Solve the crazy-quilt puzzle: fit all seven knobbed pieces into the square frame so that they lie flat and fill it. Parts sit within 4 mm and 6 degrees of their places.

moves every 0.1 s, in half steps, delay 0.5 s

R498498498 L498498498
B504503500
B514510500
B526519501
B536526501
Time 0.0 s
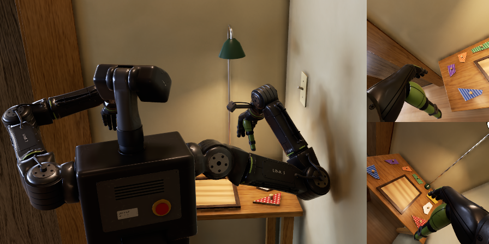C523 R546663588500600500475500597096t515488623i521606624m504606625r487607622l472604602e585669524 L433656604501600500525500403096t515512623i521394624m504394625r487393622l472396602e369622551

B543531502
B546532502
R500498500 B542530501
B534524500
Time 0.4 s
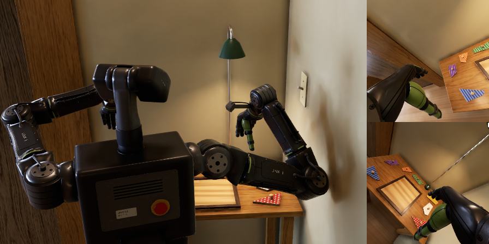C523 R542663591500600501475499597096t515488623i521606624m504606625r487607622l472604602e580669529 L430656606500600501525501403096t515512623i521394624m504394625r487393622l472396602e363622555

B522516500
B510507501
hold
hold
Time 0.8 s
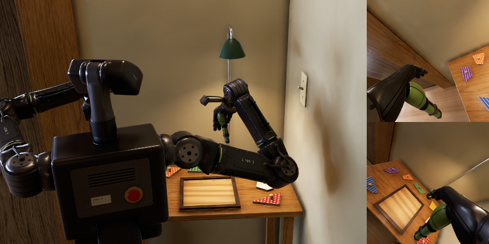C523 R521663609501600500474500597096t515488623i521606624m504606625r487607622l472604602e562669544 L408657624501600500526499403096t515512623i521394624m504394625r487393622l472396602e345622570

hold
hold
hold
hold
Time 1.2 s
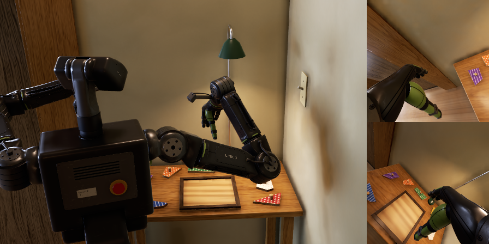C523 R516663613500600500474500597096t515488623i521606624m504606625r487607622l472604602e555670549 L403656627501600500526500403096t515512623i521394624m504394625r487393622l472396602e340622575

hold
hold
hold
L498498498
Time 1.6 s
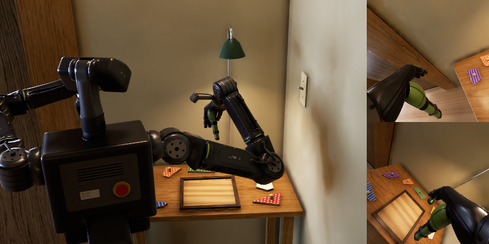C523 R517663613500600500474500597096t515488623i521606624m504606625r487607622l472604602e556669549 L404656628501600500526500403096t515512623i521394624m504394625r487393622l472396602e340622574

Rr500499500
Ri501500500m501500500r500482501l500495503
Ri502500500r501452490l503467506
Rm502500500r502437461l507440489
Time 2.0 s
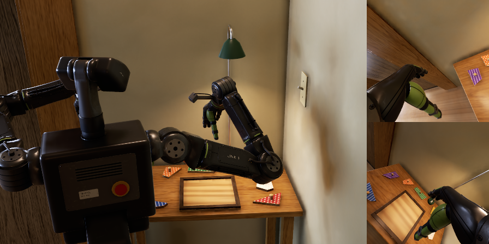C523 R517663613500600500474500597096t515488623i521606624m504606625r487607622l472604602e556669549 L404656627500600500526500403096t515512623i521394624m504394625r487393622l472396602e340622574

Ri502500500r502455449l507442460
Rr501481459l502469454
Rl500494469
Rr501500496l501501489
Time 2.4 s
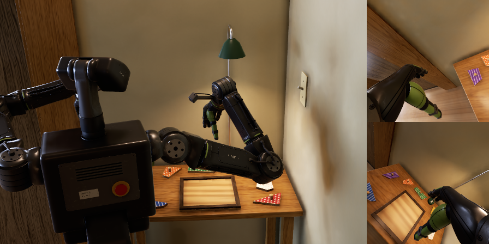C523 R516663613500600500474500597096t515488623i522605624m505606625r488572618l474584609e556669549 L404657628501600500526500403096t515512623i521394624m504394625r487393622l472396602e340622574

R498498498t500504501i500494501m500495500r501501495l501501496 L498492498
R503502496500502500500t500512501i500485501m500488500l501500498 L493454495
R511510496500508500500t500511501i500486501m500488500r500500497e501506484 L486414489
R532534493500522500500t500513500i500489500m500488500e497524459 L464430471
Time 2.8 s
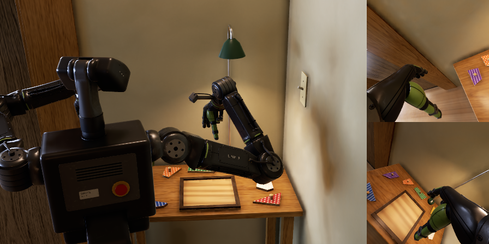C523 R517663613500600500474500597096t515488623i524605624m506606625r489540571l478539564e556669549 L404656628501600500526500403096t515512623i521394624m504394625r487393622l472396602e340622574

R553560489500536500500t500512500i500489500m500488500e489542435 L441472453
R567574487500544500500t500513500i500489500m500488500e481548422 L424496446
R575580489500548498500t500513500i500489500m500488500e475548423 L422500446
R579584489500550498500t500511500i500494500m500488500e468550429 L435498452500500502500
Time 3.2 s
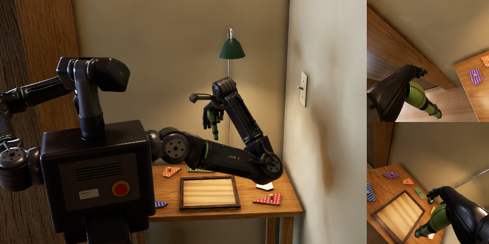C523 R518665613500600500476500597082t515498624i524592626m506596625r490541566l479539560e556670548 L403647627501600500526500403096t515512623i521394624m504394625r487393622l472396602e340618573

R579588489500550500500t500508500i500495500m500495500e464546437 L452498463
R581588490500550500500t500502500i500496500m500495500 L473498479
R581588490500552498500t500502500 L488500490
R579586489500552498500t500505499i500496499m500495499r500500499l500500499
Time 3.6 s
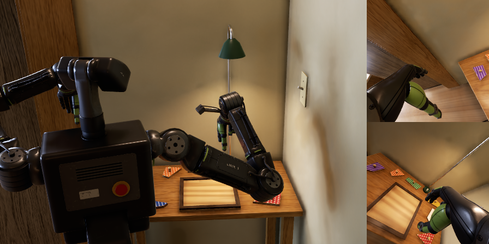C523 R534682611500600500512500599050t515514624i524578626m506580625r490540566l479539560e552679532 L386644615501600501526500403096t515512623i521394624m504394625r487393622l472396602e326618563

R577584489500550500500t500502500i500499500m500499500r499500500l500501500 L496498499
R575582491500548500500r499500500l500501500
R570580492500546498500r500500501
R558562494500540498500
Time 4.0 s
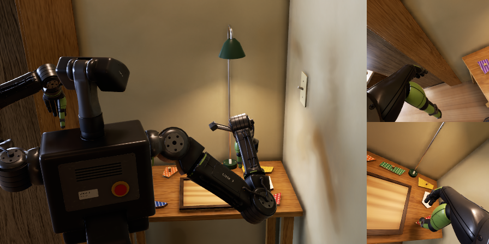C523 R550700609500600500544500590040t515519624i524574626m506574625r490540566l479539560e544688521 L382644611500600501526501403096t515512623i521394624m504394625r487393622l472396602e320619558

R543542495500530498500l500499500
R525526496500518498500
R511516498
R502506500500502500500r500500499
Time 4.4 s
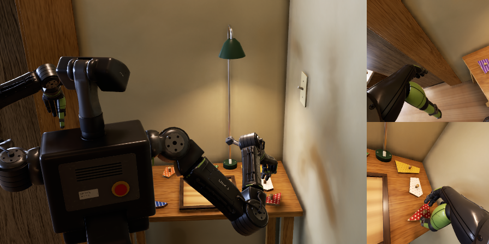C523 R566718606500600500573501569037t515521624i524573626m506573625r490540566l478540560e538695518 L381644611500600500526500403096t515512623i521394624m504394625r487393622l472396602e320619558

R500500500l501500500
hold
hold
hold
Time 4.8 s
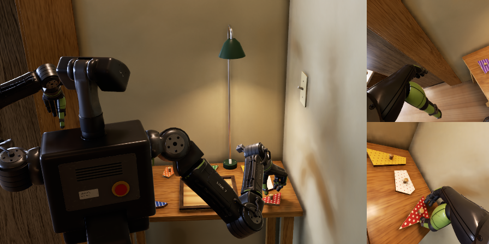C523 R573726605500600500582500557037t515521624i524573626m506573625r490540567l478539560e535697519 L381644611500600500526500403096t515512623i521394624m504394625r487393622l472396602e320619558

hold
L496498497
R496494497 L497498495
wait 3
R496510499t500505500i500494500m500495500
R496520499
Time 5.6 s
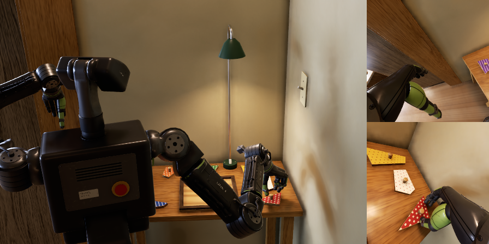C523 R573725606500600499582500557037t515521624i524573626m506573625r490540566l479539560e535697520 L381644611500600500526500403096t515512623i521394624m504394625r487393622l472396602e320619558

R496526499t500505500i500494500m500495500
R498526500t500504500i500494500m500495500e495504493
R498520498t500504500i500494500m500495500
R500512498t500504500i500494500m500495500
Rt500504500i500493500m500495500
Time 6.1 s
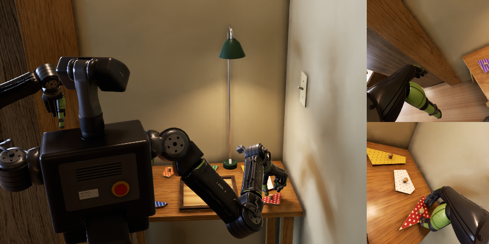C523 R573727606500600499582500557033t515523624i524570626m506571625r490540566l479539560e535698519 L381644611500600500526500403096t515512623i521394624m504394625r487393622l472396602e320619558

R498502500t500504500i500494500m500495500
Rt500504500i500493500m500495500 L498498500
R496502497t500505500i500493499m500495500
Rt499505500i500499499m500495500
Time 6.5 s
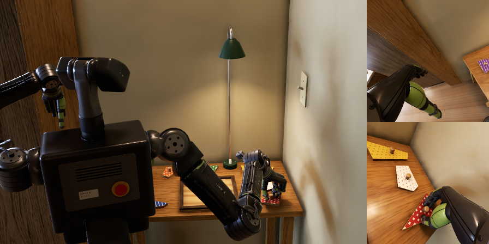C523 R572732606500600499582500557020t515528624i524562626m506564625r490540566l479539560e534698519 L381644611500600500526500403096t515512623i521394624m504394625r487393622l472396602e320619558

Rt499500500m500495500
Rm500495499
Rt500504499i499495499m500499499
Rt501509498i498493499m500499499r500500498l500500498
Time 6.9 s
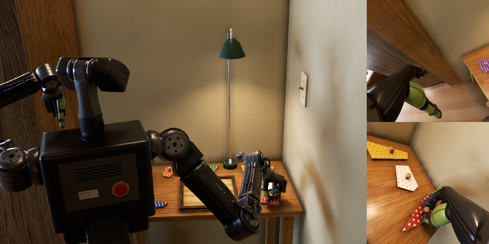C523 R573732606500600500582500557009t515533625i524555626m506558626r490540566l479539560e534699519 L381644611500600500526500403096t515512623i521394624m504394625r487393622l472396602e320619558

Rr500500497
Rm500499499l501500497
Ri499494498r500500497
Rr500500497l501501497
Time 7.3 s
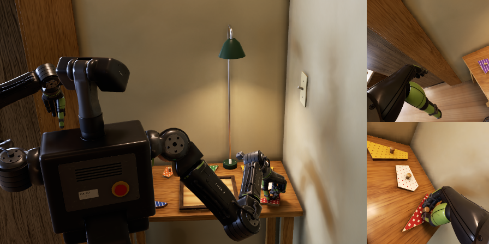C523 R572733606500600500582500557006t515534625i524556625m506553625r490540566l479539560e534699519 L381644611500600500526500403096t515512623i521394624m504394625r487393622l472396602e320619558

R498494498
R496484497r500500497l500500498
R494468501500494500500l500500498
R485454505500482500500
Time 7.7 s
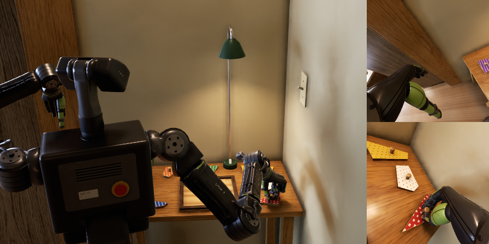C523 R572732606500600500582500557004t515535625i524555626m506553624r490540563l479539557e533699519 L381644611500600500526500403096t515512623i521394624m504394625r487393622l472396602e320619558

R463452516500452500500m500499500r500501499l500501499
R439458526502424500500
R425470534502406500500e539454485
R419482535500396500500t502508498r499501499l500501499
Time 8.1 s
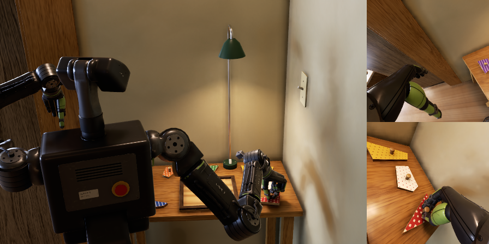C523 R572729606500600500581500558004t514535625i524555626m506553624r490540560l479539554e534698519 L381644611500600500526500403096t515512623i521394624m504394625r487393622l472396602e320619558

R417490536500392502500
R414496538502392502500
R414498538502394502500
R414496538502392502500
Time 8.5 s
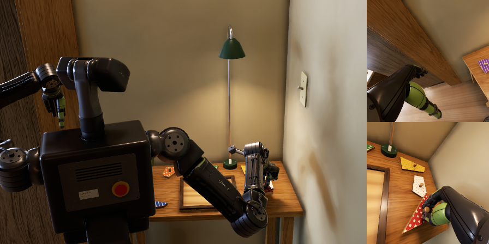C523 R561721611500600500543500590004t514535625i524555626m506553625r490541559l479540553e541691516 L381644611500600500526500403096t515512623i521394624m504394625r487393622l472396602e320619558

R414494538502392502500
R417496536502396502500
R430496530502410502500i498493498r500501499
R443496525502424502500e496476593
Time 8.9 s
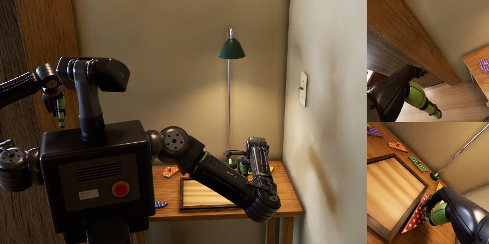C523 R540721620501600499456501590004t515536625i524555626m506553625r490541558l478541552e550681523 L381644611500600500526500403096t515512623i521394624m504394625r487393622l472396602e320619558

R448496521502432502500e483494586
R450496520502434502500e469512584
R450496520502436500500e453530583
R448496521502436500500
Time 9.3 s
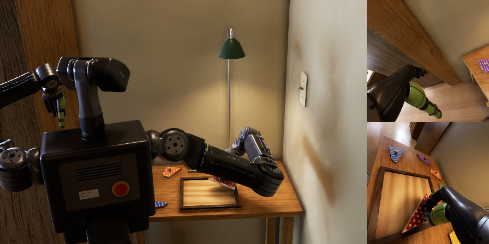C523 R526721627501600499411501545004t515536625i524555626m506553625r490541558l478541552e555672545 L381644611500600500526500403096t515512623i521394624m504394625r487393622l472396602e320619558

R441498526502426500500
R432498531500412500500
R432498529500416500500
R443502523502432500500e436484574
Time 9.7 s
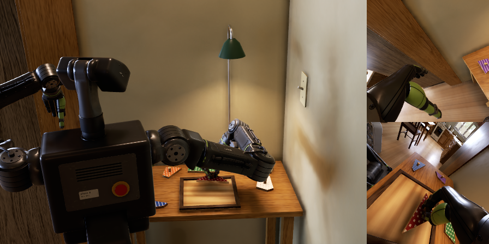C523 R515721632500600500400500496004t514535625i524555627m506553625r490542557l478541552e549674564 L381644611500600500526500403096t515512623i521394624m504394625r487393622l472396602e320619558

R463510512502456500500e463478546
R483518505502478500500e482488523
R494520499500492502500t503508498i498493497m501500500e490498510
R498514498e497496504
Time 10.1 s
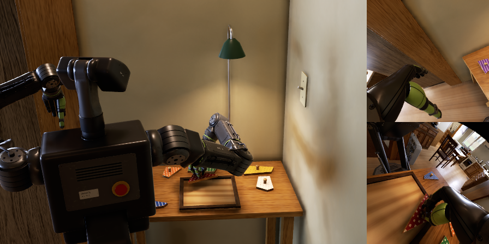C523 R500722639500600499424500435004t514535625i524555627m506553625r490542557l478541552e532677585 L381644612500600500526500403096t515512623i521394624m504394625r487393622l472396602e320619558

R498506500
R498502498
hold
hold
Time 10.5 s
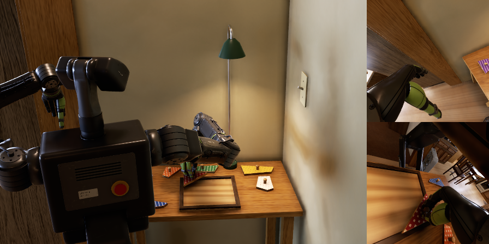C523 R496725640500600499435500424004t515535625i524555626m506553625r490542557l478541552e527675591 L381644611500600500526500403096t515512623i521394624m504394625r487393622l472396602e320619558

hold
hold
hold
hold
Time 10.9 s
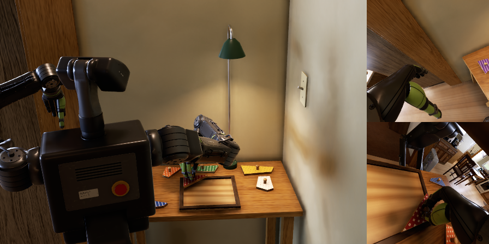C523 R496727640500600499435499424004t515536625i524555626m507553625r490542557l478541552e527674591 L381644611500600500526500403096t515512623i521394624m504394625r487393622l472396602e320619558

hold
R501498496500500498500
hold
R501500496499502496500e499494504
R501504496e501490508
R500506498498500500500m499499500e497494506
R498506498e495500503
R496506497
R496504499t502506498i499494498
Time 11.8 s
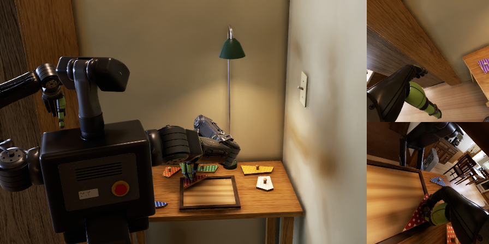C523 R497727640501600499435500424004t515536625i524555626m507553625r490542557l478541552e527674591 L381644611500600500526500403096t515512623i521394624m504394625r487393622l472396602e320619558

R496502501t502505498i499495498r500500501l500500501
R496502501r500500502
R496502501i498494498m500501500l501499502
R496500499
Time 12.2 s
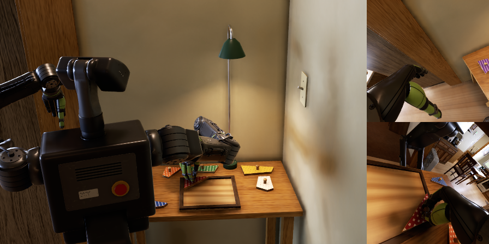C523 R497729640502600498435499424004t515536625i524555626m506553625r490542557l478541552e527673592 L381644611500600500526500403096t515512623i521394624m504394625r487393622l472396602e320619558

R496500497
R498500498
hold
Rt502506499m500499500
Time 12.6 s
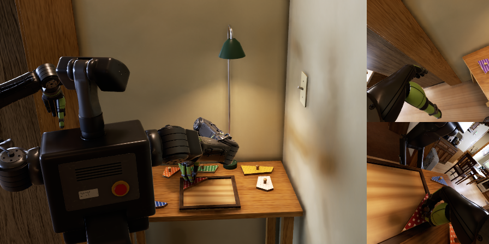C523 R496730641502600498435499424004t515535624i524555626m506553625r490542558l478541553e526673592 L381644611500600500526500403096t515512623i521394624m504394625r487393622l472396602e320619558

Ri499495498
hold
Rt502507498i499494498m500499499
Rt501505499i499495499
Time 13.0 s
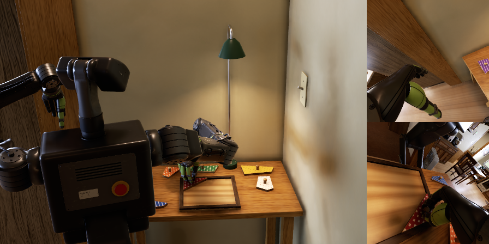C523 R496731641502600498435500424004t515535624i524555626m506554625r490542559l479540554e526674592 L381644611500600500526500403096t515512623i521394624m504394625r487393622l472396602e320619558

R498498498t500501500i500499500m500499500
R498496498t500498500i500501500m500502501
R498496498t500496500i500504500m500504501
R498494498t500495500i499506500m500508500
Rt500490500i500513500m500512500r500500502l500500502
Rt500494500i499509499l500500503
Rt500497500i500505499
Rr500500502
R498494498t500495500i500505500m500506500l500500502
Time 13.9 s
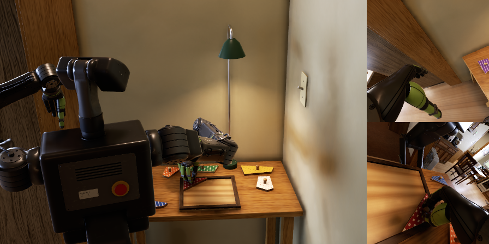C523 R496730641502600498435500424011t515532625i524559626m506557626r490542559l479540554e526673592 L381644611500600500526500403096t515512623i521394624m504394625r487393622l472396602e320619558

R498484498i500506500m500506500r500500502
R499472496r500500502
R495462493i500502500e514480500
R484460485l500499501e519478497
R461468465502498500500r500499501e522490488
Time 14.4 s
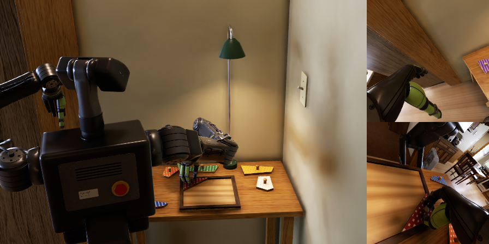C523 R496730641502600498435500424026t515526625i524567625m506567626r490542562l478540557e526673592 L381644611500600500526500403096t515512623i521394624m504394625r487393622l472396602e320619558

R441480443502496500500l501499501
R427490430500494500500r500499501
R421494427500494500500r500499501
R419498427
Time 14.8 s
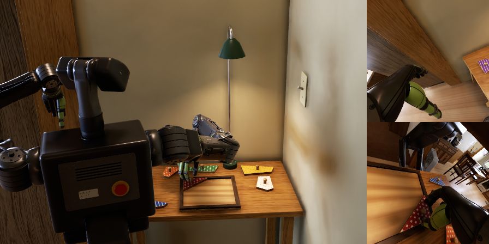C523 R495723640502600498435500424037t515521625i524573626m506573626r490542564l478540559e529670592 L381644611500600500526500403096t515512623i521394624m504394625r487393622l472396602e320619558

R419498427500496502500
R423500430502494502500
R428504435
R442512447500498500500
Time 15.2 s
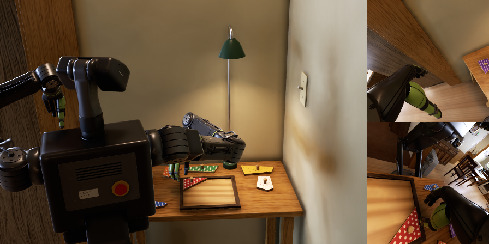C523 R480721626502600499438501422037t515521625i524573626m506573626r490540565l479539560e533672588 L381644611500600500526500403096t515512623i521394624m504394625r487393622l472396602e320619558

R458518460500496502500
R476518477
R490514490
R499506496
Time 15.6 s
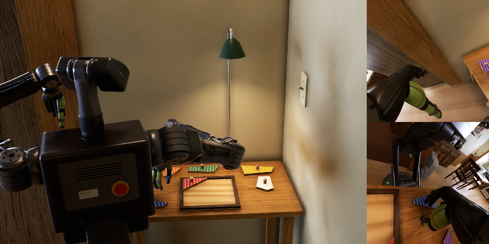C523 R465721613501600501440501420037t515521625i524573626m506573626r490540566l479539560e531677586 L381644611500600500526500403096t515512623i521394624m504394625r487393622l472396602e320619558

R500500498
hold
hold
R500500498t500502500i500498500m500498500
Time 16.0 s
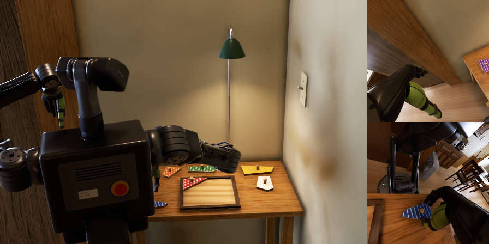C523 R456725606500600500442500419037t515521625i524573626m506573626r490540566l479539560e528680586 L381644611500600500526500403096t515512623i521394624m504394625r487393622l472396602e320619558

R500510500t500506500i500494500m500494500
R500520500
R498526500t500506500i500494500m500494500
R498528498t500505500i500494500m500494500
R498522498t500505500i500494500m500494500
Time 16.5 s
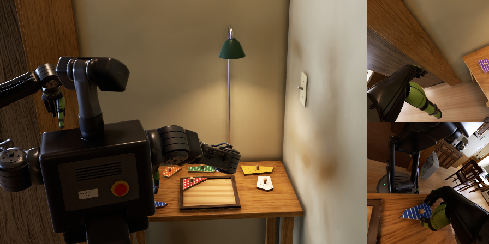C523 R456725606500600500442500419036t515521625i524573626m506573626r490540566l479539560e528680586 L381644611500600500526500403096t515512623i521394624m504394625r487393622l472396602e320619558

R500512498t500505500i500494500m500494500
R500506498t500505500i500494500m500494500
Rt500505500i500494500m500494500
Rt500506500m500494500
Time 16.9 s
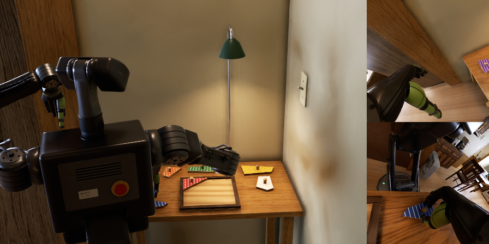C523 R456731606500600500442500419022t515528625i524565626m506565626r490540566l479539560e527682585 L381644611500600500526500403096t515512623i521394624m504394625r487393622l472396602e320619558

Rt500507499i499499499m500494499
Rt500507499m500495499
Rt500503499i499497499m500499499
Rt500506498i499493499m500498499r500500499l500500499
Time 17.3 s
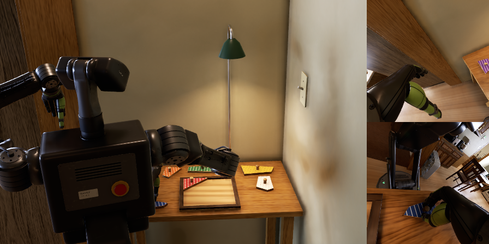C523 R456733606500600501442500419011t515533625i524559626m506558626r490540566l479539560e527683585 L381644611500600500526500403096t515512623i521394624m504394625r487393622l472396602e320619558

Rt500508497i499492498m500497498r500500497l500500497
Ri499493498l501500497
Rr500500497
Rr500500497l501501498
hold
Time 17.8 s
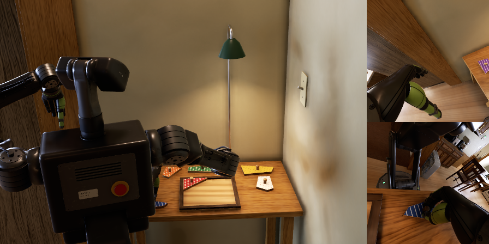C523 R456733606500600501442501419004t515537625i524559626m506553626r490540566l479539560e527683585 L381644611500600500526500403096t515512623i521394624m504394625r487393622l472396602e320619558

Rm500499500r500500497l500500498
R500492498r500501497l500500498
R502482498500502498500
R506466501500506500500
R511456504500516500500r500501499l500501499
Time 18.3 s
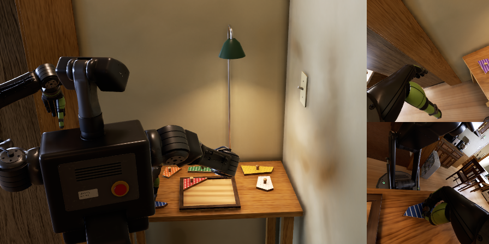C523 R456733606500600500442500419003t515537624i524557626m506552624r490540561l479540555e527683585 L381644611500600500526500403096t515512623i521394624m504394625r487393622l472396602e320619558

R530454513500546500500
R553458523500576500500e581450455
R566470532500592500500e592436439
R571482535500600500500
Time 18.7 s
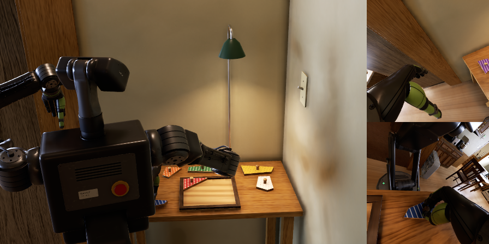C523 R457730606500600500440500420002t514538624i524557626m506552625r490541558l479540553e528682585 L381644611500600500526500403096t515512623i521394624m504394625r487393622l472396602e320619558

R571490535500602500500
R569496534500602498500
R563498533500596498500
R557498532502590500500
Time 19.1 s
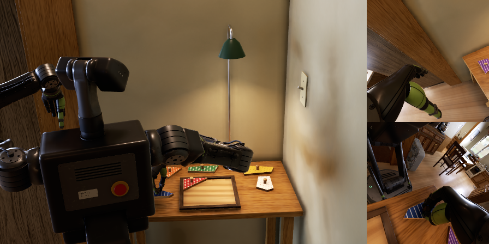C523 R467721611500600500409500459002t514538624i524557626m506552625r490541558l479541553e543672576 L381644611500600500526500403096t515512623i521394624m504394625r487393622l472396602e320619558

R554496530502584500500t502508498i498493498r499501499
R550498525502576500500
R547498522502572500500
R547498524500572500500
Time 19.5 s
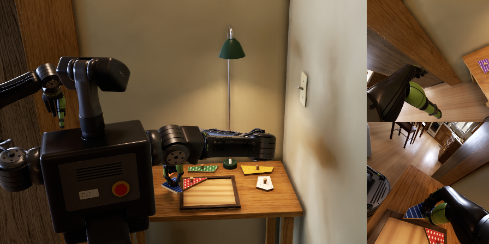C523 R483721619501600499405501532002t514538624i524557626m506552625r490541558l479541553e557653563 L381644611500600500526500403096t515512623i521394624m504394625r487393622l472396602e320619558

R548496527500574500500
R552496525500576500500
R558496528502586500500
R566496532502596500500
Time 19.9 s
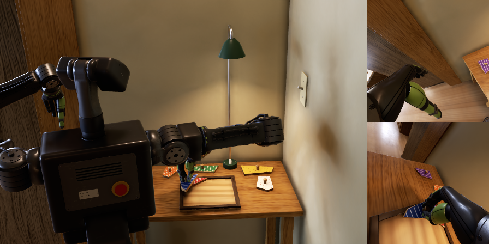C523 R494721625500600500438500579002t515538624i524558626m506552625r490542557l478541553e559640559 L381644611500600500526500403096t515512623i521394624m504394625r487393622l472396602e320619558

R567496534500600498500
R567498532498598498500
R554502526500584500500
R542508517500564500500
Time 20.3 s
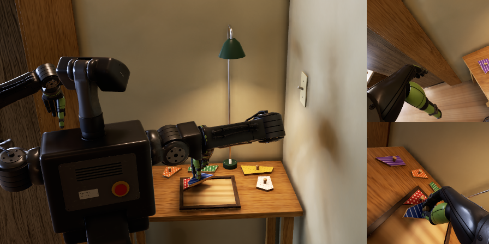C523 R506720631499600499492501600002t515538624i524558626m506552625r490542557l478541553e559640559 L381644611500600500526500403096t515512623i521394624m504394625r487393622l472396602e320619558

R525514508498540500500
R510518502498520500500
R502518498
R500514498500502498500
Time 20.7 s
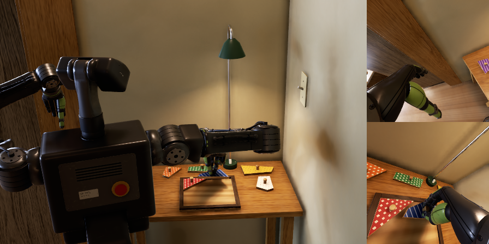C523 R520721638499600500557500582002t515538624i524558626m506552625r490542557l478541553e557653562 L381644611500600500526500403096t515512623i521394624m504394625r487393622l472396602e320619558

R498508498
hold
R498498498
hold
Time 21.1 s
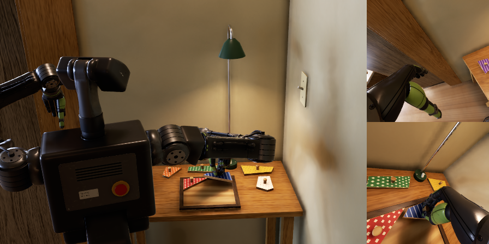C523 R524725640499600500572501569002t515538624i524558626m506552625r490542557l478541553e554660564 L381644611500600500526500403096t515512623i521394624m504394625r487393622l472396602e320619558

hold
R498498498502502500500
R499500496506506499500
R497504495507510497500e495508505
R496508497
R498506500502502498500
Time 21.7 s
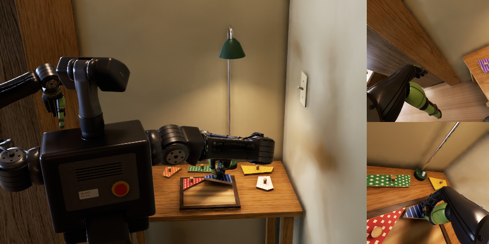C523 R524726640500600500573500569002t515538624i524558626m506552625r490542557l478541553e554661565 L381644611500600500526500403096t515512623i521394624m504394625r487393622l472396602e320619558

R500506498
R500506498
R502504500
R502502502
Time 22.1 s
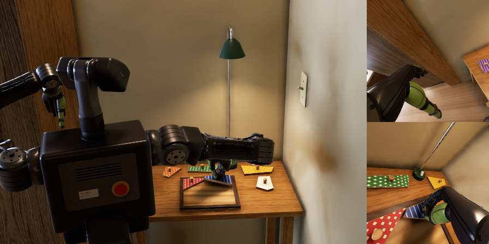C523 R523727640501600503576497565002t515538624i524558626m506552625r490542557l478541553e553662565 L381644611500600500526500403096t515512623i521394624m504394625r487393622l472396602e320619558

R501502504
hold
R500500500
hold
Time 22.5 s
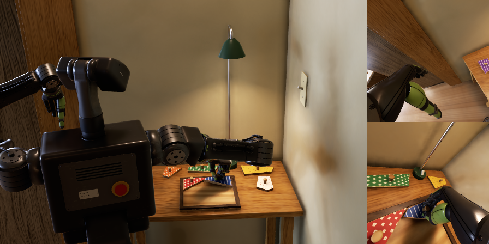C523 R524729640501600503576497565002t515538624i524558626m506552625r490542557l478541553e553663565 L381644611500600500526500403096t515512623i521394624m504394625r487393622l472396602e320619558

R498500498
hold
hold
Rt502504499i499496499m500501500
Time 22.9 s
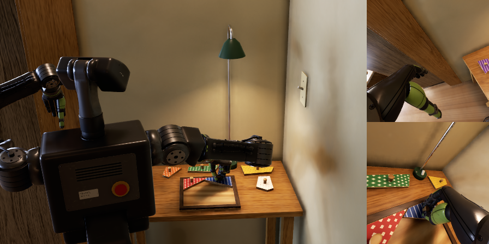C523 R524730641501600503576497565002t515538624i524557626m506552625r490542557l478541553e553664565 L381644611500600500526500403096t515512623i521394624m504394625r487393622l472396602e320619558

R500496498t500501500i500499500m500501500
Rt500498500i500502500m500502500
R498494500t500496500i500504500m500504500
Rt500492499i500508499m500510500r500499501l500500501
Rt500488499i499509499m500516500r500500502l501498503
Rt500493500i500506499m500512500r500498506
Rm500505500l501498503
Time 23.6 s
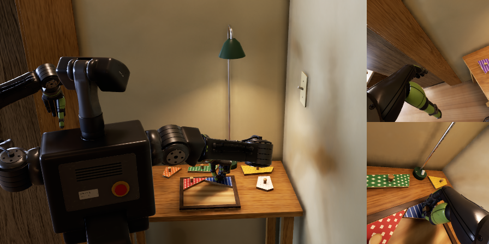C523 R524730641501600503576497565004t515537625i524559627m506553625r490542557l478541553e553664565 L381644611500600500526500403096t515512623i521394624m504394625r487393622l472396602e320619558

R500494498t500496501i500504500m500505501r500500504l500500502
R500484498t500494500i500505500m500505500r500500502l500500502
R500472498t500495500m500505500r500500502
R506462501r500500502l500500502
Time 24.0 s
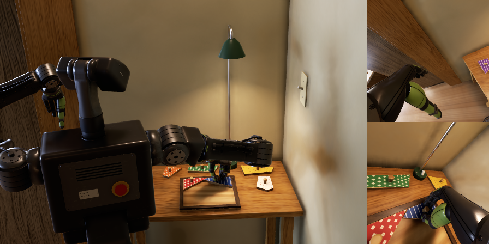C523 R524730641501600503576497565026t515526624i524567625m506567625r490541560l479539555e553664565 L381644611500600500526500403096t515512623i521394624m504394625r487393622l472396602e320619558

R517460507r500500502
R550468525498498502500
R584480545498496502500
R604488557498494502500l501500501
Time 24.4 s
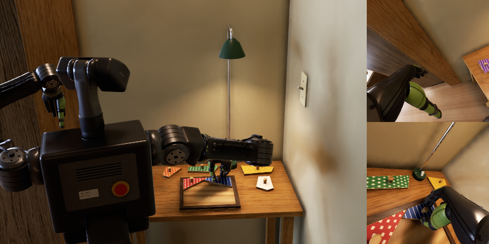C523 R524727641501600504576497565036t515521625i524572625m506572625r490540564l479539558e553662565 L381644611500600500526500403096t515512623i521394624m504394625r487393622l472396602e320619558

R611494560
R611496560500496502500
R604502555498494502500
R586510543
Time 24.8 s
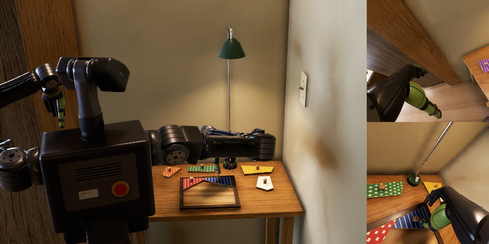C523 R535721647501600502575498566037t515521624i524573625m506573625r490540566l478539559e555656564 L381644611500600500526500403096t515512623i521394624m504394625r487393622l472396602e320619558

R562516531
R533518518
R513514506500498498500
R504508501
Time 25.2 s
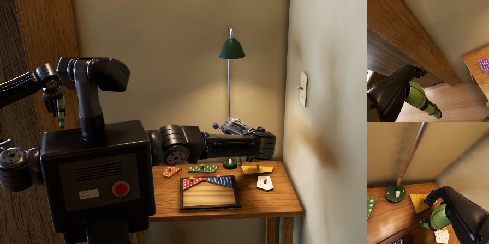C523 R562721661499600500572501569037t515521624i524573625m506573625r490540566l479539560e554658567 L381644611500600500526500403096t515512623i521394624m504394625r487393622l472396602e320619558

hold
hold
hold
R498508498t500506500i500495500m500496500
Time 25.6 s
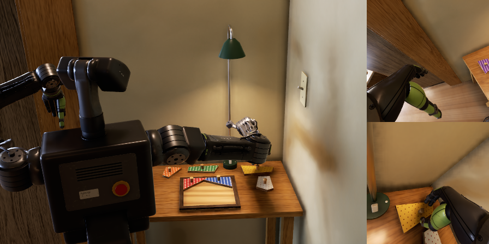C523 R569725665500600499571501570037t515521624i524573625m506573625r490540566l479539560e550663571 L381644611500600500526500403096t515512623i521394624m504394625r487393622l472396602e320619558

R500520498
R500528498i500495500m500496500
R498528498t500505500i500495500m500496500
R498522498t500505500i500495500m500496500
R498514498i500495500m500496500
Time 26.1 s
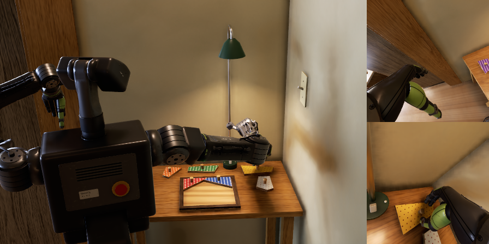C523 R569726665500600500571500570036t515522625i524572625m506572625r490540566l479539560e550664572 L381644611500600500526500403096t515512623i521394624m504394625r487393622l472396602e320619558

R498506498502500500500t500504500i500495500m500496500
Rt500505500i500495500m500496500
Rt500505500i500494500m500496500
Rt500506500i500494500m500496500
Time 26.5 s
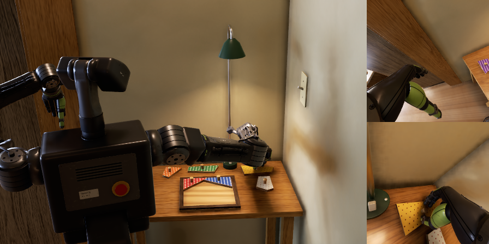C523 R569732665500600499571500570024t515528625i524566625m506568625r490540566l479539560e548667572 L381644611500600500526500403096t515512623i521394624m504394625r487393622l472396602e320619558

Rt500507499i500494500m500495500
Rt501508499i500499499m500495500
Rt501508499m500495500
Rt501502499m500495500
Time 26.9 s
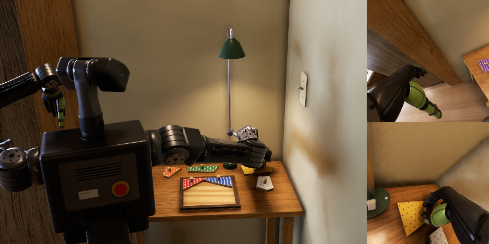C523 R569733665500600500571500570015t515531625i524560626m506563625r490540566l479539560e548667572 L381644611500600500526500403096t515512623i521394624m504394625r487393622l472396602e320619558

Ri499500500m500495500
Rt501505499i499499500m500500499
Rt501510498i499496499m500500499r500500498l500501498
Rt501511497r500500497l501500497
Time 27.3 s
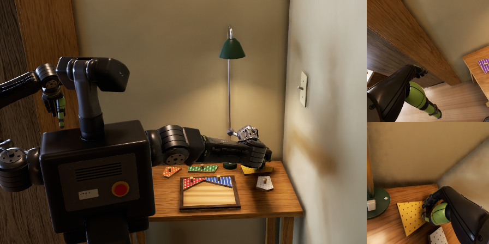C523 R569733665500600500571500570007t514535625i524556626m506557625r490540566l479539560e548667572 L381644611500600500526500403096t515512623i521394624m504394625r487393622l472396602e320619558

R498502498m500499499
R500494498t500509497m500498499r500500497l501500497
R498484498r500500497
R495466493500496500500i499495498l500500498
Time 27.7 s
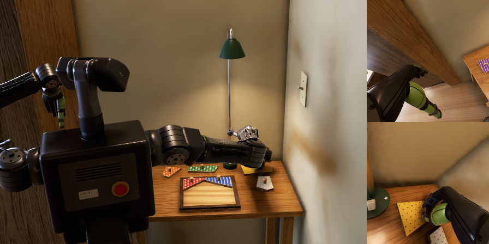C523 R569733665500600500571500570006t515535625i524557625m506554625r490540566l479539560e548667572 L381644611500600500526500403096t515512623i521394624m504394625r487393622l472396602e320619558

R487452483500488500500r500500497l500500498e526460478
R471446458502470498500
R452454435502450498500
R439468420500436498500t501507498r500501498l500501499
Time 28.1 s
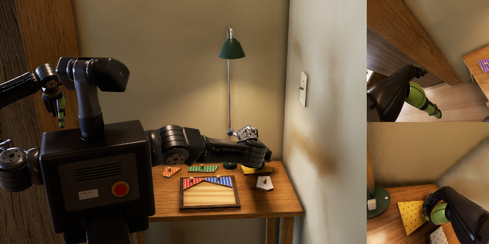C523 R569732665500600500571500570004t514538624i524558626m506555625r490540562l479539556e548667572 L381644611500600500526500403096t515512623i521394624m504394625r487393622l472396602e320619558

R432482415498430500500
R428490412498428502500
R428496410500428502500r500501499l500501499
R431498409500428500500
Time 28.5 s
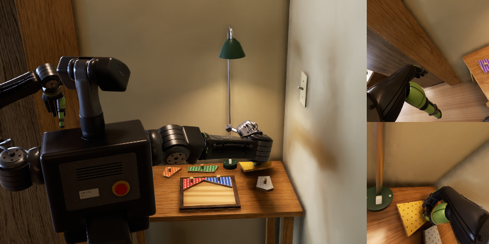C523 R565724659501600501559499581003t514538624i524557625m506555625r490540559l479539554e557651563 L381644611500600500526500403096t515512623i521394624m504394625r487393622l472396602e320619558

R433498409500428500500
R432498411500430500500
R433500417500434502500
R445502430500446502500
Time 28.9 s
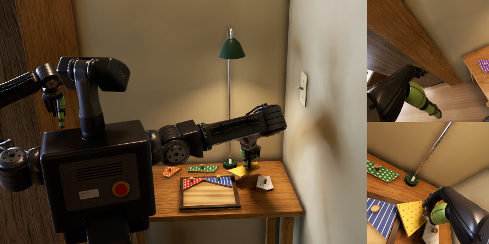C523 R550721641501600500511500599003t514538624i524557625m506555625r490541558l479540553e559624557 L381644611500600500526500403096t515512623i521394624m504394625r487393622l472396602e320619558

R461506446500460502500
R477512470500474500500
R491520484500488500500
R495518495
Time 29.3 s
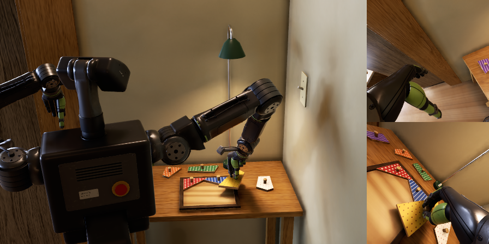C523 R536721622501600500460500592003t514538624i524557625m506555625r490542557l478541552e552608561 L381644611500600500526500403096t515512623i521394624m504394625r487393622l472396602e320619558

R498512498
R500504498500500500500
R498500498
hold
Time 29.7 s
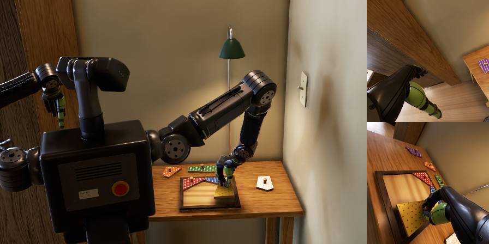C523 R529724613500600500438500578003t514538624i524557625m506555625r490542557l478541552e552608563 L381644611500600500526500403096t515512623i521394624m504394625r487393622l472396602e320619558

hold
hold
R500498500500502502500
R502502502497508504500
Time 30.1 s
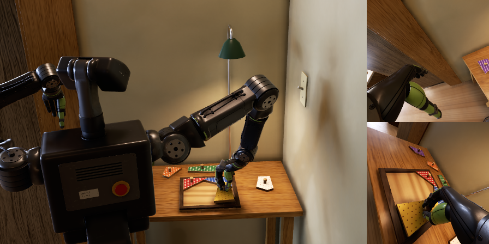C523 R529726612500600500438500578003t514538624i524557625m506555625r490542557l478541552e553611563 L381644611500600500526500403096t515512623i521394624m504394625r487393622l472396602e320619558

R502506502495510503500
R500508500
R500506498
R498506498
R501506496
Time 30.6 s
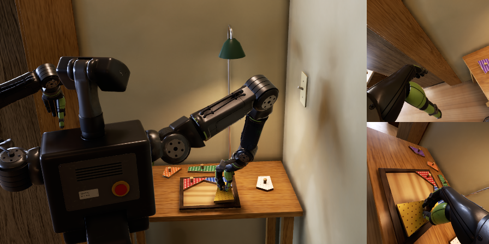C523 R529726613499600500439500579003t514538624i524557625m506555625r490542557l478541552e553611563 L381644611500600500526500403096t515512623i521394624m504394625r487393622l472396602e320619558

R505504495
R507502495t502507498i498494498r499501500
R507500495
R505500495
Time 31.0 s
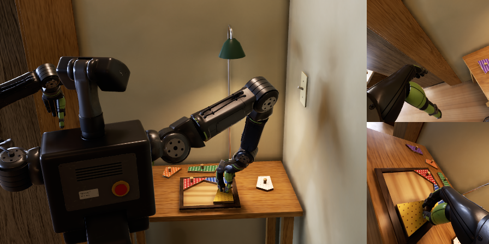C523 R529728613498600498442501581003t514538624i524557625m506555625r490542557l478541552e553613564 L381644611500600500526500403096t515512623i521394624m504394625r487393622l472396602e320619558

R503500496
R500500498
hold
hold
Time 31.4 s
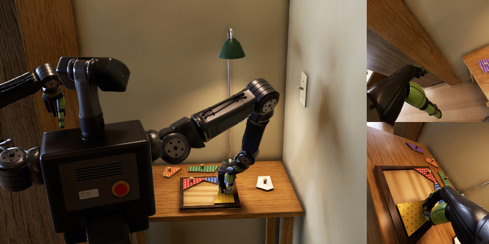C523 R530730613498600498442501581003t514538624i524557625m506555625r490542557l478541552e554614564 L381644611500600500526500403096t515512623i521394624m504394625r487393622l472396602e320619558

hold
Rt501504499i500497499m500499500
R498496498t500501500i500499500m500499500
Rt500498500i500502500m500502500
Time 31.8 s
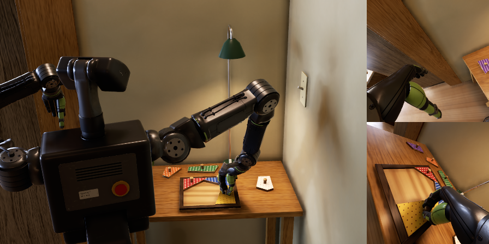C523 R531730612498600498442501581004t514537624i524558625m506555625r490542558l478541552e554614564 L381644611500600500526500403096t515512623i521394624m504394625r487393622l472396602e320619558

R498494498t500496500i500504500m500504500
Rt500490500i500509500m500511500r500499502l500500501
Rt501490500i500510500m500512500r500498503l500499504
Rt501493500i500505500m500508500r500498504
Rt501498500r501498504
R500496498t500496500i500503500m500504501l501500502
R498484498t500494500i500506500m500506501r500500502
R498472498m500505500r500500502l500500502
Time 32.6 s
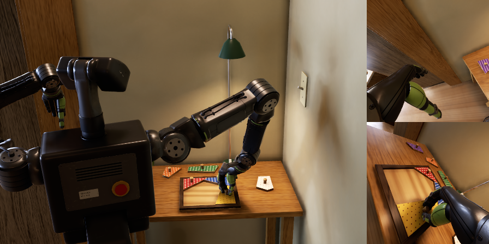C523 R531730612498600498442501581021t514529625i524566625m506564625r490541559l478541553e553614564 L381644611500600500526500403096t515512623i521394624m504394625r487393622l472396602e320619558

R498464498502494500500l500500502
R498462498502482500500r500500502
R496468499502456500500
R496480501502428500500r500501501l500499501e456486565
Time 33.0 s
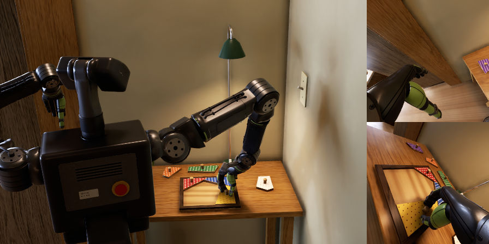C523 R531729612498600498442501581031t515524625i524570625m506570626r490539563l479540557e553613564 L381644611500600500526500403096t515512623i521394624m504394625r487393622l472396602e320619558

R494492499502410500500e461508570
R494496499502402500500e469522564
R494498499502400500500l501500500
R494498499502400502500
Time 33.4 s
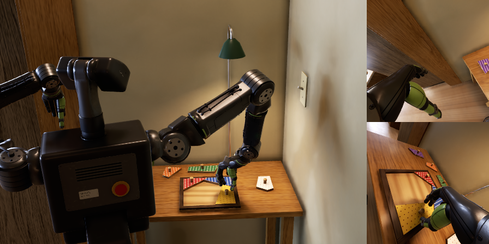C523 R531721612498600499429499570037t515521625i524573625m506573625r490540565l478540559e548605568 L381644611500600500526500403096t515512623i521394624m504394625r487393622l472396602e320619558

R491498503502400502500e460528556
R491498505504400501500e449522560
R491498507504400501500e460520546
R490498508502400500500e472520532
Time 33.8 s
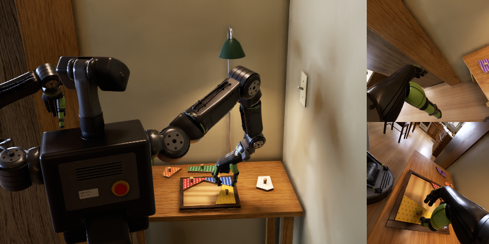C523 R530720613499600499400499506037t515521625i524573625m506573625r490540566l478539560e540608582 L381644611500600500526500403096t515512623i521394624m504394625r487393622l472396602e320619558

R492498511502400500500e477518524
R491496515502400500500e474510522
R489498518504400499500e472504521
R488498522504400499500e475502518
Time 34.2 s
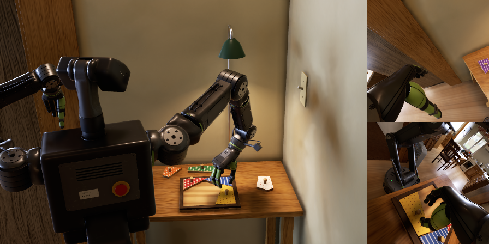C523 R529720614498600499424497436037t515521625i524573625m506573625r490540566l479539559e532613593 L381644611500600500526500403096t515512623i521394624m504394625r487393622l472396602e320619558

R487496526502400498500e480500513
R487496528502400498500e482498511
R486498532504400499500e486498508
R486498536504400499500e485492505
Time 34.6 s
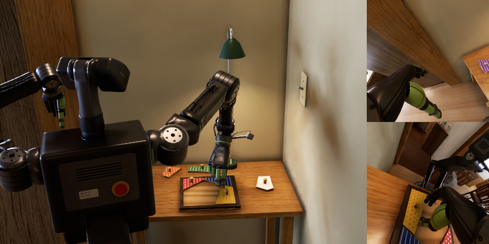C523 R528721618498600498489498401037t515521625i524573625m506573625r490540566l479539559e526615598 L381644611500600500526500403096t515512623i521394624m504394625r487393622l472396602e320619558

R485496540504400499500e491494503
R484496544504400501500e494488499
R484498548502400500500e509496493
R483496550504400499500e514498490
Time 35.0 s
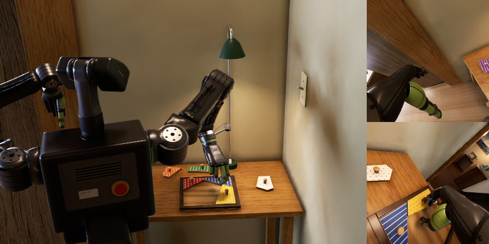C523 R525720625498600498561499421037t515521625i524573625m506573625r490540566l479539559e523615600 L381644611500600500526500403096t515512623i521394624m504394625r487393622l472396602e320619558

R483496554504400499500e512492490
R482496556504398499500
R481496560504400501500
R481496562504400501500
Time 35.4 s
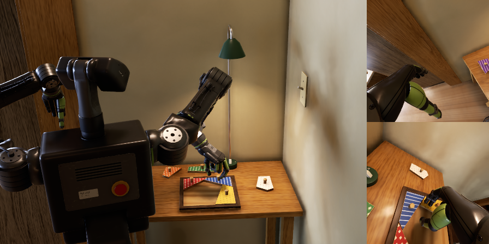C523 R522720635499600498599501485037t515521625i524573625m506573625r490540566l479539559e522613599 L381644611500600500526500403096t515512623i521394624m504394625r487393622l472396602e320619558

R481494564506400501500
R481496564506400501500
R483498564504404499500
R483502562504408499500
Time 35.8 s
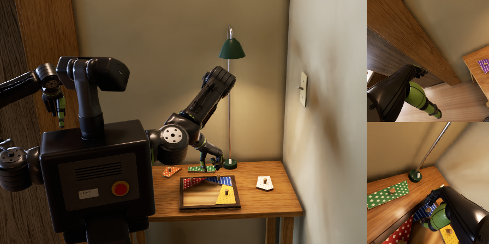C523 R518721648500600498582501557037t515521625i524573625m506573625r490540566l479539559e525612597 L381644611500600500526500403096t515512623i521394624m504394625r487393622l472396602e320619558

R485508552504424501500
R490514537502444502500
R494516521502468502500
R499512508502488500500
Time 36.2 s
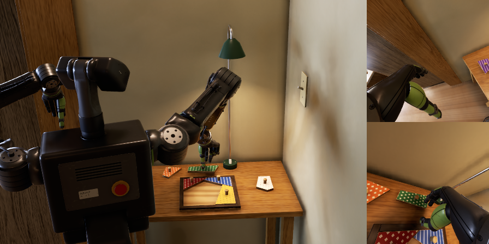C523 R513721662501600499521501598037t515521625i524573625m506573625r490540566l479539559e528613595 L381644611500600500526500403096t515512623i521394624m504394625r487393622l472396602e320619558

R502506500502498500500
R500500500502500500500
hold
hold
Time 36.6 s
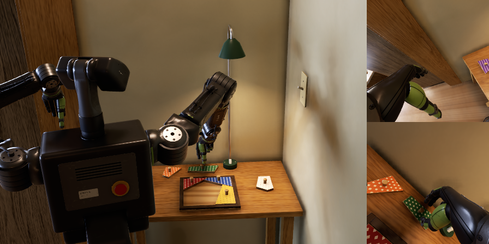C523 R511724671500600499477501597037t515521625i524573625m506573625r490540566l479539559e525619599 L381644611500600500526500403096t515512623i521394624m504394625r487393622l472396602e320619558

hold
R498500498t500505500i500495500m500495500
R498502498
Rt500505500i500495500
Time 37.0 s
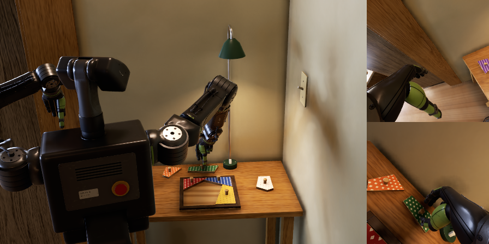C523 R511726672500600500475500597037t515521625i524573625m506573625r490540566l479539559e526621599 L381644611500600500526500403096t515512623i521394624m504394625r487393622l472396602e320619558

Rt500505500i500495500m500495500
R498498498t500505500i500495500
Rt500505500i500495500m500495500
Rt500505500i500494500m500495500
Rt500504500i500494500m500495500
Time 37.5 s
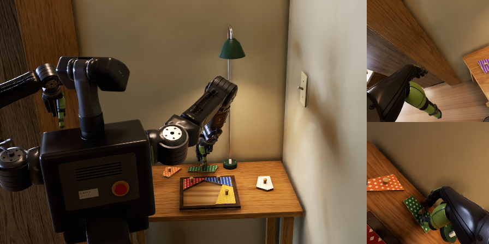C523 R511726672500600500475500597028t515525625i524569625m506568625r490540566l479539559e526621599 L381644611500600500526500403096t515512623i521394624m504394625r487393622l472396602e320619558

Rt500505500i500494500m500495500
Rt500505500i499494500m500495500
Rt500505500i499494500m500495500
Rt500505500i500494500m500495500
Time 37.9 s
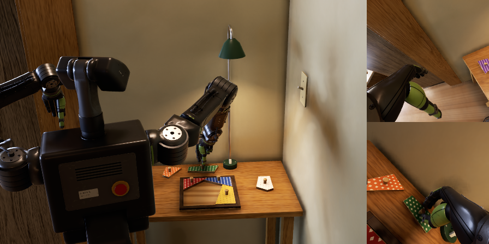C523 R511726672500600500475500597015t515532625i524561626m506562625r490540566l479539559e526621599 L381644611500600500526500403096t515512623i521394624m504394625r487393622l472396602e320619558

Rt500505500i500495500m500495500
Rt500505500m500495500
Rt500505498i499496498m500498499
Rt500508497i499495498m500497498r500500497l500500497
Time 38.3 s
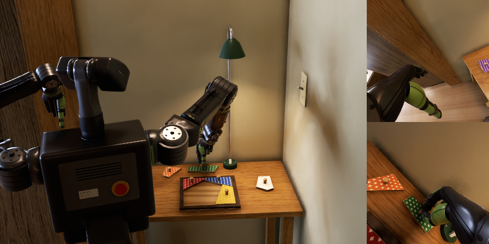C523 R511726672500600500475500597003t515537625i524554626m506556625r490540566l479539559e526621599 L381644611500600500526500403096t515512623i521394624m504394625r487393622l472396602e320619558

Rt500505498i499498499m500498499
Ri499498499r500500497
Rr500501498l500501498
Rr500501498
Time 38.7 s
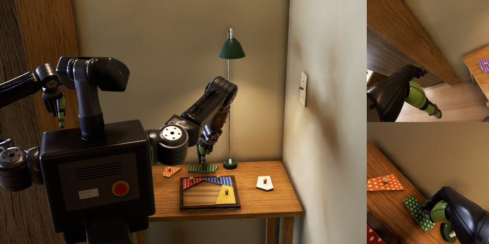C523 R511726672500600500475500597000t515541625i524551626m506551625r490540566l479539559e526621599 L381644611500600500526500403096t515512623i521394624m504394625r487393622l472396602e320619558

hold
hold
hold
hold
hold
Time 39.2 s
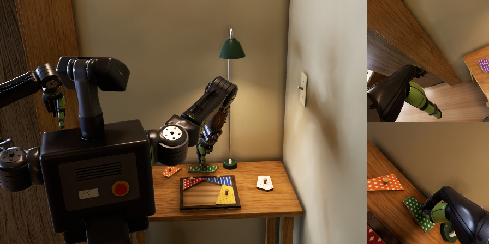C523 R511726672500600500475500597000t515542624i523551625m506551625r491541561l479540555e526621599 L381644611500600500526500403096t515512623i521394624m504394625r487393622l472396602e320619558

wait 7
R498484498
R498470498t500498500i501503501m500504500r499500501l500499501
R498456489t500487501i501509501m500513501r499500502l500500502
R498446479t500479500i502519500m501521500r499501503l500500503
R499436461i500518500m500518500r500500502l500500502
R502432443i499514500r500500502
R503436425i499506500l500499501
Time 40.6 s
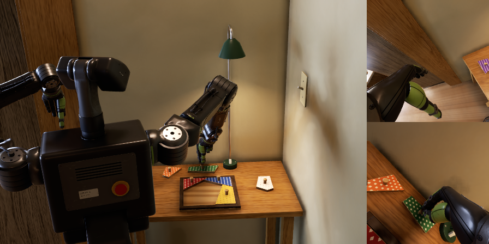C523 R511724672500600500475500597000t515542624i524551625m506552625r490541561l479540555e526619599 L381644611500600500526500403096t515512623i521394624m504394625r487393622l472396602e320619558

R503442413
R502452409r500499501
R503462415l501500501e534466431
R502476431r500499501e528480444
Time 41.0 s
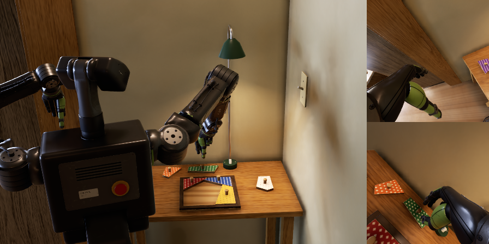C523 R511709662500600501476499597036t515522624i524572626m506573625r490541564l478540558e528606592 L381644611500600500526500403096t515512623i521394624m504394625r487393622l472396602e320619558

R501486449e517486462
R502492468e505490481
R499494484
hold
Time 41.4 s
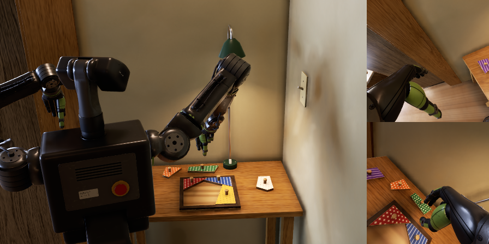C523 R511701646500600501476499597037t515521624i524572626m506573625r490540565l478539559e537596576 L381644611500600500526500403096t515512623i521394624m504394625r487393622l472396602e320619558

R499496496
hold
hold
hold
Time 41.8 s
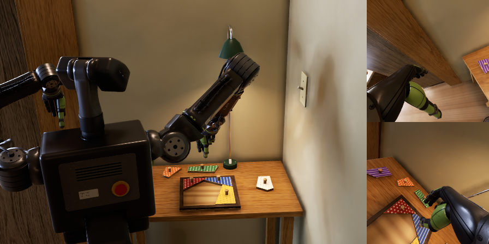C523 R511699639500600500476500597037t515521624i524572626m506573625r490540566l479539560e539594570 L381644611500600500526500403096t515512623i521394624m504394625r487393622l472396602e320619558

R500496502502500498500
R503494509506502499500
R509492518511504498500
R516490527513508498500e533536485
R520488534515510496500e542550483
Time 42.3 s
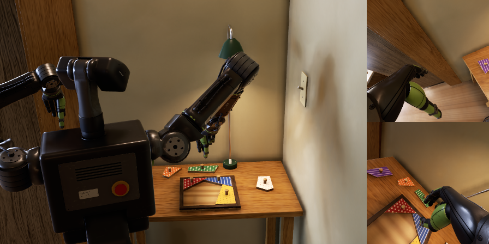C523 R511699638500600500476500597037t515521624i524572626m506573625r490540566l479539560e539594570 L381644611500600500526500403096t515512623i521394624m504394625r487393622l472396602e320619558

R524488535515512496500e548562478
R527488533513514496500e549574476
R527494529509516495500e547586478
R524500523505516497500e540594481
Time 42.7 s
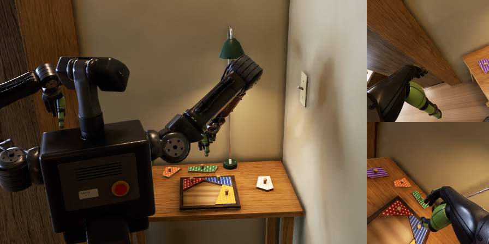C523 R513698643501600507479494598037t515521624i524572626m506573625r490540566l479539560e544598568 L381644611500600500526500403096t515512623i521394624m504394625r487393622l472396602e320619558

R522504516498514500500e531600485
R515510509494512501500e522600488
R506514501491508503500e514598492
R497516495489504504500e507594493
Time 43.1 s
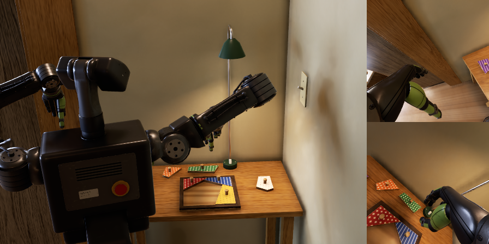C523 R519696651505599515488486598037t515521624i524572626m506573625r490540566l479539560e554614563 L381644611500600500526500403096t515512623i521394624m504394625r487393622l472396602e320619558

R491514492487500506500e501580496
R488514490487498506500e496566499
R489506494491496505500e494548501
R489510492493496503500e493538503
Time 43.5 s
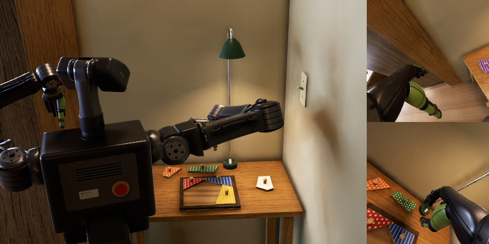C523 R523699653506599510497490599037t515521624i524572626m506573625r490540566l479539560e559635560 L381644611500600500526500403096t515512623i521394624m504394625r487393622l472396602e320619558

R493500495498498502500
hold
hold
hold
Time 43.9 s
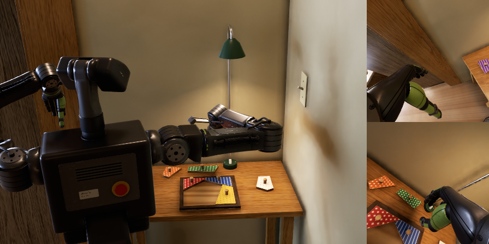C523 R520703652501600501496499600037t515521624i524572626m506573625r490540566l479539560e558649560 L381644611500600500526500403096t515512623i521394624m504394625r487393622l472396602e320619558

hold
R497504504
R494512511
R485534530
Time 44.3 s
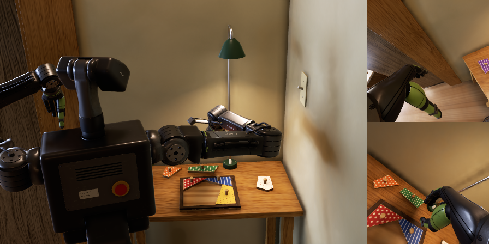C523 R519703651500600500495500600037t515521624i524572626m506573625r490540566l479539560e558651560 L381644611500600500526500403096t515512623i521394624m504394625r487393622l472396602e320619558

R473558550502498500500
R465572563
R465570563500498500500
R469554551500498500500
R477536537502498498500
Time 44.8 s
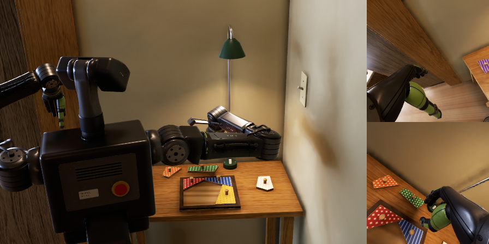C523 R519706653500600500495500600037t515521624i524572626m506573625r490540566l479539560e555660563 L381644611500600500526500403096t515512623i521394624m504394625r487393622l472396602e320619558

R486522520
R495514507502500500500
hold
hold
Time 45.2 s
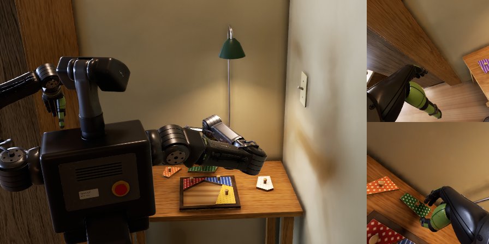C523 R511721667499600499493501600037t515521624i524572626m506573625r490540566l479539560e542676573 L381644612500600500526500403096t515512623i521394624m504394625r487393622l472396602e320619558

R498498498
hold
hold
hold
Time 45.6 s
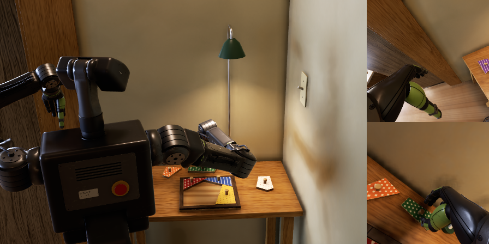C523 R509726671500600500493500600037t515521624i524572626m506573625r490540566l479539560e539678576 L381644611500600500526500403096t515512623i521394624m504394625r487393622l472396602e320619558

R498508498t500504500i500493499m500495500
R499518496e490514496
R499526496t500504500i500494500m500495500
R500526500t500503500i500496500m500495500
R500522500t500503500i500496500m500495500
R498512498t500503500i500495500m500495500e502498502
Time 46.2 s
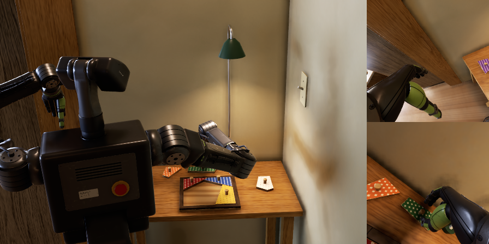C523 R509726671500600500493500600037t515521624i524572626m506573625r490540566l479539560e539678576 L381644611500600500526500403096t515512623i521394624m504394625r487393622l472396602e320619558

Rt500504500i500495500m500495500e506490503
Rt500504500i500495500m500495500
Rt500504500i500495500m500495500
Rt500504500i500495500m500495500
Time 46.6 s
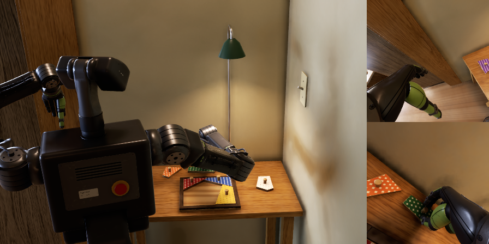C523 R509733671500600500492500600024t515526624i524564625m506565625r490540566l479539560e537681575 L381644611500600500526500403096t515512623i521394624m504394625r487393622l472396602e320619558

Rt500505500i500498500m500495500
R498500498t500505500i499500500m500495500
Rt500505500m500500499
Rt500505500m500501500
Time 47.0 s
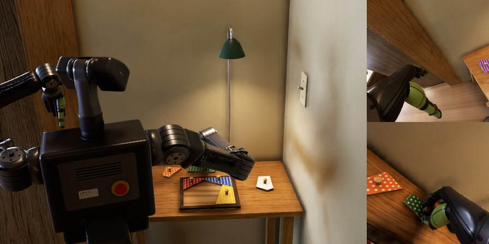C523 R509733671500600500493500600016t515529624i524559625m506560625r490540566l479539560e538680575 L381644611500600500526500403096t515512623i521394624m504394625r487393622l472396602e320619558

Rt500505500
Rt500501500i500498500m500499500
Rt500505498i500495498m500496498r500500499l500500499
Rt500507498i499494498m500495498r500500497l500500497
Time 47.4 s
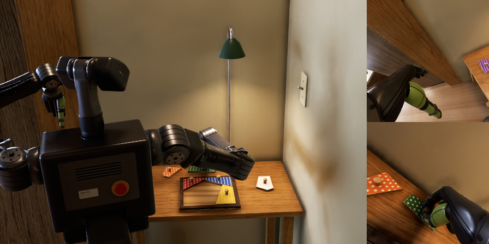C523 R509733671500600500492500600008t515533624i524557626m506555626r490540566l479539560e538680575 L381644611500600500526500403096t515512623i521394624m504394625r487393622l472396602e320619558

Rt500507498
R498492498t500507498i499496499m499496498r500500497
R499482496r500500497l501501498
R499466492t501507498l501501498
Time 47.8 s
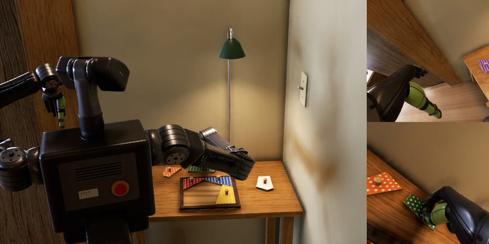C523 R509733671500600500493500600007t515535625i524557626m507557626r490540566l479539560e538680575 L381644611500600500526500403096t515512623i521394624m504394625r487393622l472396602e320619558

R499452480r500500497l501501498
R497450449500496500500m500497499r500501497l500500498
R494456416500494500500
R494468395500494500500l500501498
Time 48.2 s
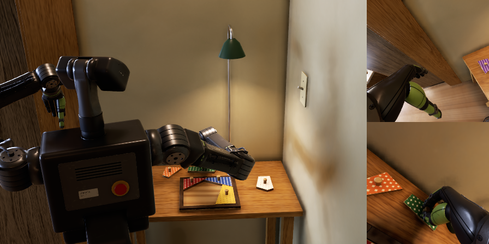C523 R509732671500600500492500600004t515536624i524556626m506555625r490540562l479540556e538679575 L381644611500600500526500403096t515512623i521394624m504394625r487393622l472396602e320619558

R493480389500494500500 L499498496
R491490389500494500500i499495498r500501499
R490496393498494500500
R486500394498492500500e513324506
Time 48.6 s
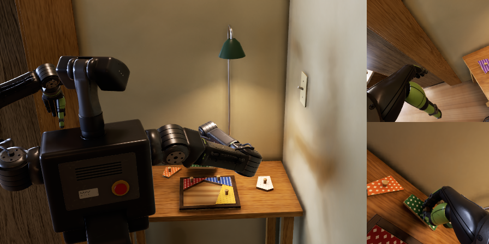C523 R509723661500600501491499600004t515536624i524556626m506555625r490541559l479540554e547672569 L381644611500600500526500403096t515512623i521394624m504394625r487393622l472396602e320619558

R486500394498492500500e493342515
R493498411498496502500
R498498439498498502500
R499498457498498500500
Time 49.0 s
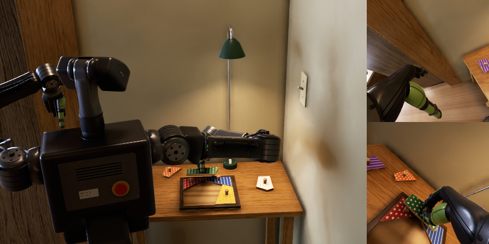C523 R508721637500600501487499599004t515536624i524556625m506555625r490541558l479541552e559648558 L381644611500600500526500403096t515512623i521394624m504394625r487393622l472396602e320619558

R499498461498498500500e502488486
R501498462498498500500e509500473
R498498463500498500500e515518460
R498500465500498500500e515524458
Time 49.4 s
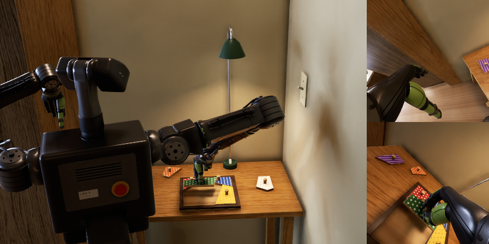C523 R506720620500600501483499599004t515536624i524555625m506555625r490541558l479541552e558624559 L381644611500600500526500403096t515512623i521394624m504394625r487393622l472396602e320619558

R498502467e513526462
R499504469500498498500e510526463
R497506473e510530463
R498512479e508540467
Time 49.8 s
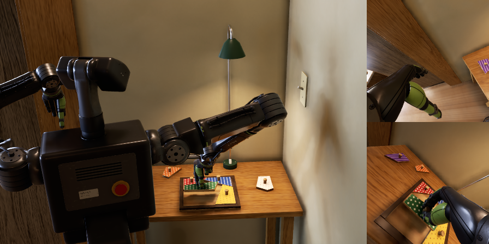C523 R506721612500600500482500598004t515536624i524555625m506555625r490542558l479541552e560624554 L381644611500600500526500403096t515512623i521394624m504394625r487393622l472396602e320619558

R498518487e509542473
R499518496e505536485
R496512497e502526490 Le498502500
R496506497e503514494
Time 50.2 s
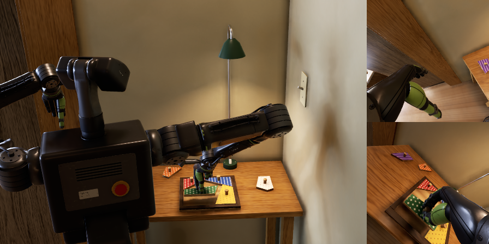C523 R505722605500600501480499598004t515536624i524555625m506555625r490542558l479541552e562630545 L381644611500600500526500403096t515512623i521394624m504394625r487393622l472396602e320619558

hold
hold
hold
hold
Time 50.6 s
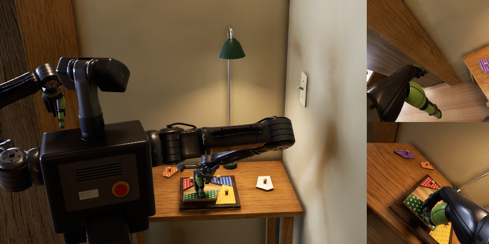C523 R505726604501600500480500598004t515536624i524555625m506555625r490542558l479541552e563638541 L381644611500600500526500403096t515512623i521394624m504394625r487393622l472396602e320619558

R500500498
R500504500498500502500
R498506500
R498506500e500512498 Le500500500
R498506498e499516492
R498506498e500516490
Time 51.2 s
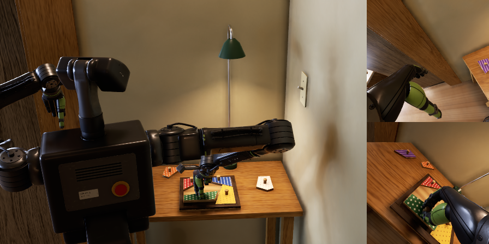C523 R505726604501600500480500598004t515536624i524555625m506555625r490542558l479541552e563638541 L381644611500600500526500403096t515512623i521394624m504394625r487393622l472396602e320619558

R499506496e500518488
R499504492e501516482
R500504490e501514482
R498502489e501512484
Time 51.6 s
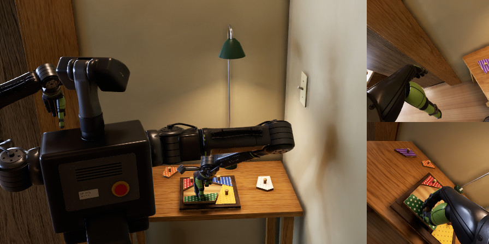C523 R505728604500600499480501598004t515536624i524555625m506555625r490542558l479541552e563640541 L381644611500600500526500403096t515512623i521394624m504394625r487393622l472396602e320619558

R497500491t500508498r500501499e500508490
R499500496e499508492
R498500498
hold
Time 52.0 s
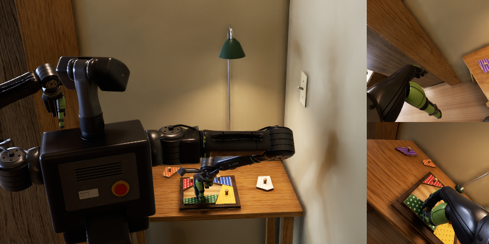C523 R505730603500600499480501598004t515536624i524555625m506555625r490542558l479541552e563644538 L381644611500600500526500403096t515512623i521394624m504394625r487393622l472396602e320619558

hold
hold
Rt500504499i499498500m500499500
R498496498t500499500i500499500m500499500
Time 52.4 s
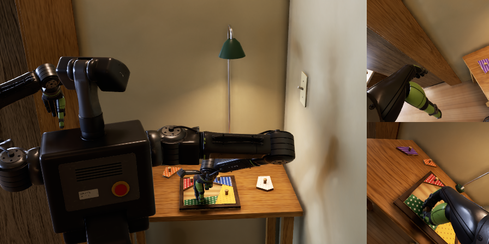C523 R505730602500600499480501598004t515537624i524556625m506555625r490542557l479541552e563646536 L381644611500600500526500403096t515512623i521394624m504394625r487393622l472396602e320619558

Rt500498500i500502500m500502500
R498496498t500496500i500504500m500504500
Rt500491500i501512500m500511500r500499502l500500502
R498496500i500511500m500512500l500500503
Ri500507500m500507500r500498506l500498505
Rt500498500i499501500
R498494498t500496500i500503500m500504500r500500504l500499502
R498484498t500494500i500505500m500506500r500500503l500500502
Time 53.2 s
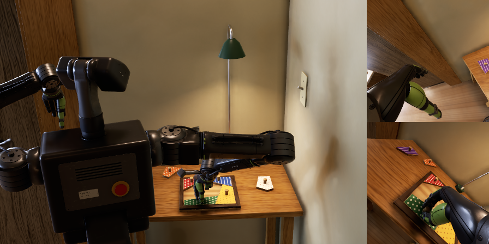C523 R505730602500600499480501598010t515534625i524559626m506558625r490542557l479541552e563645536 L381644611500600500526500403096t515512623i521394624m504394625r487393622l472396602e320619558

R498474498
R493464503502504498500r500500502
R484460509500510498500
R458470529498524500500l501499501
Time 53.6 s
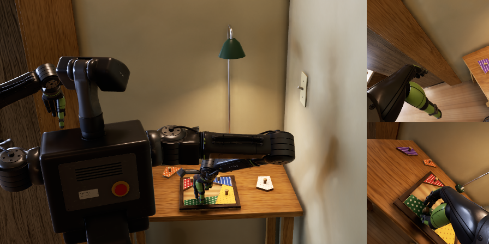C523 R505730602500600499480501598027t515526625i524568626m506568625r490540563l478540557e563645536 L381644611500600500526500403096t515512623i521394624m504394625r487393622l472396602e320619558

R439484546498536500500
R431490557500544498500
R429494559500546498500e427472688 Le500500500
R425498558500546500500e407492660
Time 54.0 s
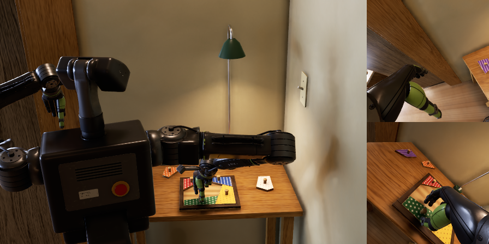C523 R504724603500600500482500598037t515521625i524573626m506573625r490540565l478540559e563645535 L381644611500600500526500403096t515512623i521394624m504394625r487393622l472396602e320619558

R415500558498552502500
R404496571500560500500
R397496577500564500500
R395498579500564500500
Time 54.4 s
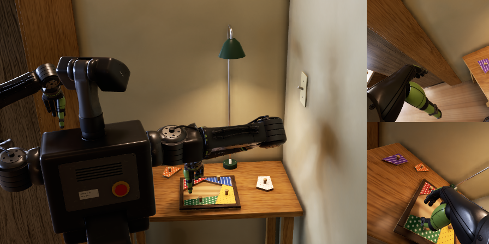C523 R490721616501600500514500599037t515521625i524573626m506573625r490540566l479539560e554639573 L381644611500600500526500403096t515512623i521394624m504394625r487393622l472396602e320619558

R398498576498562500500
R402498572498560500500
R418504561500552500500
R437512548502540500500
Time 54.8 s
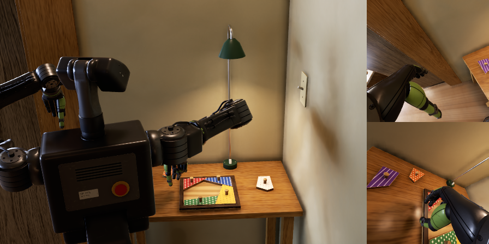C523 R474721629500600500549500587037t515521625i524573626m506573625r490540566l479539560e526641602 L381644611500600500526500403096t515512623i521394624m504394625r487393622l472396602e320619558

R464516530502524500500
R485514516502512500500
R497508506
hold
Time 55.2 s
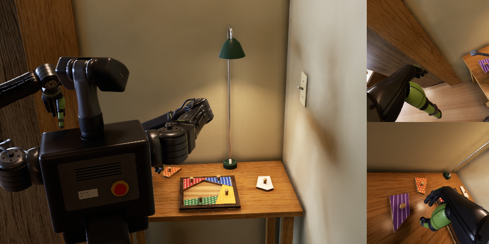C523 R452721646501600499583500556037t515521625i524573626m506573625r490540566l479539560e496646613 L381644611500600500526500403096t515512623i521394624m504394625r487393622l472396602e320619558

R502500498
hold
hold
hold
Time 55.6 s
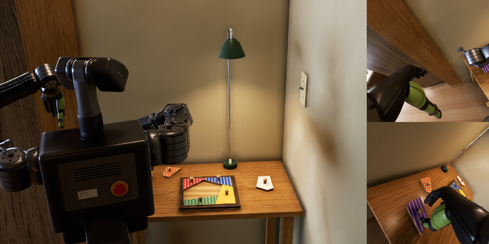C523 R445724652501600500591500541037t515521625i524573626m506573625r490540566l479539560e487649613 L381644611500600500526500403096t515512623i521394624m504394625r487393622l472396602e320619558

hold
hold
R502498498
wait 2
R502508498t500504500i500496500m500498500
R502520498t500506500i500494500m500495500
R502528498t500506500i500494500
R502526498t500505500i500493500m500495500
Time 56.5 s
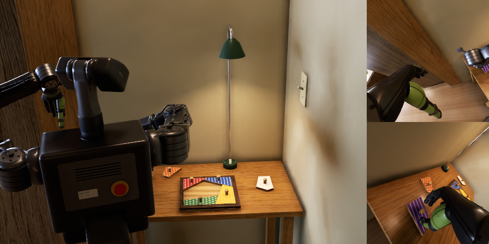C523 R445725652501600500591499542037t515521625i524573626m506573625r490540566l479539560e487649613 L381644611500600500526500403096t515512623i521394624m504394625r487393622l472396602e320619558

R500520498t500505500i500493500m500495500
R500514498t500505500i500493500m500495500
R500506498t500505500i500493500m501495500
Rt500505500i500493500m501495500
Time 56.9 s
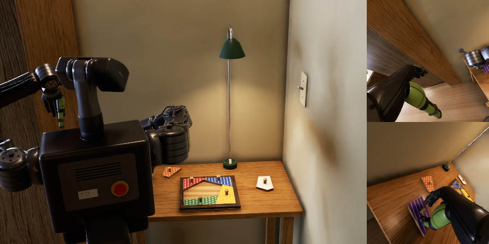C523 R445729652501600500591500542028t515526625i524567626m506569625r490540566l479539560e486652613 L381644611500600500526500403096t515512623i521394624m504394625r487393622l472396602e320619558

Rt500505500i500493499m500495500
Rt500505500i499492499m500495500
Ri499496499m500495500
Rt500501499i499498499m500495500
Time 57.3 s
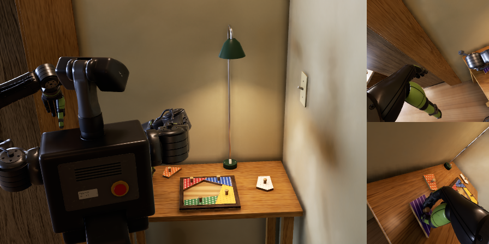C523 R446732652501600500591499542015t515531625i524560626m506563625r490540566l479539560e486653613 L381644611500600500526500403096t515512623i521394624m504394625r487393622l472396602e320619558

Rm500495500
Rt501507498i499495499m500499499l500500499
Rt501512497i499494498m500499498r500500497l500500498
Ri499495499l501500497
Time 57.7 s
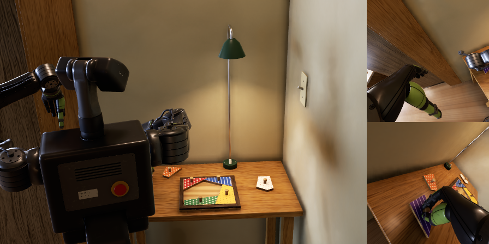C523 R445732652501600500591499542006t515535625i524554626m507557626r490540566l479539560e486653613 L381644611500600500526500403096t515512623i521394624m504394625r487393622l472396602e320619558

hold
Rm499497499r500500497l501500497
R502500498i499495498
R502492498
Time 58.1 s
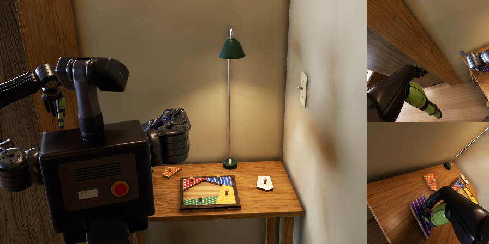C523 R445732652501600500591499542005t515535625i524553626m507556625r490540565l479539559e485654613 L381644611500600500526500403096t515512623i521394624m504394625r487393622l472396602e320619558

R502484498498502500500r499500497l500501498
R505468497500506500500
R512454492500516500500
R530452479500546502500t501508498r500501499l500501499
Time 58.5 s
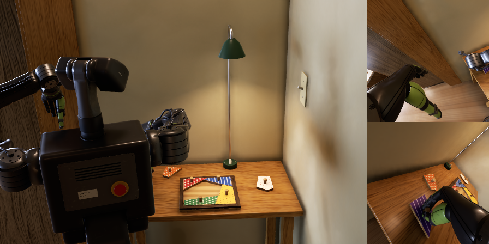C523 R445732652501600500591499542004t515536625i524553626m506556625r491540561l479539555e485654613 L381644611500600500526500403096t515512623i521394624m504394625r487393622l472396602e320619558

R546460467500574502500e511474504
R557474463498590500500e510456504
R562486460498600500500r500501499l500501499e520468501
R564494458498604500500e535480498
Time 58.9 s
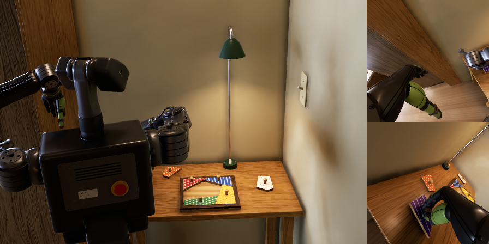C523 R446726651501600500593499536003t514536625i524553626m506556625r490540559l479540554e487651613 L381644611500600500526500403096t515512623i521394624m504394625r487393622l472396602e320619558

R566498459498604500500e554496493
R566498461498604500500e571506486
R566500459498604502500
R566496459498602502500
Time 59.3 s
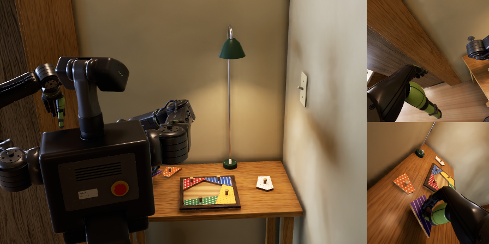C523 R459721643500600500594500465003t514536625i524553626m506556625r490541558l478541552e492644614 L381644611500600500526500403096t515512623i521394624m504394625r487393622l472396602e320619558

R564496458498602502500
R564498458498602500500
R564496460498602500500
R561496462498600502500
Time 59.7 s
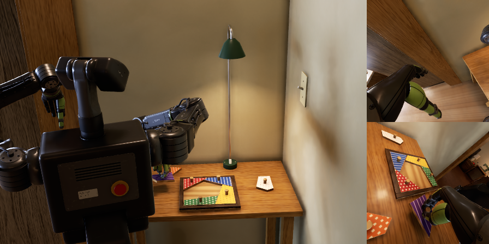C523 R472721635500600501550501414003t514536625i524553626m506556625r490542558l478541552e507644610 L381644611500600500526500403096t515512623i521394624m504394625r487393622l472396602e320619558

R559498464498592502500
R548500470500576500500
R535504476500556500500
R517514485500532500500
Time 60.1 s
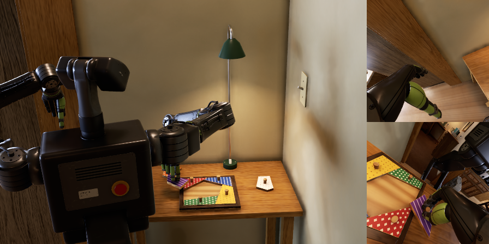C523 R486721626500600501476501403003t514536625i524553626m506556625r490542558l478541552e531645598 L381644611500600500526500403096t515512623i521394624m504394625r487393622l472396602e320619558

R507520493500514500500
R501518496
R500512498
R500506498
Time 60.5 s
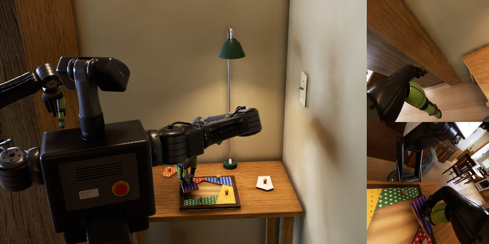C523 R496722619500600501427501432003t514536625i524553626m506556625r490542558l478541552e548644581 L381644611500600500526500403096t515512623i521394624m504394625r487393622l472396602e320619558

hold
hold
R498496498t502508498i498494498r500501500
hold
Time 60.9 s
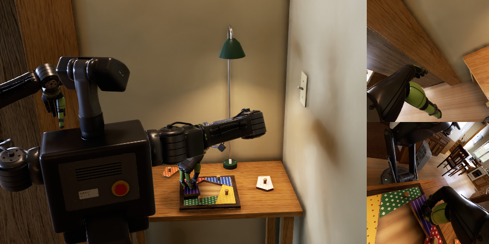C523 R497726619500600500423500437003t514536625i524553626m506556625r490542558l478541552e548645580 L381644611500600500526500403096t515512623i521394624m504394625r487393622l472396602e320619558

hold
hold
hold
R496498497
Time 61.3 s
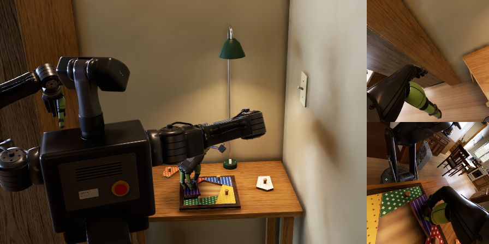C523 R497726618500600500423500437003t514536625i524553626m506556625r490542558l478541552e548645580 L381644611500600500526500403096t515512623i521394624m504394625r487393622l472396602e320619558

hold
hold
R498496498
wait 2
R498500498
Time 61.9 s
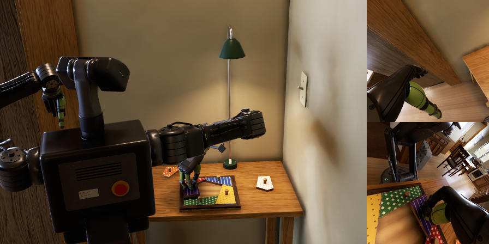C523 R497726618500600500423500437003t514536625i524553626m506556625r490542558l478541552e548645580 L381644611500600500526500403096t515512623i521394624m504394625r487393622l472396602e320619558

R497502495
R497506495498500500500
R498506498
R498506498
R498506498
R496506497
R494504497
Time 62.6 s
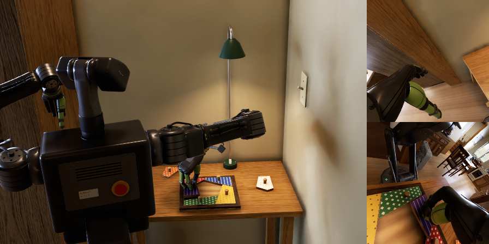C523 R497727618500600500423500437003t514536625i524553626m506556625r490542558l478541552e548645581 L381644611500600500526500403096t515512623i521394624m504394625r487393622l472396602e320619558

R495502495
R495502495
hold
R496502497
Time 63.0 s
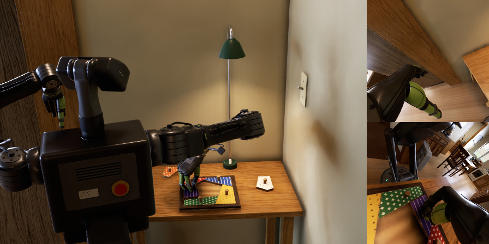C523 R497729618500600499423500437003t514536625i524553626m506556625r490542558l478541552e547646581 L381644611500600500526500403096t515512623i521394624m504394625r487393622l472396602e320619558

hold
hold
hold
hold
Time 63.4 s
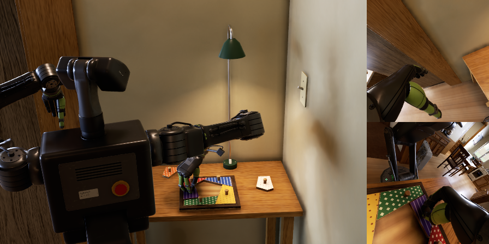C523 R496730618500600500423500437003t515536625i524553626m506556625r490542558l478541552e547646582 L381644611500600500526500403096t515512623i521394624m504394625r487393622l472396602e320619558

Rt500505499i499497499m500499500
R496496497t499500500i500499500m500499500
R496494497t500498500i500502500m500502500
Rt500496500i500505500m500505500
Rt501491499i500512500m500512500r500500502l500500502
Rt501490499i500516499m500510500r500500503l500498504
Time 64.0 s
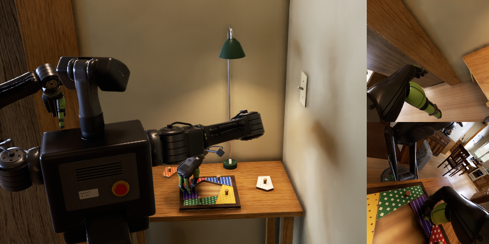C523 R496730618500600500423500437004t514535625i524553626m506556625r490542558l478541552e547647582 L381644611500600500526500403096t515512623i521394624m504394625r487393622l472396602e320619558

R500496498t501494499i500510499m500506500r500498506l500499503
Rt500499500i500504500l501498505
Ri500499500
Rr500500502
R498492498t500495500i500505500m501506500r500500502
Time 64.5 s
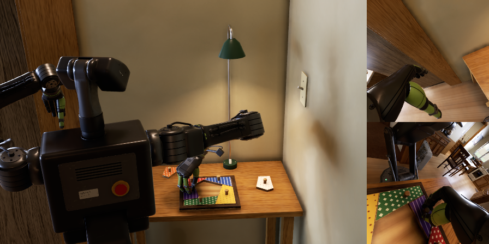C523 R495730618500600500423500437018t515529625i524561626m506564625r490542559l478541553e547646582 L381644611500600500526500403096t515512623i521394624m504394625r487393622l472396602e320619558

R498480498l500500501
R498466502
R495460507500504500500
R485464528500516500500
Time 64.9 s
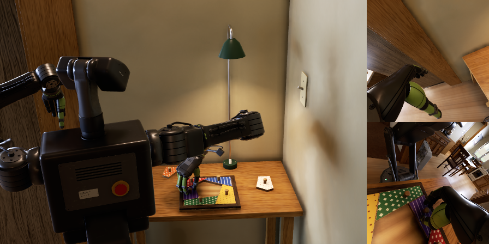C523 R495730618500600500423500437027t515526625i524567625m506567625r490540564l479539558e547646582 L381644611500600500526500403096t515512623i521394624m504394625r487393622l472396602e320619558

R472476556500534500500
R459486582500546500500
R455494594500554500500e464500542
R455496598500556500500
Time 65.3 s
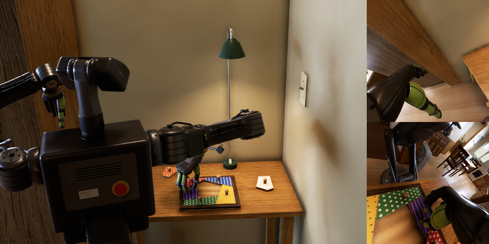C523 R495725618500600500422500437037t515521625i524572626m507573625r490540566l479539559e548645581 L381644611500600500526500403096t515512623i521394624m504394625r487393622l472396602e320619558

R454496600500556500500
R455498598502556502500
R455500594502554500500
R462506581502548500500
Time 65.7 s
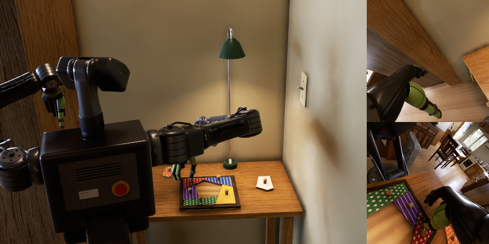C523 R489721632500600499408500460037t515521624i524573626m507573625r490540566l479539560e543645587 L381644611500600500526500403096t515512623i521394624m504394625r487393622l472396602e320619558

R469514564502538500500
R481520541500526500500
R490518521502514500500
R497512506
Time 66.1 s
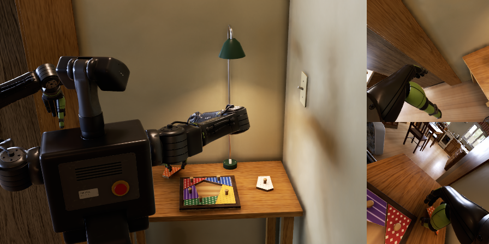C523 R479721654500600499400500501037t515521624i524573626m507573625r490540566l479539560e533646596 L381644611500600500526500403096t515512623i521394624m504394625r487393622l472396602e320619558

R498502500
hold
hold
hold
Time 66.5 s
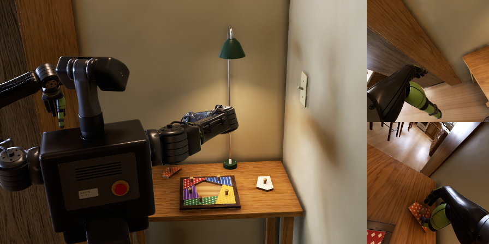C523 R474725667500600499403501526037t515521624i524573626m507573625r490540566l479539560e526649601 L381644611500600500526500403096t515512623i521394624m504394625r487393622l472396602e320619558

R499508496t500507500i500494500m500495500
R499520496
R498526498i500494500m500495500
R498526500t500505500i500494500m500495500
R500520498t500505500i500494500m500495500
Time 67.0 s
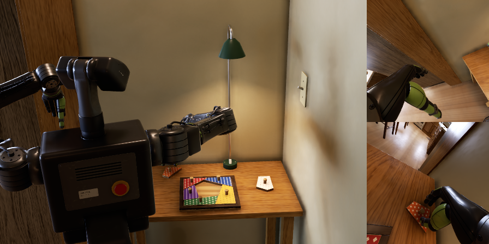C523 R474726668500600500404500526037t515521624i524573626m507573625r490540566l479539560e526649601 L381644611500600500526500403096t515512623i521394624m504394625r487393622l472396602e320619558

R500512498i500494500m500495500
Rt500504500i500494500m500495500
R499500496t500505500i500494500m500495500
Rt500505500i500494500m500495500
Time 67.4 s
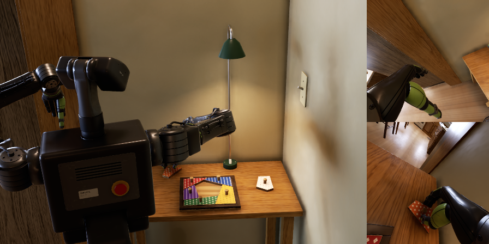C523 R473731667500600500404500526025t515527625i524566626m507568625r490540566l479539560e525653601 L381644611500600500526500403096t515512623i521394624m504394625r487393622l472396602e320619558

R498502498t500506500i500493500m500495500
Rt500506499i499499499m500495500
Rt500507500m500495500
Rt500504498i499494498m500499499
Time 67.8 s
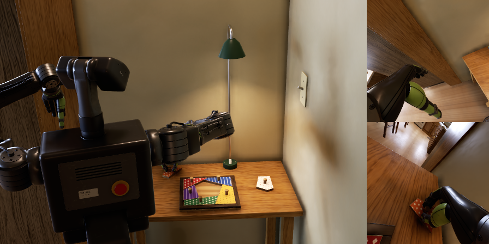C523 R474733667500600500404500526014t515531625i524559626m507562625r490540566l479539560e524654601 L381644611500600500526500403096t515512623i521394624m504394625r487393622l472396602e320619558

Rt501508497i499491498m499497498r500500499l500500499
Rt501509496r500500497l501500497
hold
Rt501508498r500500497
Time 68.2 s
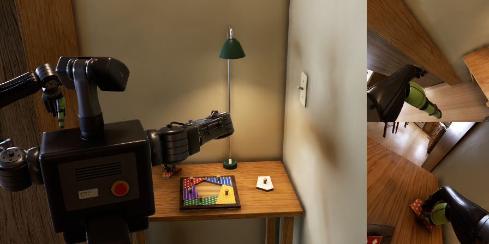C523 R473733667500600500404500526006t515535625i524556626m507557626r490540566l479539560e524654601 L381644611500600500526500403096t515512623i521394624m504394625r487393622l472396602e320619558

Rr500500497l500500497
R500500498
R500492498r500500497
R501482496l500501498
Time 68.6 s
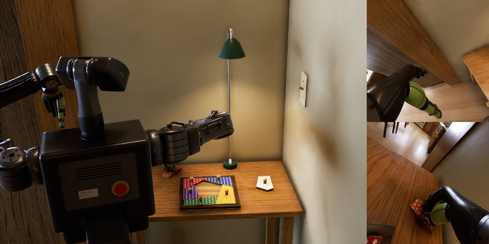C523 R473733667500600500404500526003t515536624i525554626m506556625r490540564l479539558e524654601 L381644611500600500526500403096t515512623i521394624m504394625r487393622l472396602e320619558

R503466492500496500500
R511454484500484500500r499501498
R531452461500460498500
R547458437500434498500l500501499
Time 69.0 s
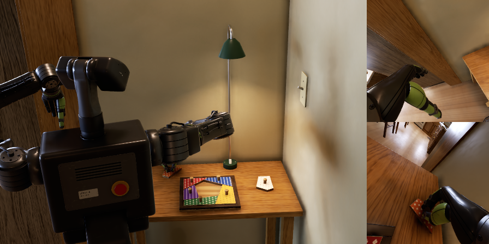C523 R473733667500600500404500526003t515537624i525553626m506556625r490540560l479539554e524653601 L381644611500600500526500403096t515512623i521394624m504394625r487393622l472396602e320619558

R560468425500418498500
R565478418500410500500
R567488416500406500500
R567496416500406498500e511488494
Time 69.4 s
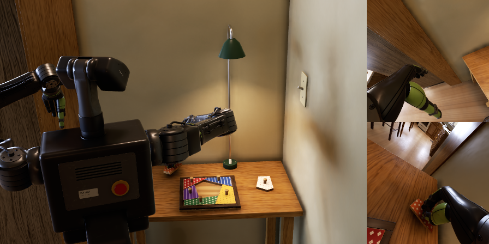C523 R477725663501600500401501512003t514537625i525553626m506556625r490541558l479540553e528649600 L381644611500600500526500403096t515512623i521394624m504394625r487393622l472396602e320619558

R566500414500406498500
R565498416500408498500
R565498418500410498500
R562500422500414498500
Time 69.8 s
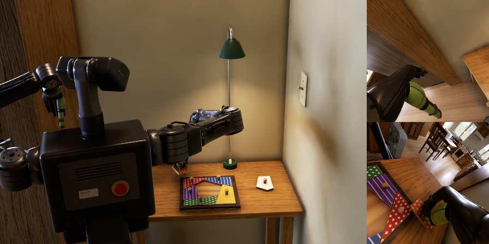C523 R491720647500600501414500450003t514537625i525553626m506556625r490541558l478541552e533648596 L381644611500600500526500403096t515512623i521394624m504394625r487393622l472396602e320619558

R552504434500428498500
R539508452498448498500
R521514471498468498500
R508520487500486498500
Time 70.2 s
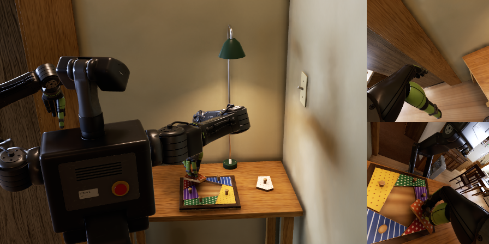C523 R505720629500600501465501406003t514537625i525553626m506556625r490541558l478541552e539645591 L381644611500600500526500403096t515512623i521394624m504394625r487393622l472396602e320619558

R501520494500496500500
R499514496
hold
hold
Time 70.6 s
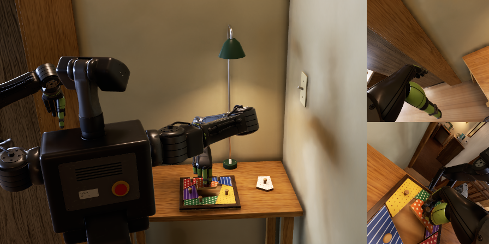C523 R514722619500600501505501400003t514537624i525553626m506556625r490541558l478541552e544644586 L381644611500600500526500403096t515512623i521394624m504394625r487393622l472396602e320619558

hold
hold
hold
R500500500498500498500
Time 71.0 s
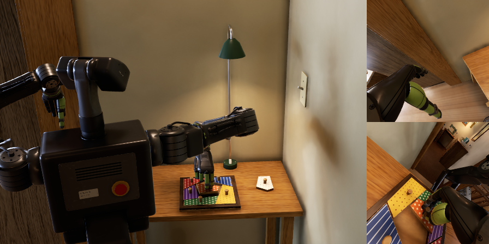C523 R514726618500600500507500400003t514537625i525553626m506556625r490541558l478541552e543645587 L381644611500600500526500403096t515512623i521394624m504394625r487393622l472396602e320619558

R498504500494500499500
R498508498494500499500
R498508498
R498506498
R500506498
R499506496
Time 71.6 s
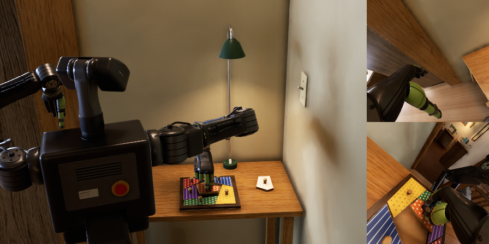C523 R514726619500600499507499400003t514537624i525553626m506556625r490541558l478541552e542646588 L381644611500600500526500403096t515512623i521394624m504394625r487393622l472396602e320619558

R497504491
R496502489
R498502489
R497502491
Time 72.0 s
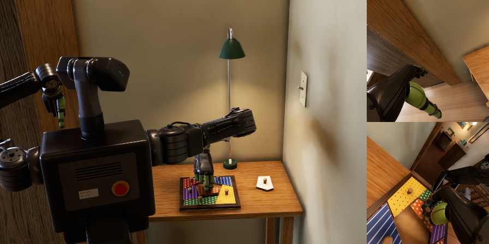C523 R514728619501600497507497400003t514537624i525553626m506556625r490541558l478541552e541647589 L381644611500600500526500403096t515512623i521394624m504394625r487393622l472396602e320619558

hold
R498500498
hold
hold
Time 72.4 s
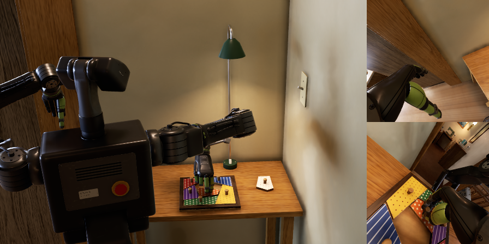C523 R514729617501600497507497400003t514537624i525553626m506556625r490541558l478541552e542647588 L381644611500600500526500403096t515512623i521394624m504394625r487393622l472396602e320619558

hold
Rt501504499i499497499m500498499r500501500
R498498498t501500500i500499500m500499500r500500499
R498496498t500498500i500502500m500502500r500499500
Rt500496500i500505500m500505500r500499500
Rt500490500i501516501m500511500r500500502l500500502
R498496498t500489500i499515499m500512500r500498503
Rt501494500i500510499m500506500r500499506l501498505
Ri498502499l500499503
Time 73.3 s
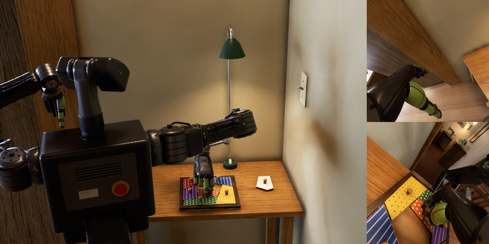C523 R514730617501600497507497400006t514535625i525554626m506557625r490541557l478541552e542647588 L381644611500600500526500403096t515512623i521394624m504394625r487393622l472396602e320619558

R500494498t500497500i499503500m500503500l500500503
R500484498t500495500i499504500m500506500r500500502l500500502e500492502
R500472498500498500500r500500502l501499503e502486500
R506464501500496500500l501499502
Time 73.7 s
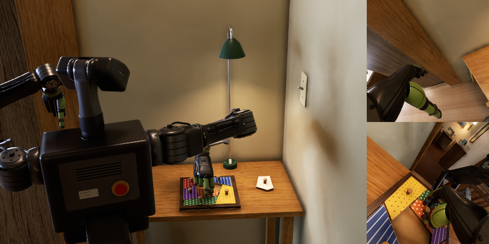C523 R513730617501600497507497400028t514525625i525569626m506568625r490539561l478540555e542647588 L381644611500600500526500403096t515512623i521394624m504394625r487393622l472396602e320619558

R518460503500494500500r500501501
R552466515500482500500r500501501
R587478525502470500500
R608490531502462500500
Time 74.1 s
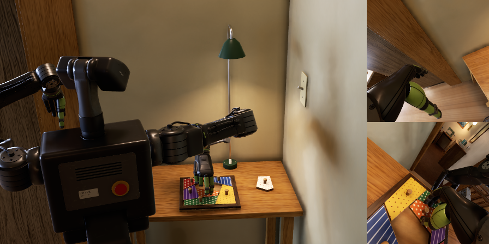C523 R514727617501600497508497400036t515522625i524572625m506573625r490539565l478539558e542645588 L381644611500600500526500403096t515512623i521394624m504394625r487393622l472396602e320619558

R616496534502460500500
R619498537502458498500
R620498535504458499500
R616500534504458499500e502494498
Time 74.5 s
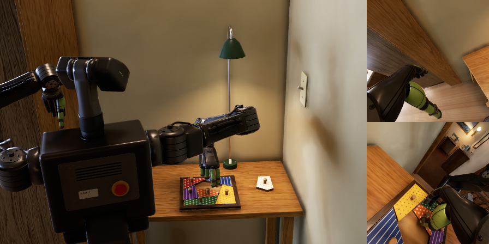C523 R525720620500600498520498402037t515521625i524573625m506573625r490540566l479539559e545643585 L381644611500600500526500403096t515512623i521394624m504394625r487393622l472396602e320619558

R610502533505460497500
R591508528505468497500
R568516520502476498500
R539518511502486498500
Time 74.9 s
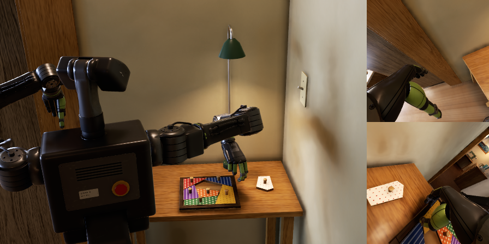C523 R550720628499600498549499413038t515521625i524573625m506573625r490540566l479539559e547643583 L381644611500600500526500403096t515512623i521394624m504394625r487393622l472396602e320619558

R515514505502494498500
hold
R498500498500498498500
R498498498
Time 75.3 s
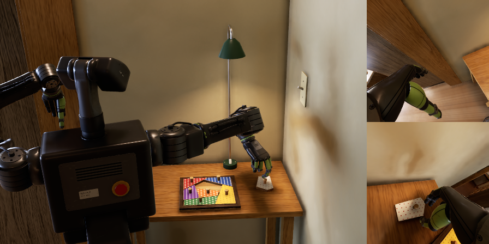C523 R570722634499600499568500427038t515521625i524573625m506573625r490540566l479539559e546643584 L381644611500600500526500403096t515512623i521394624m504394625r487393622l472396602e320619558

hold
hold
R498508498t500506500i500495500m500495500
R498520498
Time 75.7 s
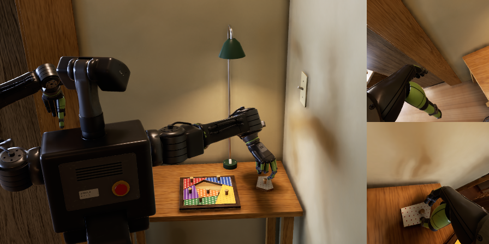C523 R573725635500600500570500429038t515521625i524573625m506573625r490540566l479539559e546644584 L381644611500600500526500403096t515512623i521394624m504394625r487393622l472396602e320619558

R496526497t500506500i500495500m500495500
R496526497t500505500i500495500m500495500
R498522498t500505500i500495500m500495500
R498512498t500505500i500495500m500495500
R498504498t500505500i500495500m500495500
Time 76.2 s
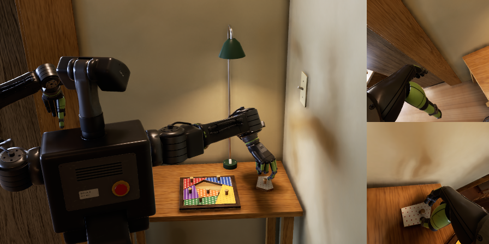C523 R573726635500600500570500429033t515523625i524571625m506571625r490540566l479539559e545645585 L381644611500600500526500403096t515512623i521394624m504394625r487393622l472396602e320619558

Rt500505500i500495500m500495500
Rt500505500i500494500m500495500
Rt500505500i500494500m500495500
Rt500501500i500494500m500495500
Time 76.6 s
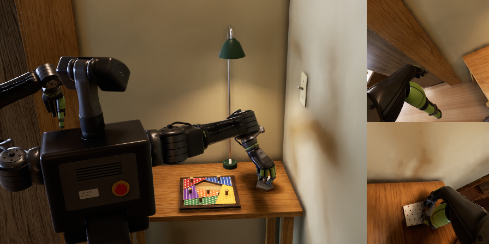C523 R573732635500600499570499429020t515530625i524564625m506565625r490540566l479539559e543648586 L381644611500600500526500403096t515512623i521394624m504394625r487393622l472396602e320619558

Rt500500499i500493499m500495500
Ri500493499m500495500
Rt500507498i499497499m500499499
Rt501512497i499498499m500499498r500500497l500501498
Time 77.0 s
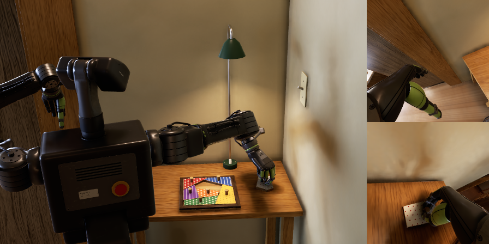C523 R573732635501600500570499429010t515534625i524559626m506559625r490540566l479539559e543648587 L381644611500600500526500403096t515512623i521394624m504394625r487393622l472396602e320619558

Rt501513497l501500497
Rr500500497l501500497
Rt501509498i499496499m500497499r500500497l501500498
Rr500500497l500500498
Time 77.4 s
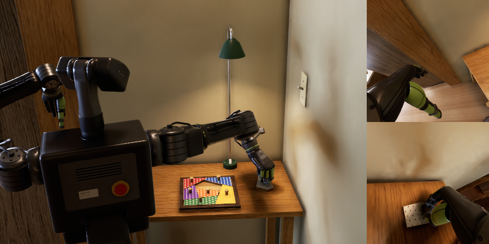C523 R573732635501600499570499429005t515533625i524553626m506554626r490540566l479539559e543648587 L381644611500600500526500403096t515512623i521394624m504394625r487393622l472396602e320619558

R498492498
R498482498500502502500i499496498r500500497l500500498
R492466497500508502500
R478454496500518500500
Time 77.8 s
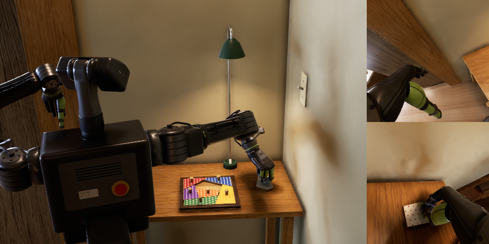C523 R572732635501600500570499429004t515537625i524555626m506556625r490540563l479539557e543648587 L381644611500600500526500403096t515512623i521394624m504394625r487393622l472396602e320619558

R444452494502546500500r500501499l500501499
R410458490500578502500
R388472489500596502500
R380488489498604502500i498495498r500501499l500501499
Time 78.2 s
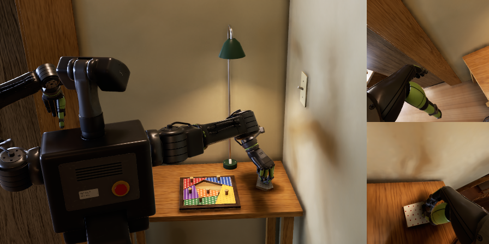C523 R572730635500600499569499428004t515537625i524555626m506555625r490540560l479539554e544646586 L381644611500600500526500403096t515512623i521394624m504394625r487393622l472396602e320619558

R378496489497608504500e491504507
R378496487499610504500
R380494487499608504500
R386494488497602504500
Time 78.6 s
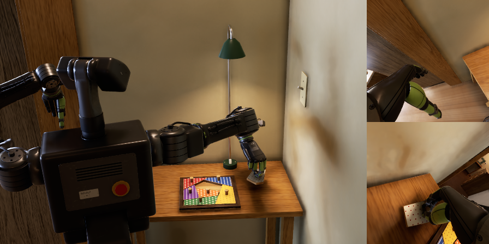C523 R558721634500600501534501406003t515537625i524556626m506555625r490541559l478540553e542645589 L381644611500600500526500403096t515512623i521394624m504394625r487393622l472396602e320619558

R406498490497584504500
R430504492499562504500
R458512495500536502500
R480518497500518502500
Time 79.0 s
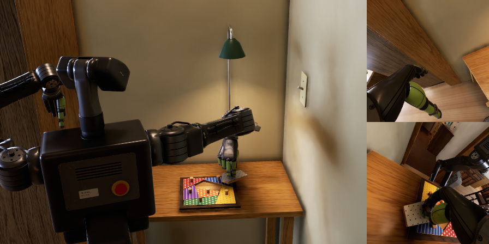C523 R529721632501600501448502415003t515537625i524556626m506555625r490542558l478541552e544646586 L381644611500600500526500403096t515512623i521394624m504394625r487393622l472396602e320619558

R492520499
R498514500
R498506498502500500500
hold
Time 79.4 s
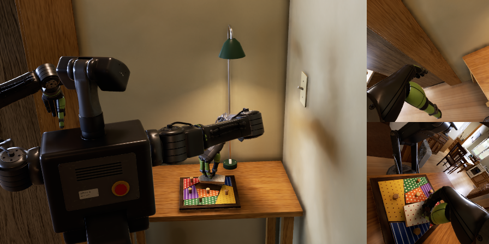C523 R515722631501600500416501446003t515537625i524556626m506555625r490542558l478541552e548646581 L381644611500600500526500403096t515512623i521394624m504394625r487393622l472396602e320619558

hold
hold
hold
R500500498498500500500
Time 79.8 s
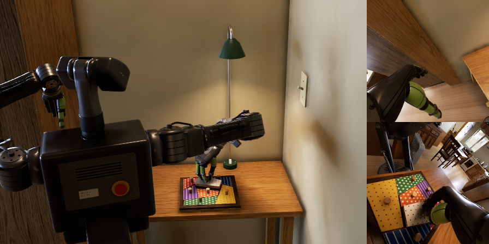C523 R513726631500600500414500450003t515537625i524556626m506555625r490542558l478541552e548647581 L381644611500600500526500403096t515512623i521394624m504394625r487393622l472396602e320619558

R500504498496500497500
R498506498496498497500
R498506498
R498506498
R498506498
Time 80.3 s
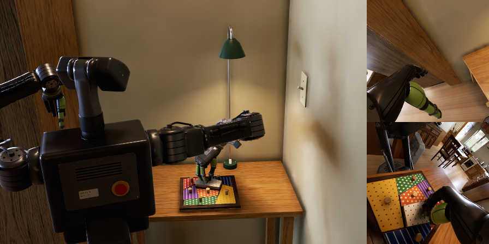C523 R513726631500600500414500450003t515537625i524556626m506555625r490542558l478541552e548647581 L381644611500600500526500403096t515512623i521394624m504394625r487393622l472396602e320619558

R498506500
R498504500
R498502498
hold
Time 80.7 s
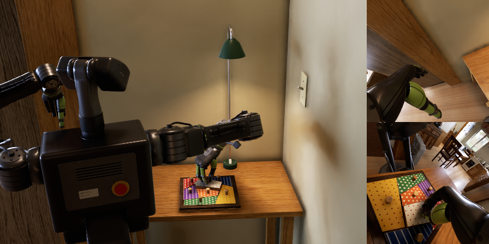C523 R514728631501600498414500449003t515537625i524556626m506555625r490542558l478541552e546648583 L381644611500600500526500403096t515512623i521394624m504394625r487393622l472396602e320619558

R498500498
R498502498
hold
hold
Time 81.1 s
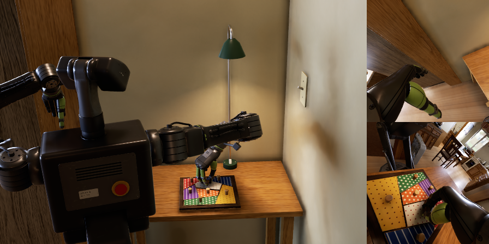C523 R513730631501600498414500449003t515537625i524556626m506555625r490542558l478541552e546648583 L381644611500600500526500403096t515512623i521394624m504394625r487393622l472396602e320619558

hold
hold
hold
hold
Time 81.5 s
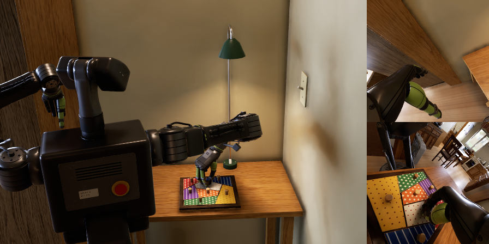C523 R513730631501600498414500449004t515537625i524556626m506556625r490542558l478541552e546649583 L381644611500600500526500403096t515512623i521394624m504394625r487393622l472396602e320619558

hold
Rt500504499i500498499m500498499
R498496498t499500500i500499500m500499500
Rt500498500i500502500m500502500
R500494498t500496500i500504500m500504500
Rt500490500i500511500m500511500r500500502l500500502
Rt500490500i499511500m500511500r500498503l500500503
Rt500494500i500507500m500507500r500499506l501498505
Ri500501500
R498496498t500497500i500503500m500503500r500500504l500500502
R498484498t500485500i500515500m500515500l500500502
R498472498t500482500i500518500m500518500r500500502
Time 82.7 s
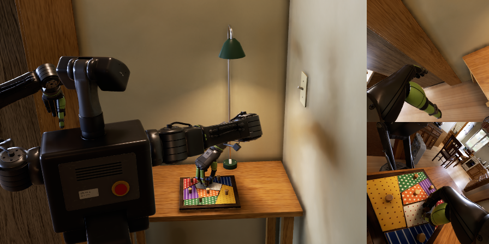C523 R513730631501600498414500449018t515530625i524563626m506563625r490541559l478541553e546648583 L381644611500600500526500403096t515512623i521394624m504394625r487393622l472396602e320619558

R500460498500498500500l501499502
R506454499500490500500t500493499
R522456502500474500500
R535458508502458500500
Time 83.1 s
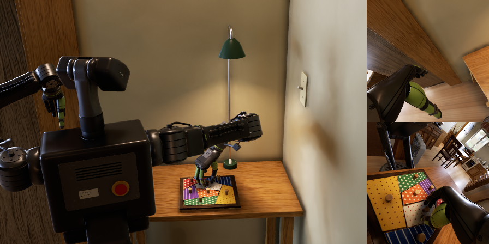C523 R513730631501600498414500449029t515525625i524569626m506569625r490540564l478540557e546648583 L381644611500600500526500403096t515512623i521394624m504394625r487393622l472396602e320619558

R543454511502446500500
R547444510502442500500e479480529
R547432510502442498500
R545426510502444498500
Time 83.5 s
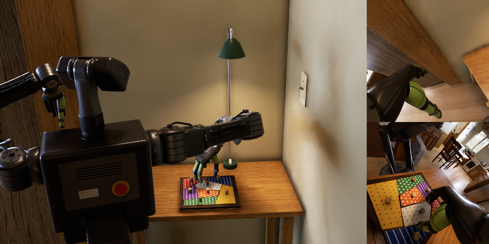C523 R515721631501600498417500444062t515509625i524585626m506585625r490540566l479539559e547646582 L381644611500600500526500403096t515512623i521394624m504394625r487393622l472396602e320619558

R537436507500454498500
R528450505500466498500
R516470503500480498500
R506486499500492500500
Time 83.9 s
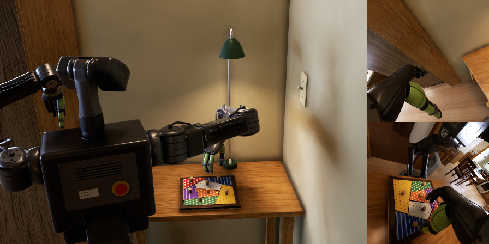C523 R525710634500600500445500416062t515508624i524585626m506586625r490540566l479539559e543642587 L381644611500600500526500403096t515512623i521394624m504394625r487393622l472396602e320619558

R500494498500498500500
hold
hold
hold
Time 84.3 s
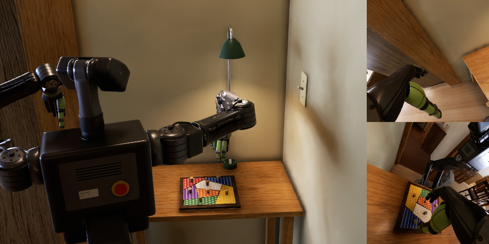C523 R533698636500600500474500404062t515508624i524585626m506586625r490540566l479539559e542638589 L381644611500600500526500403096t515512623i521394624m504394625r487393622l472396602e320619558

hold
hold
hold
hold
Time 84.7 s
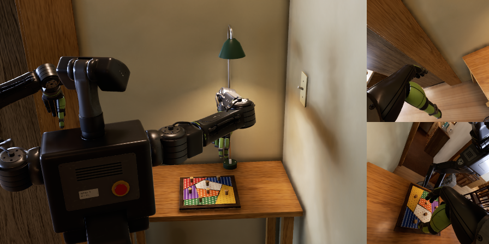C523 R533697636500600500475500403062t515508624i524585626m506586625r490540566l479539559e542638589 L381644611500600500526500403096t515512623i521394624m504394625r487393622l472396602e320619558

hold
hold
hold
hold
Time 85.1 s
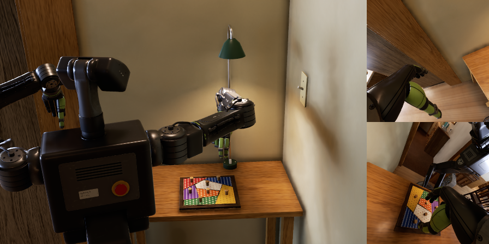C523 R533697636500600500475500403062t515508624i524585626m506586625r490540566l479539559e542638589 L381644611500600500526500403096t515512623i521394624m504394625r487393622l472396602e320619558

hold
hold
hold
hold
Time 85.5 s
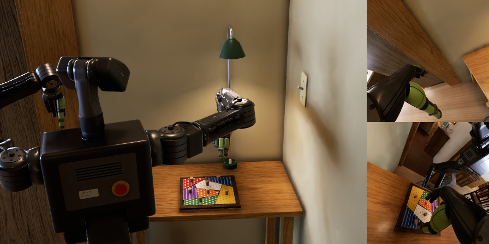C523 R533697636500600500475500403062t515508624i524585626m506586625r490540566l479539559e542638589 L381644611500600500526500403096t515512623i521394624m504394625r487393622l472396602e320619558

done
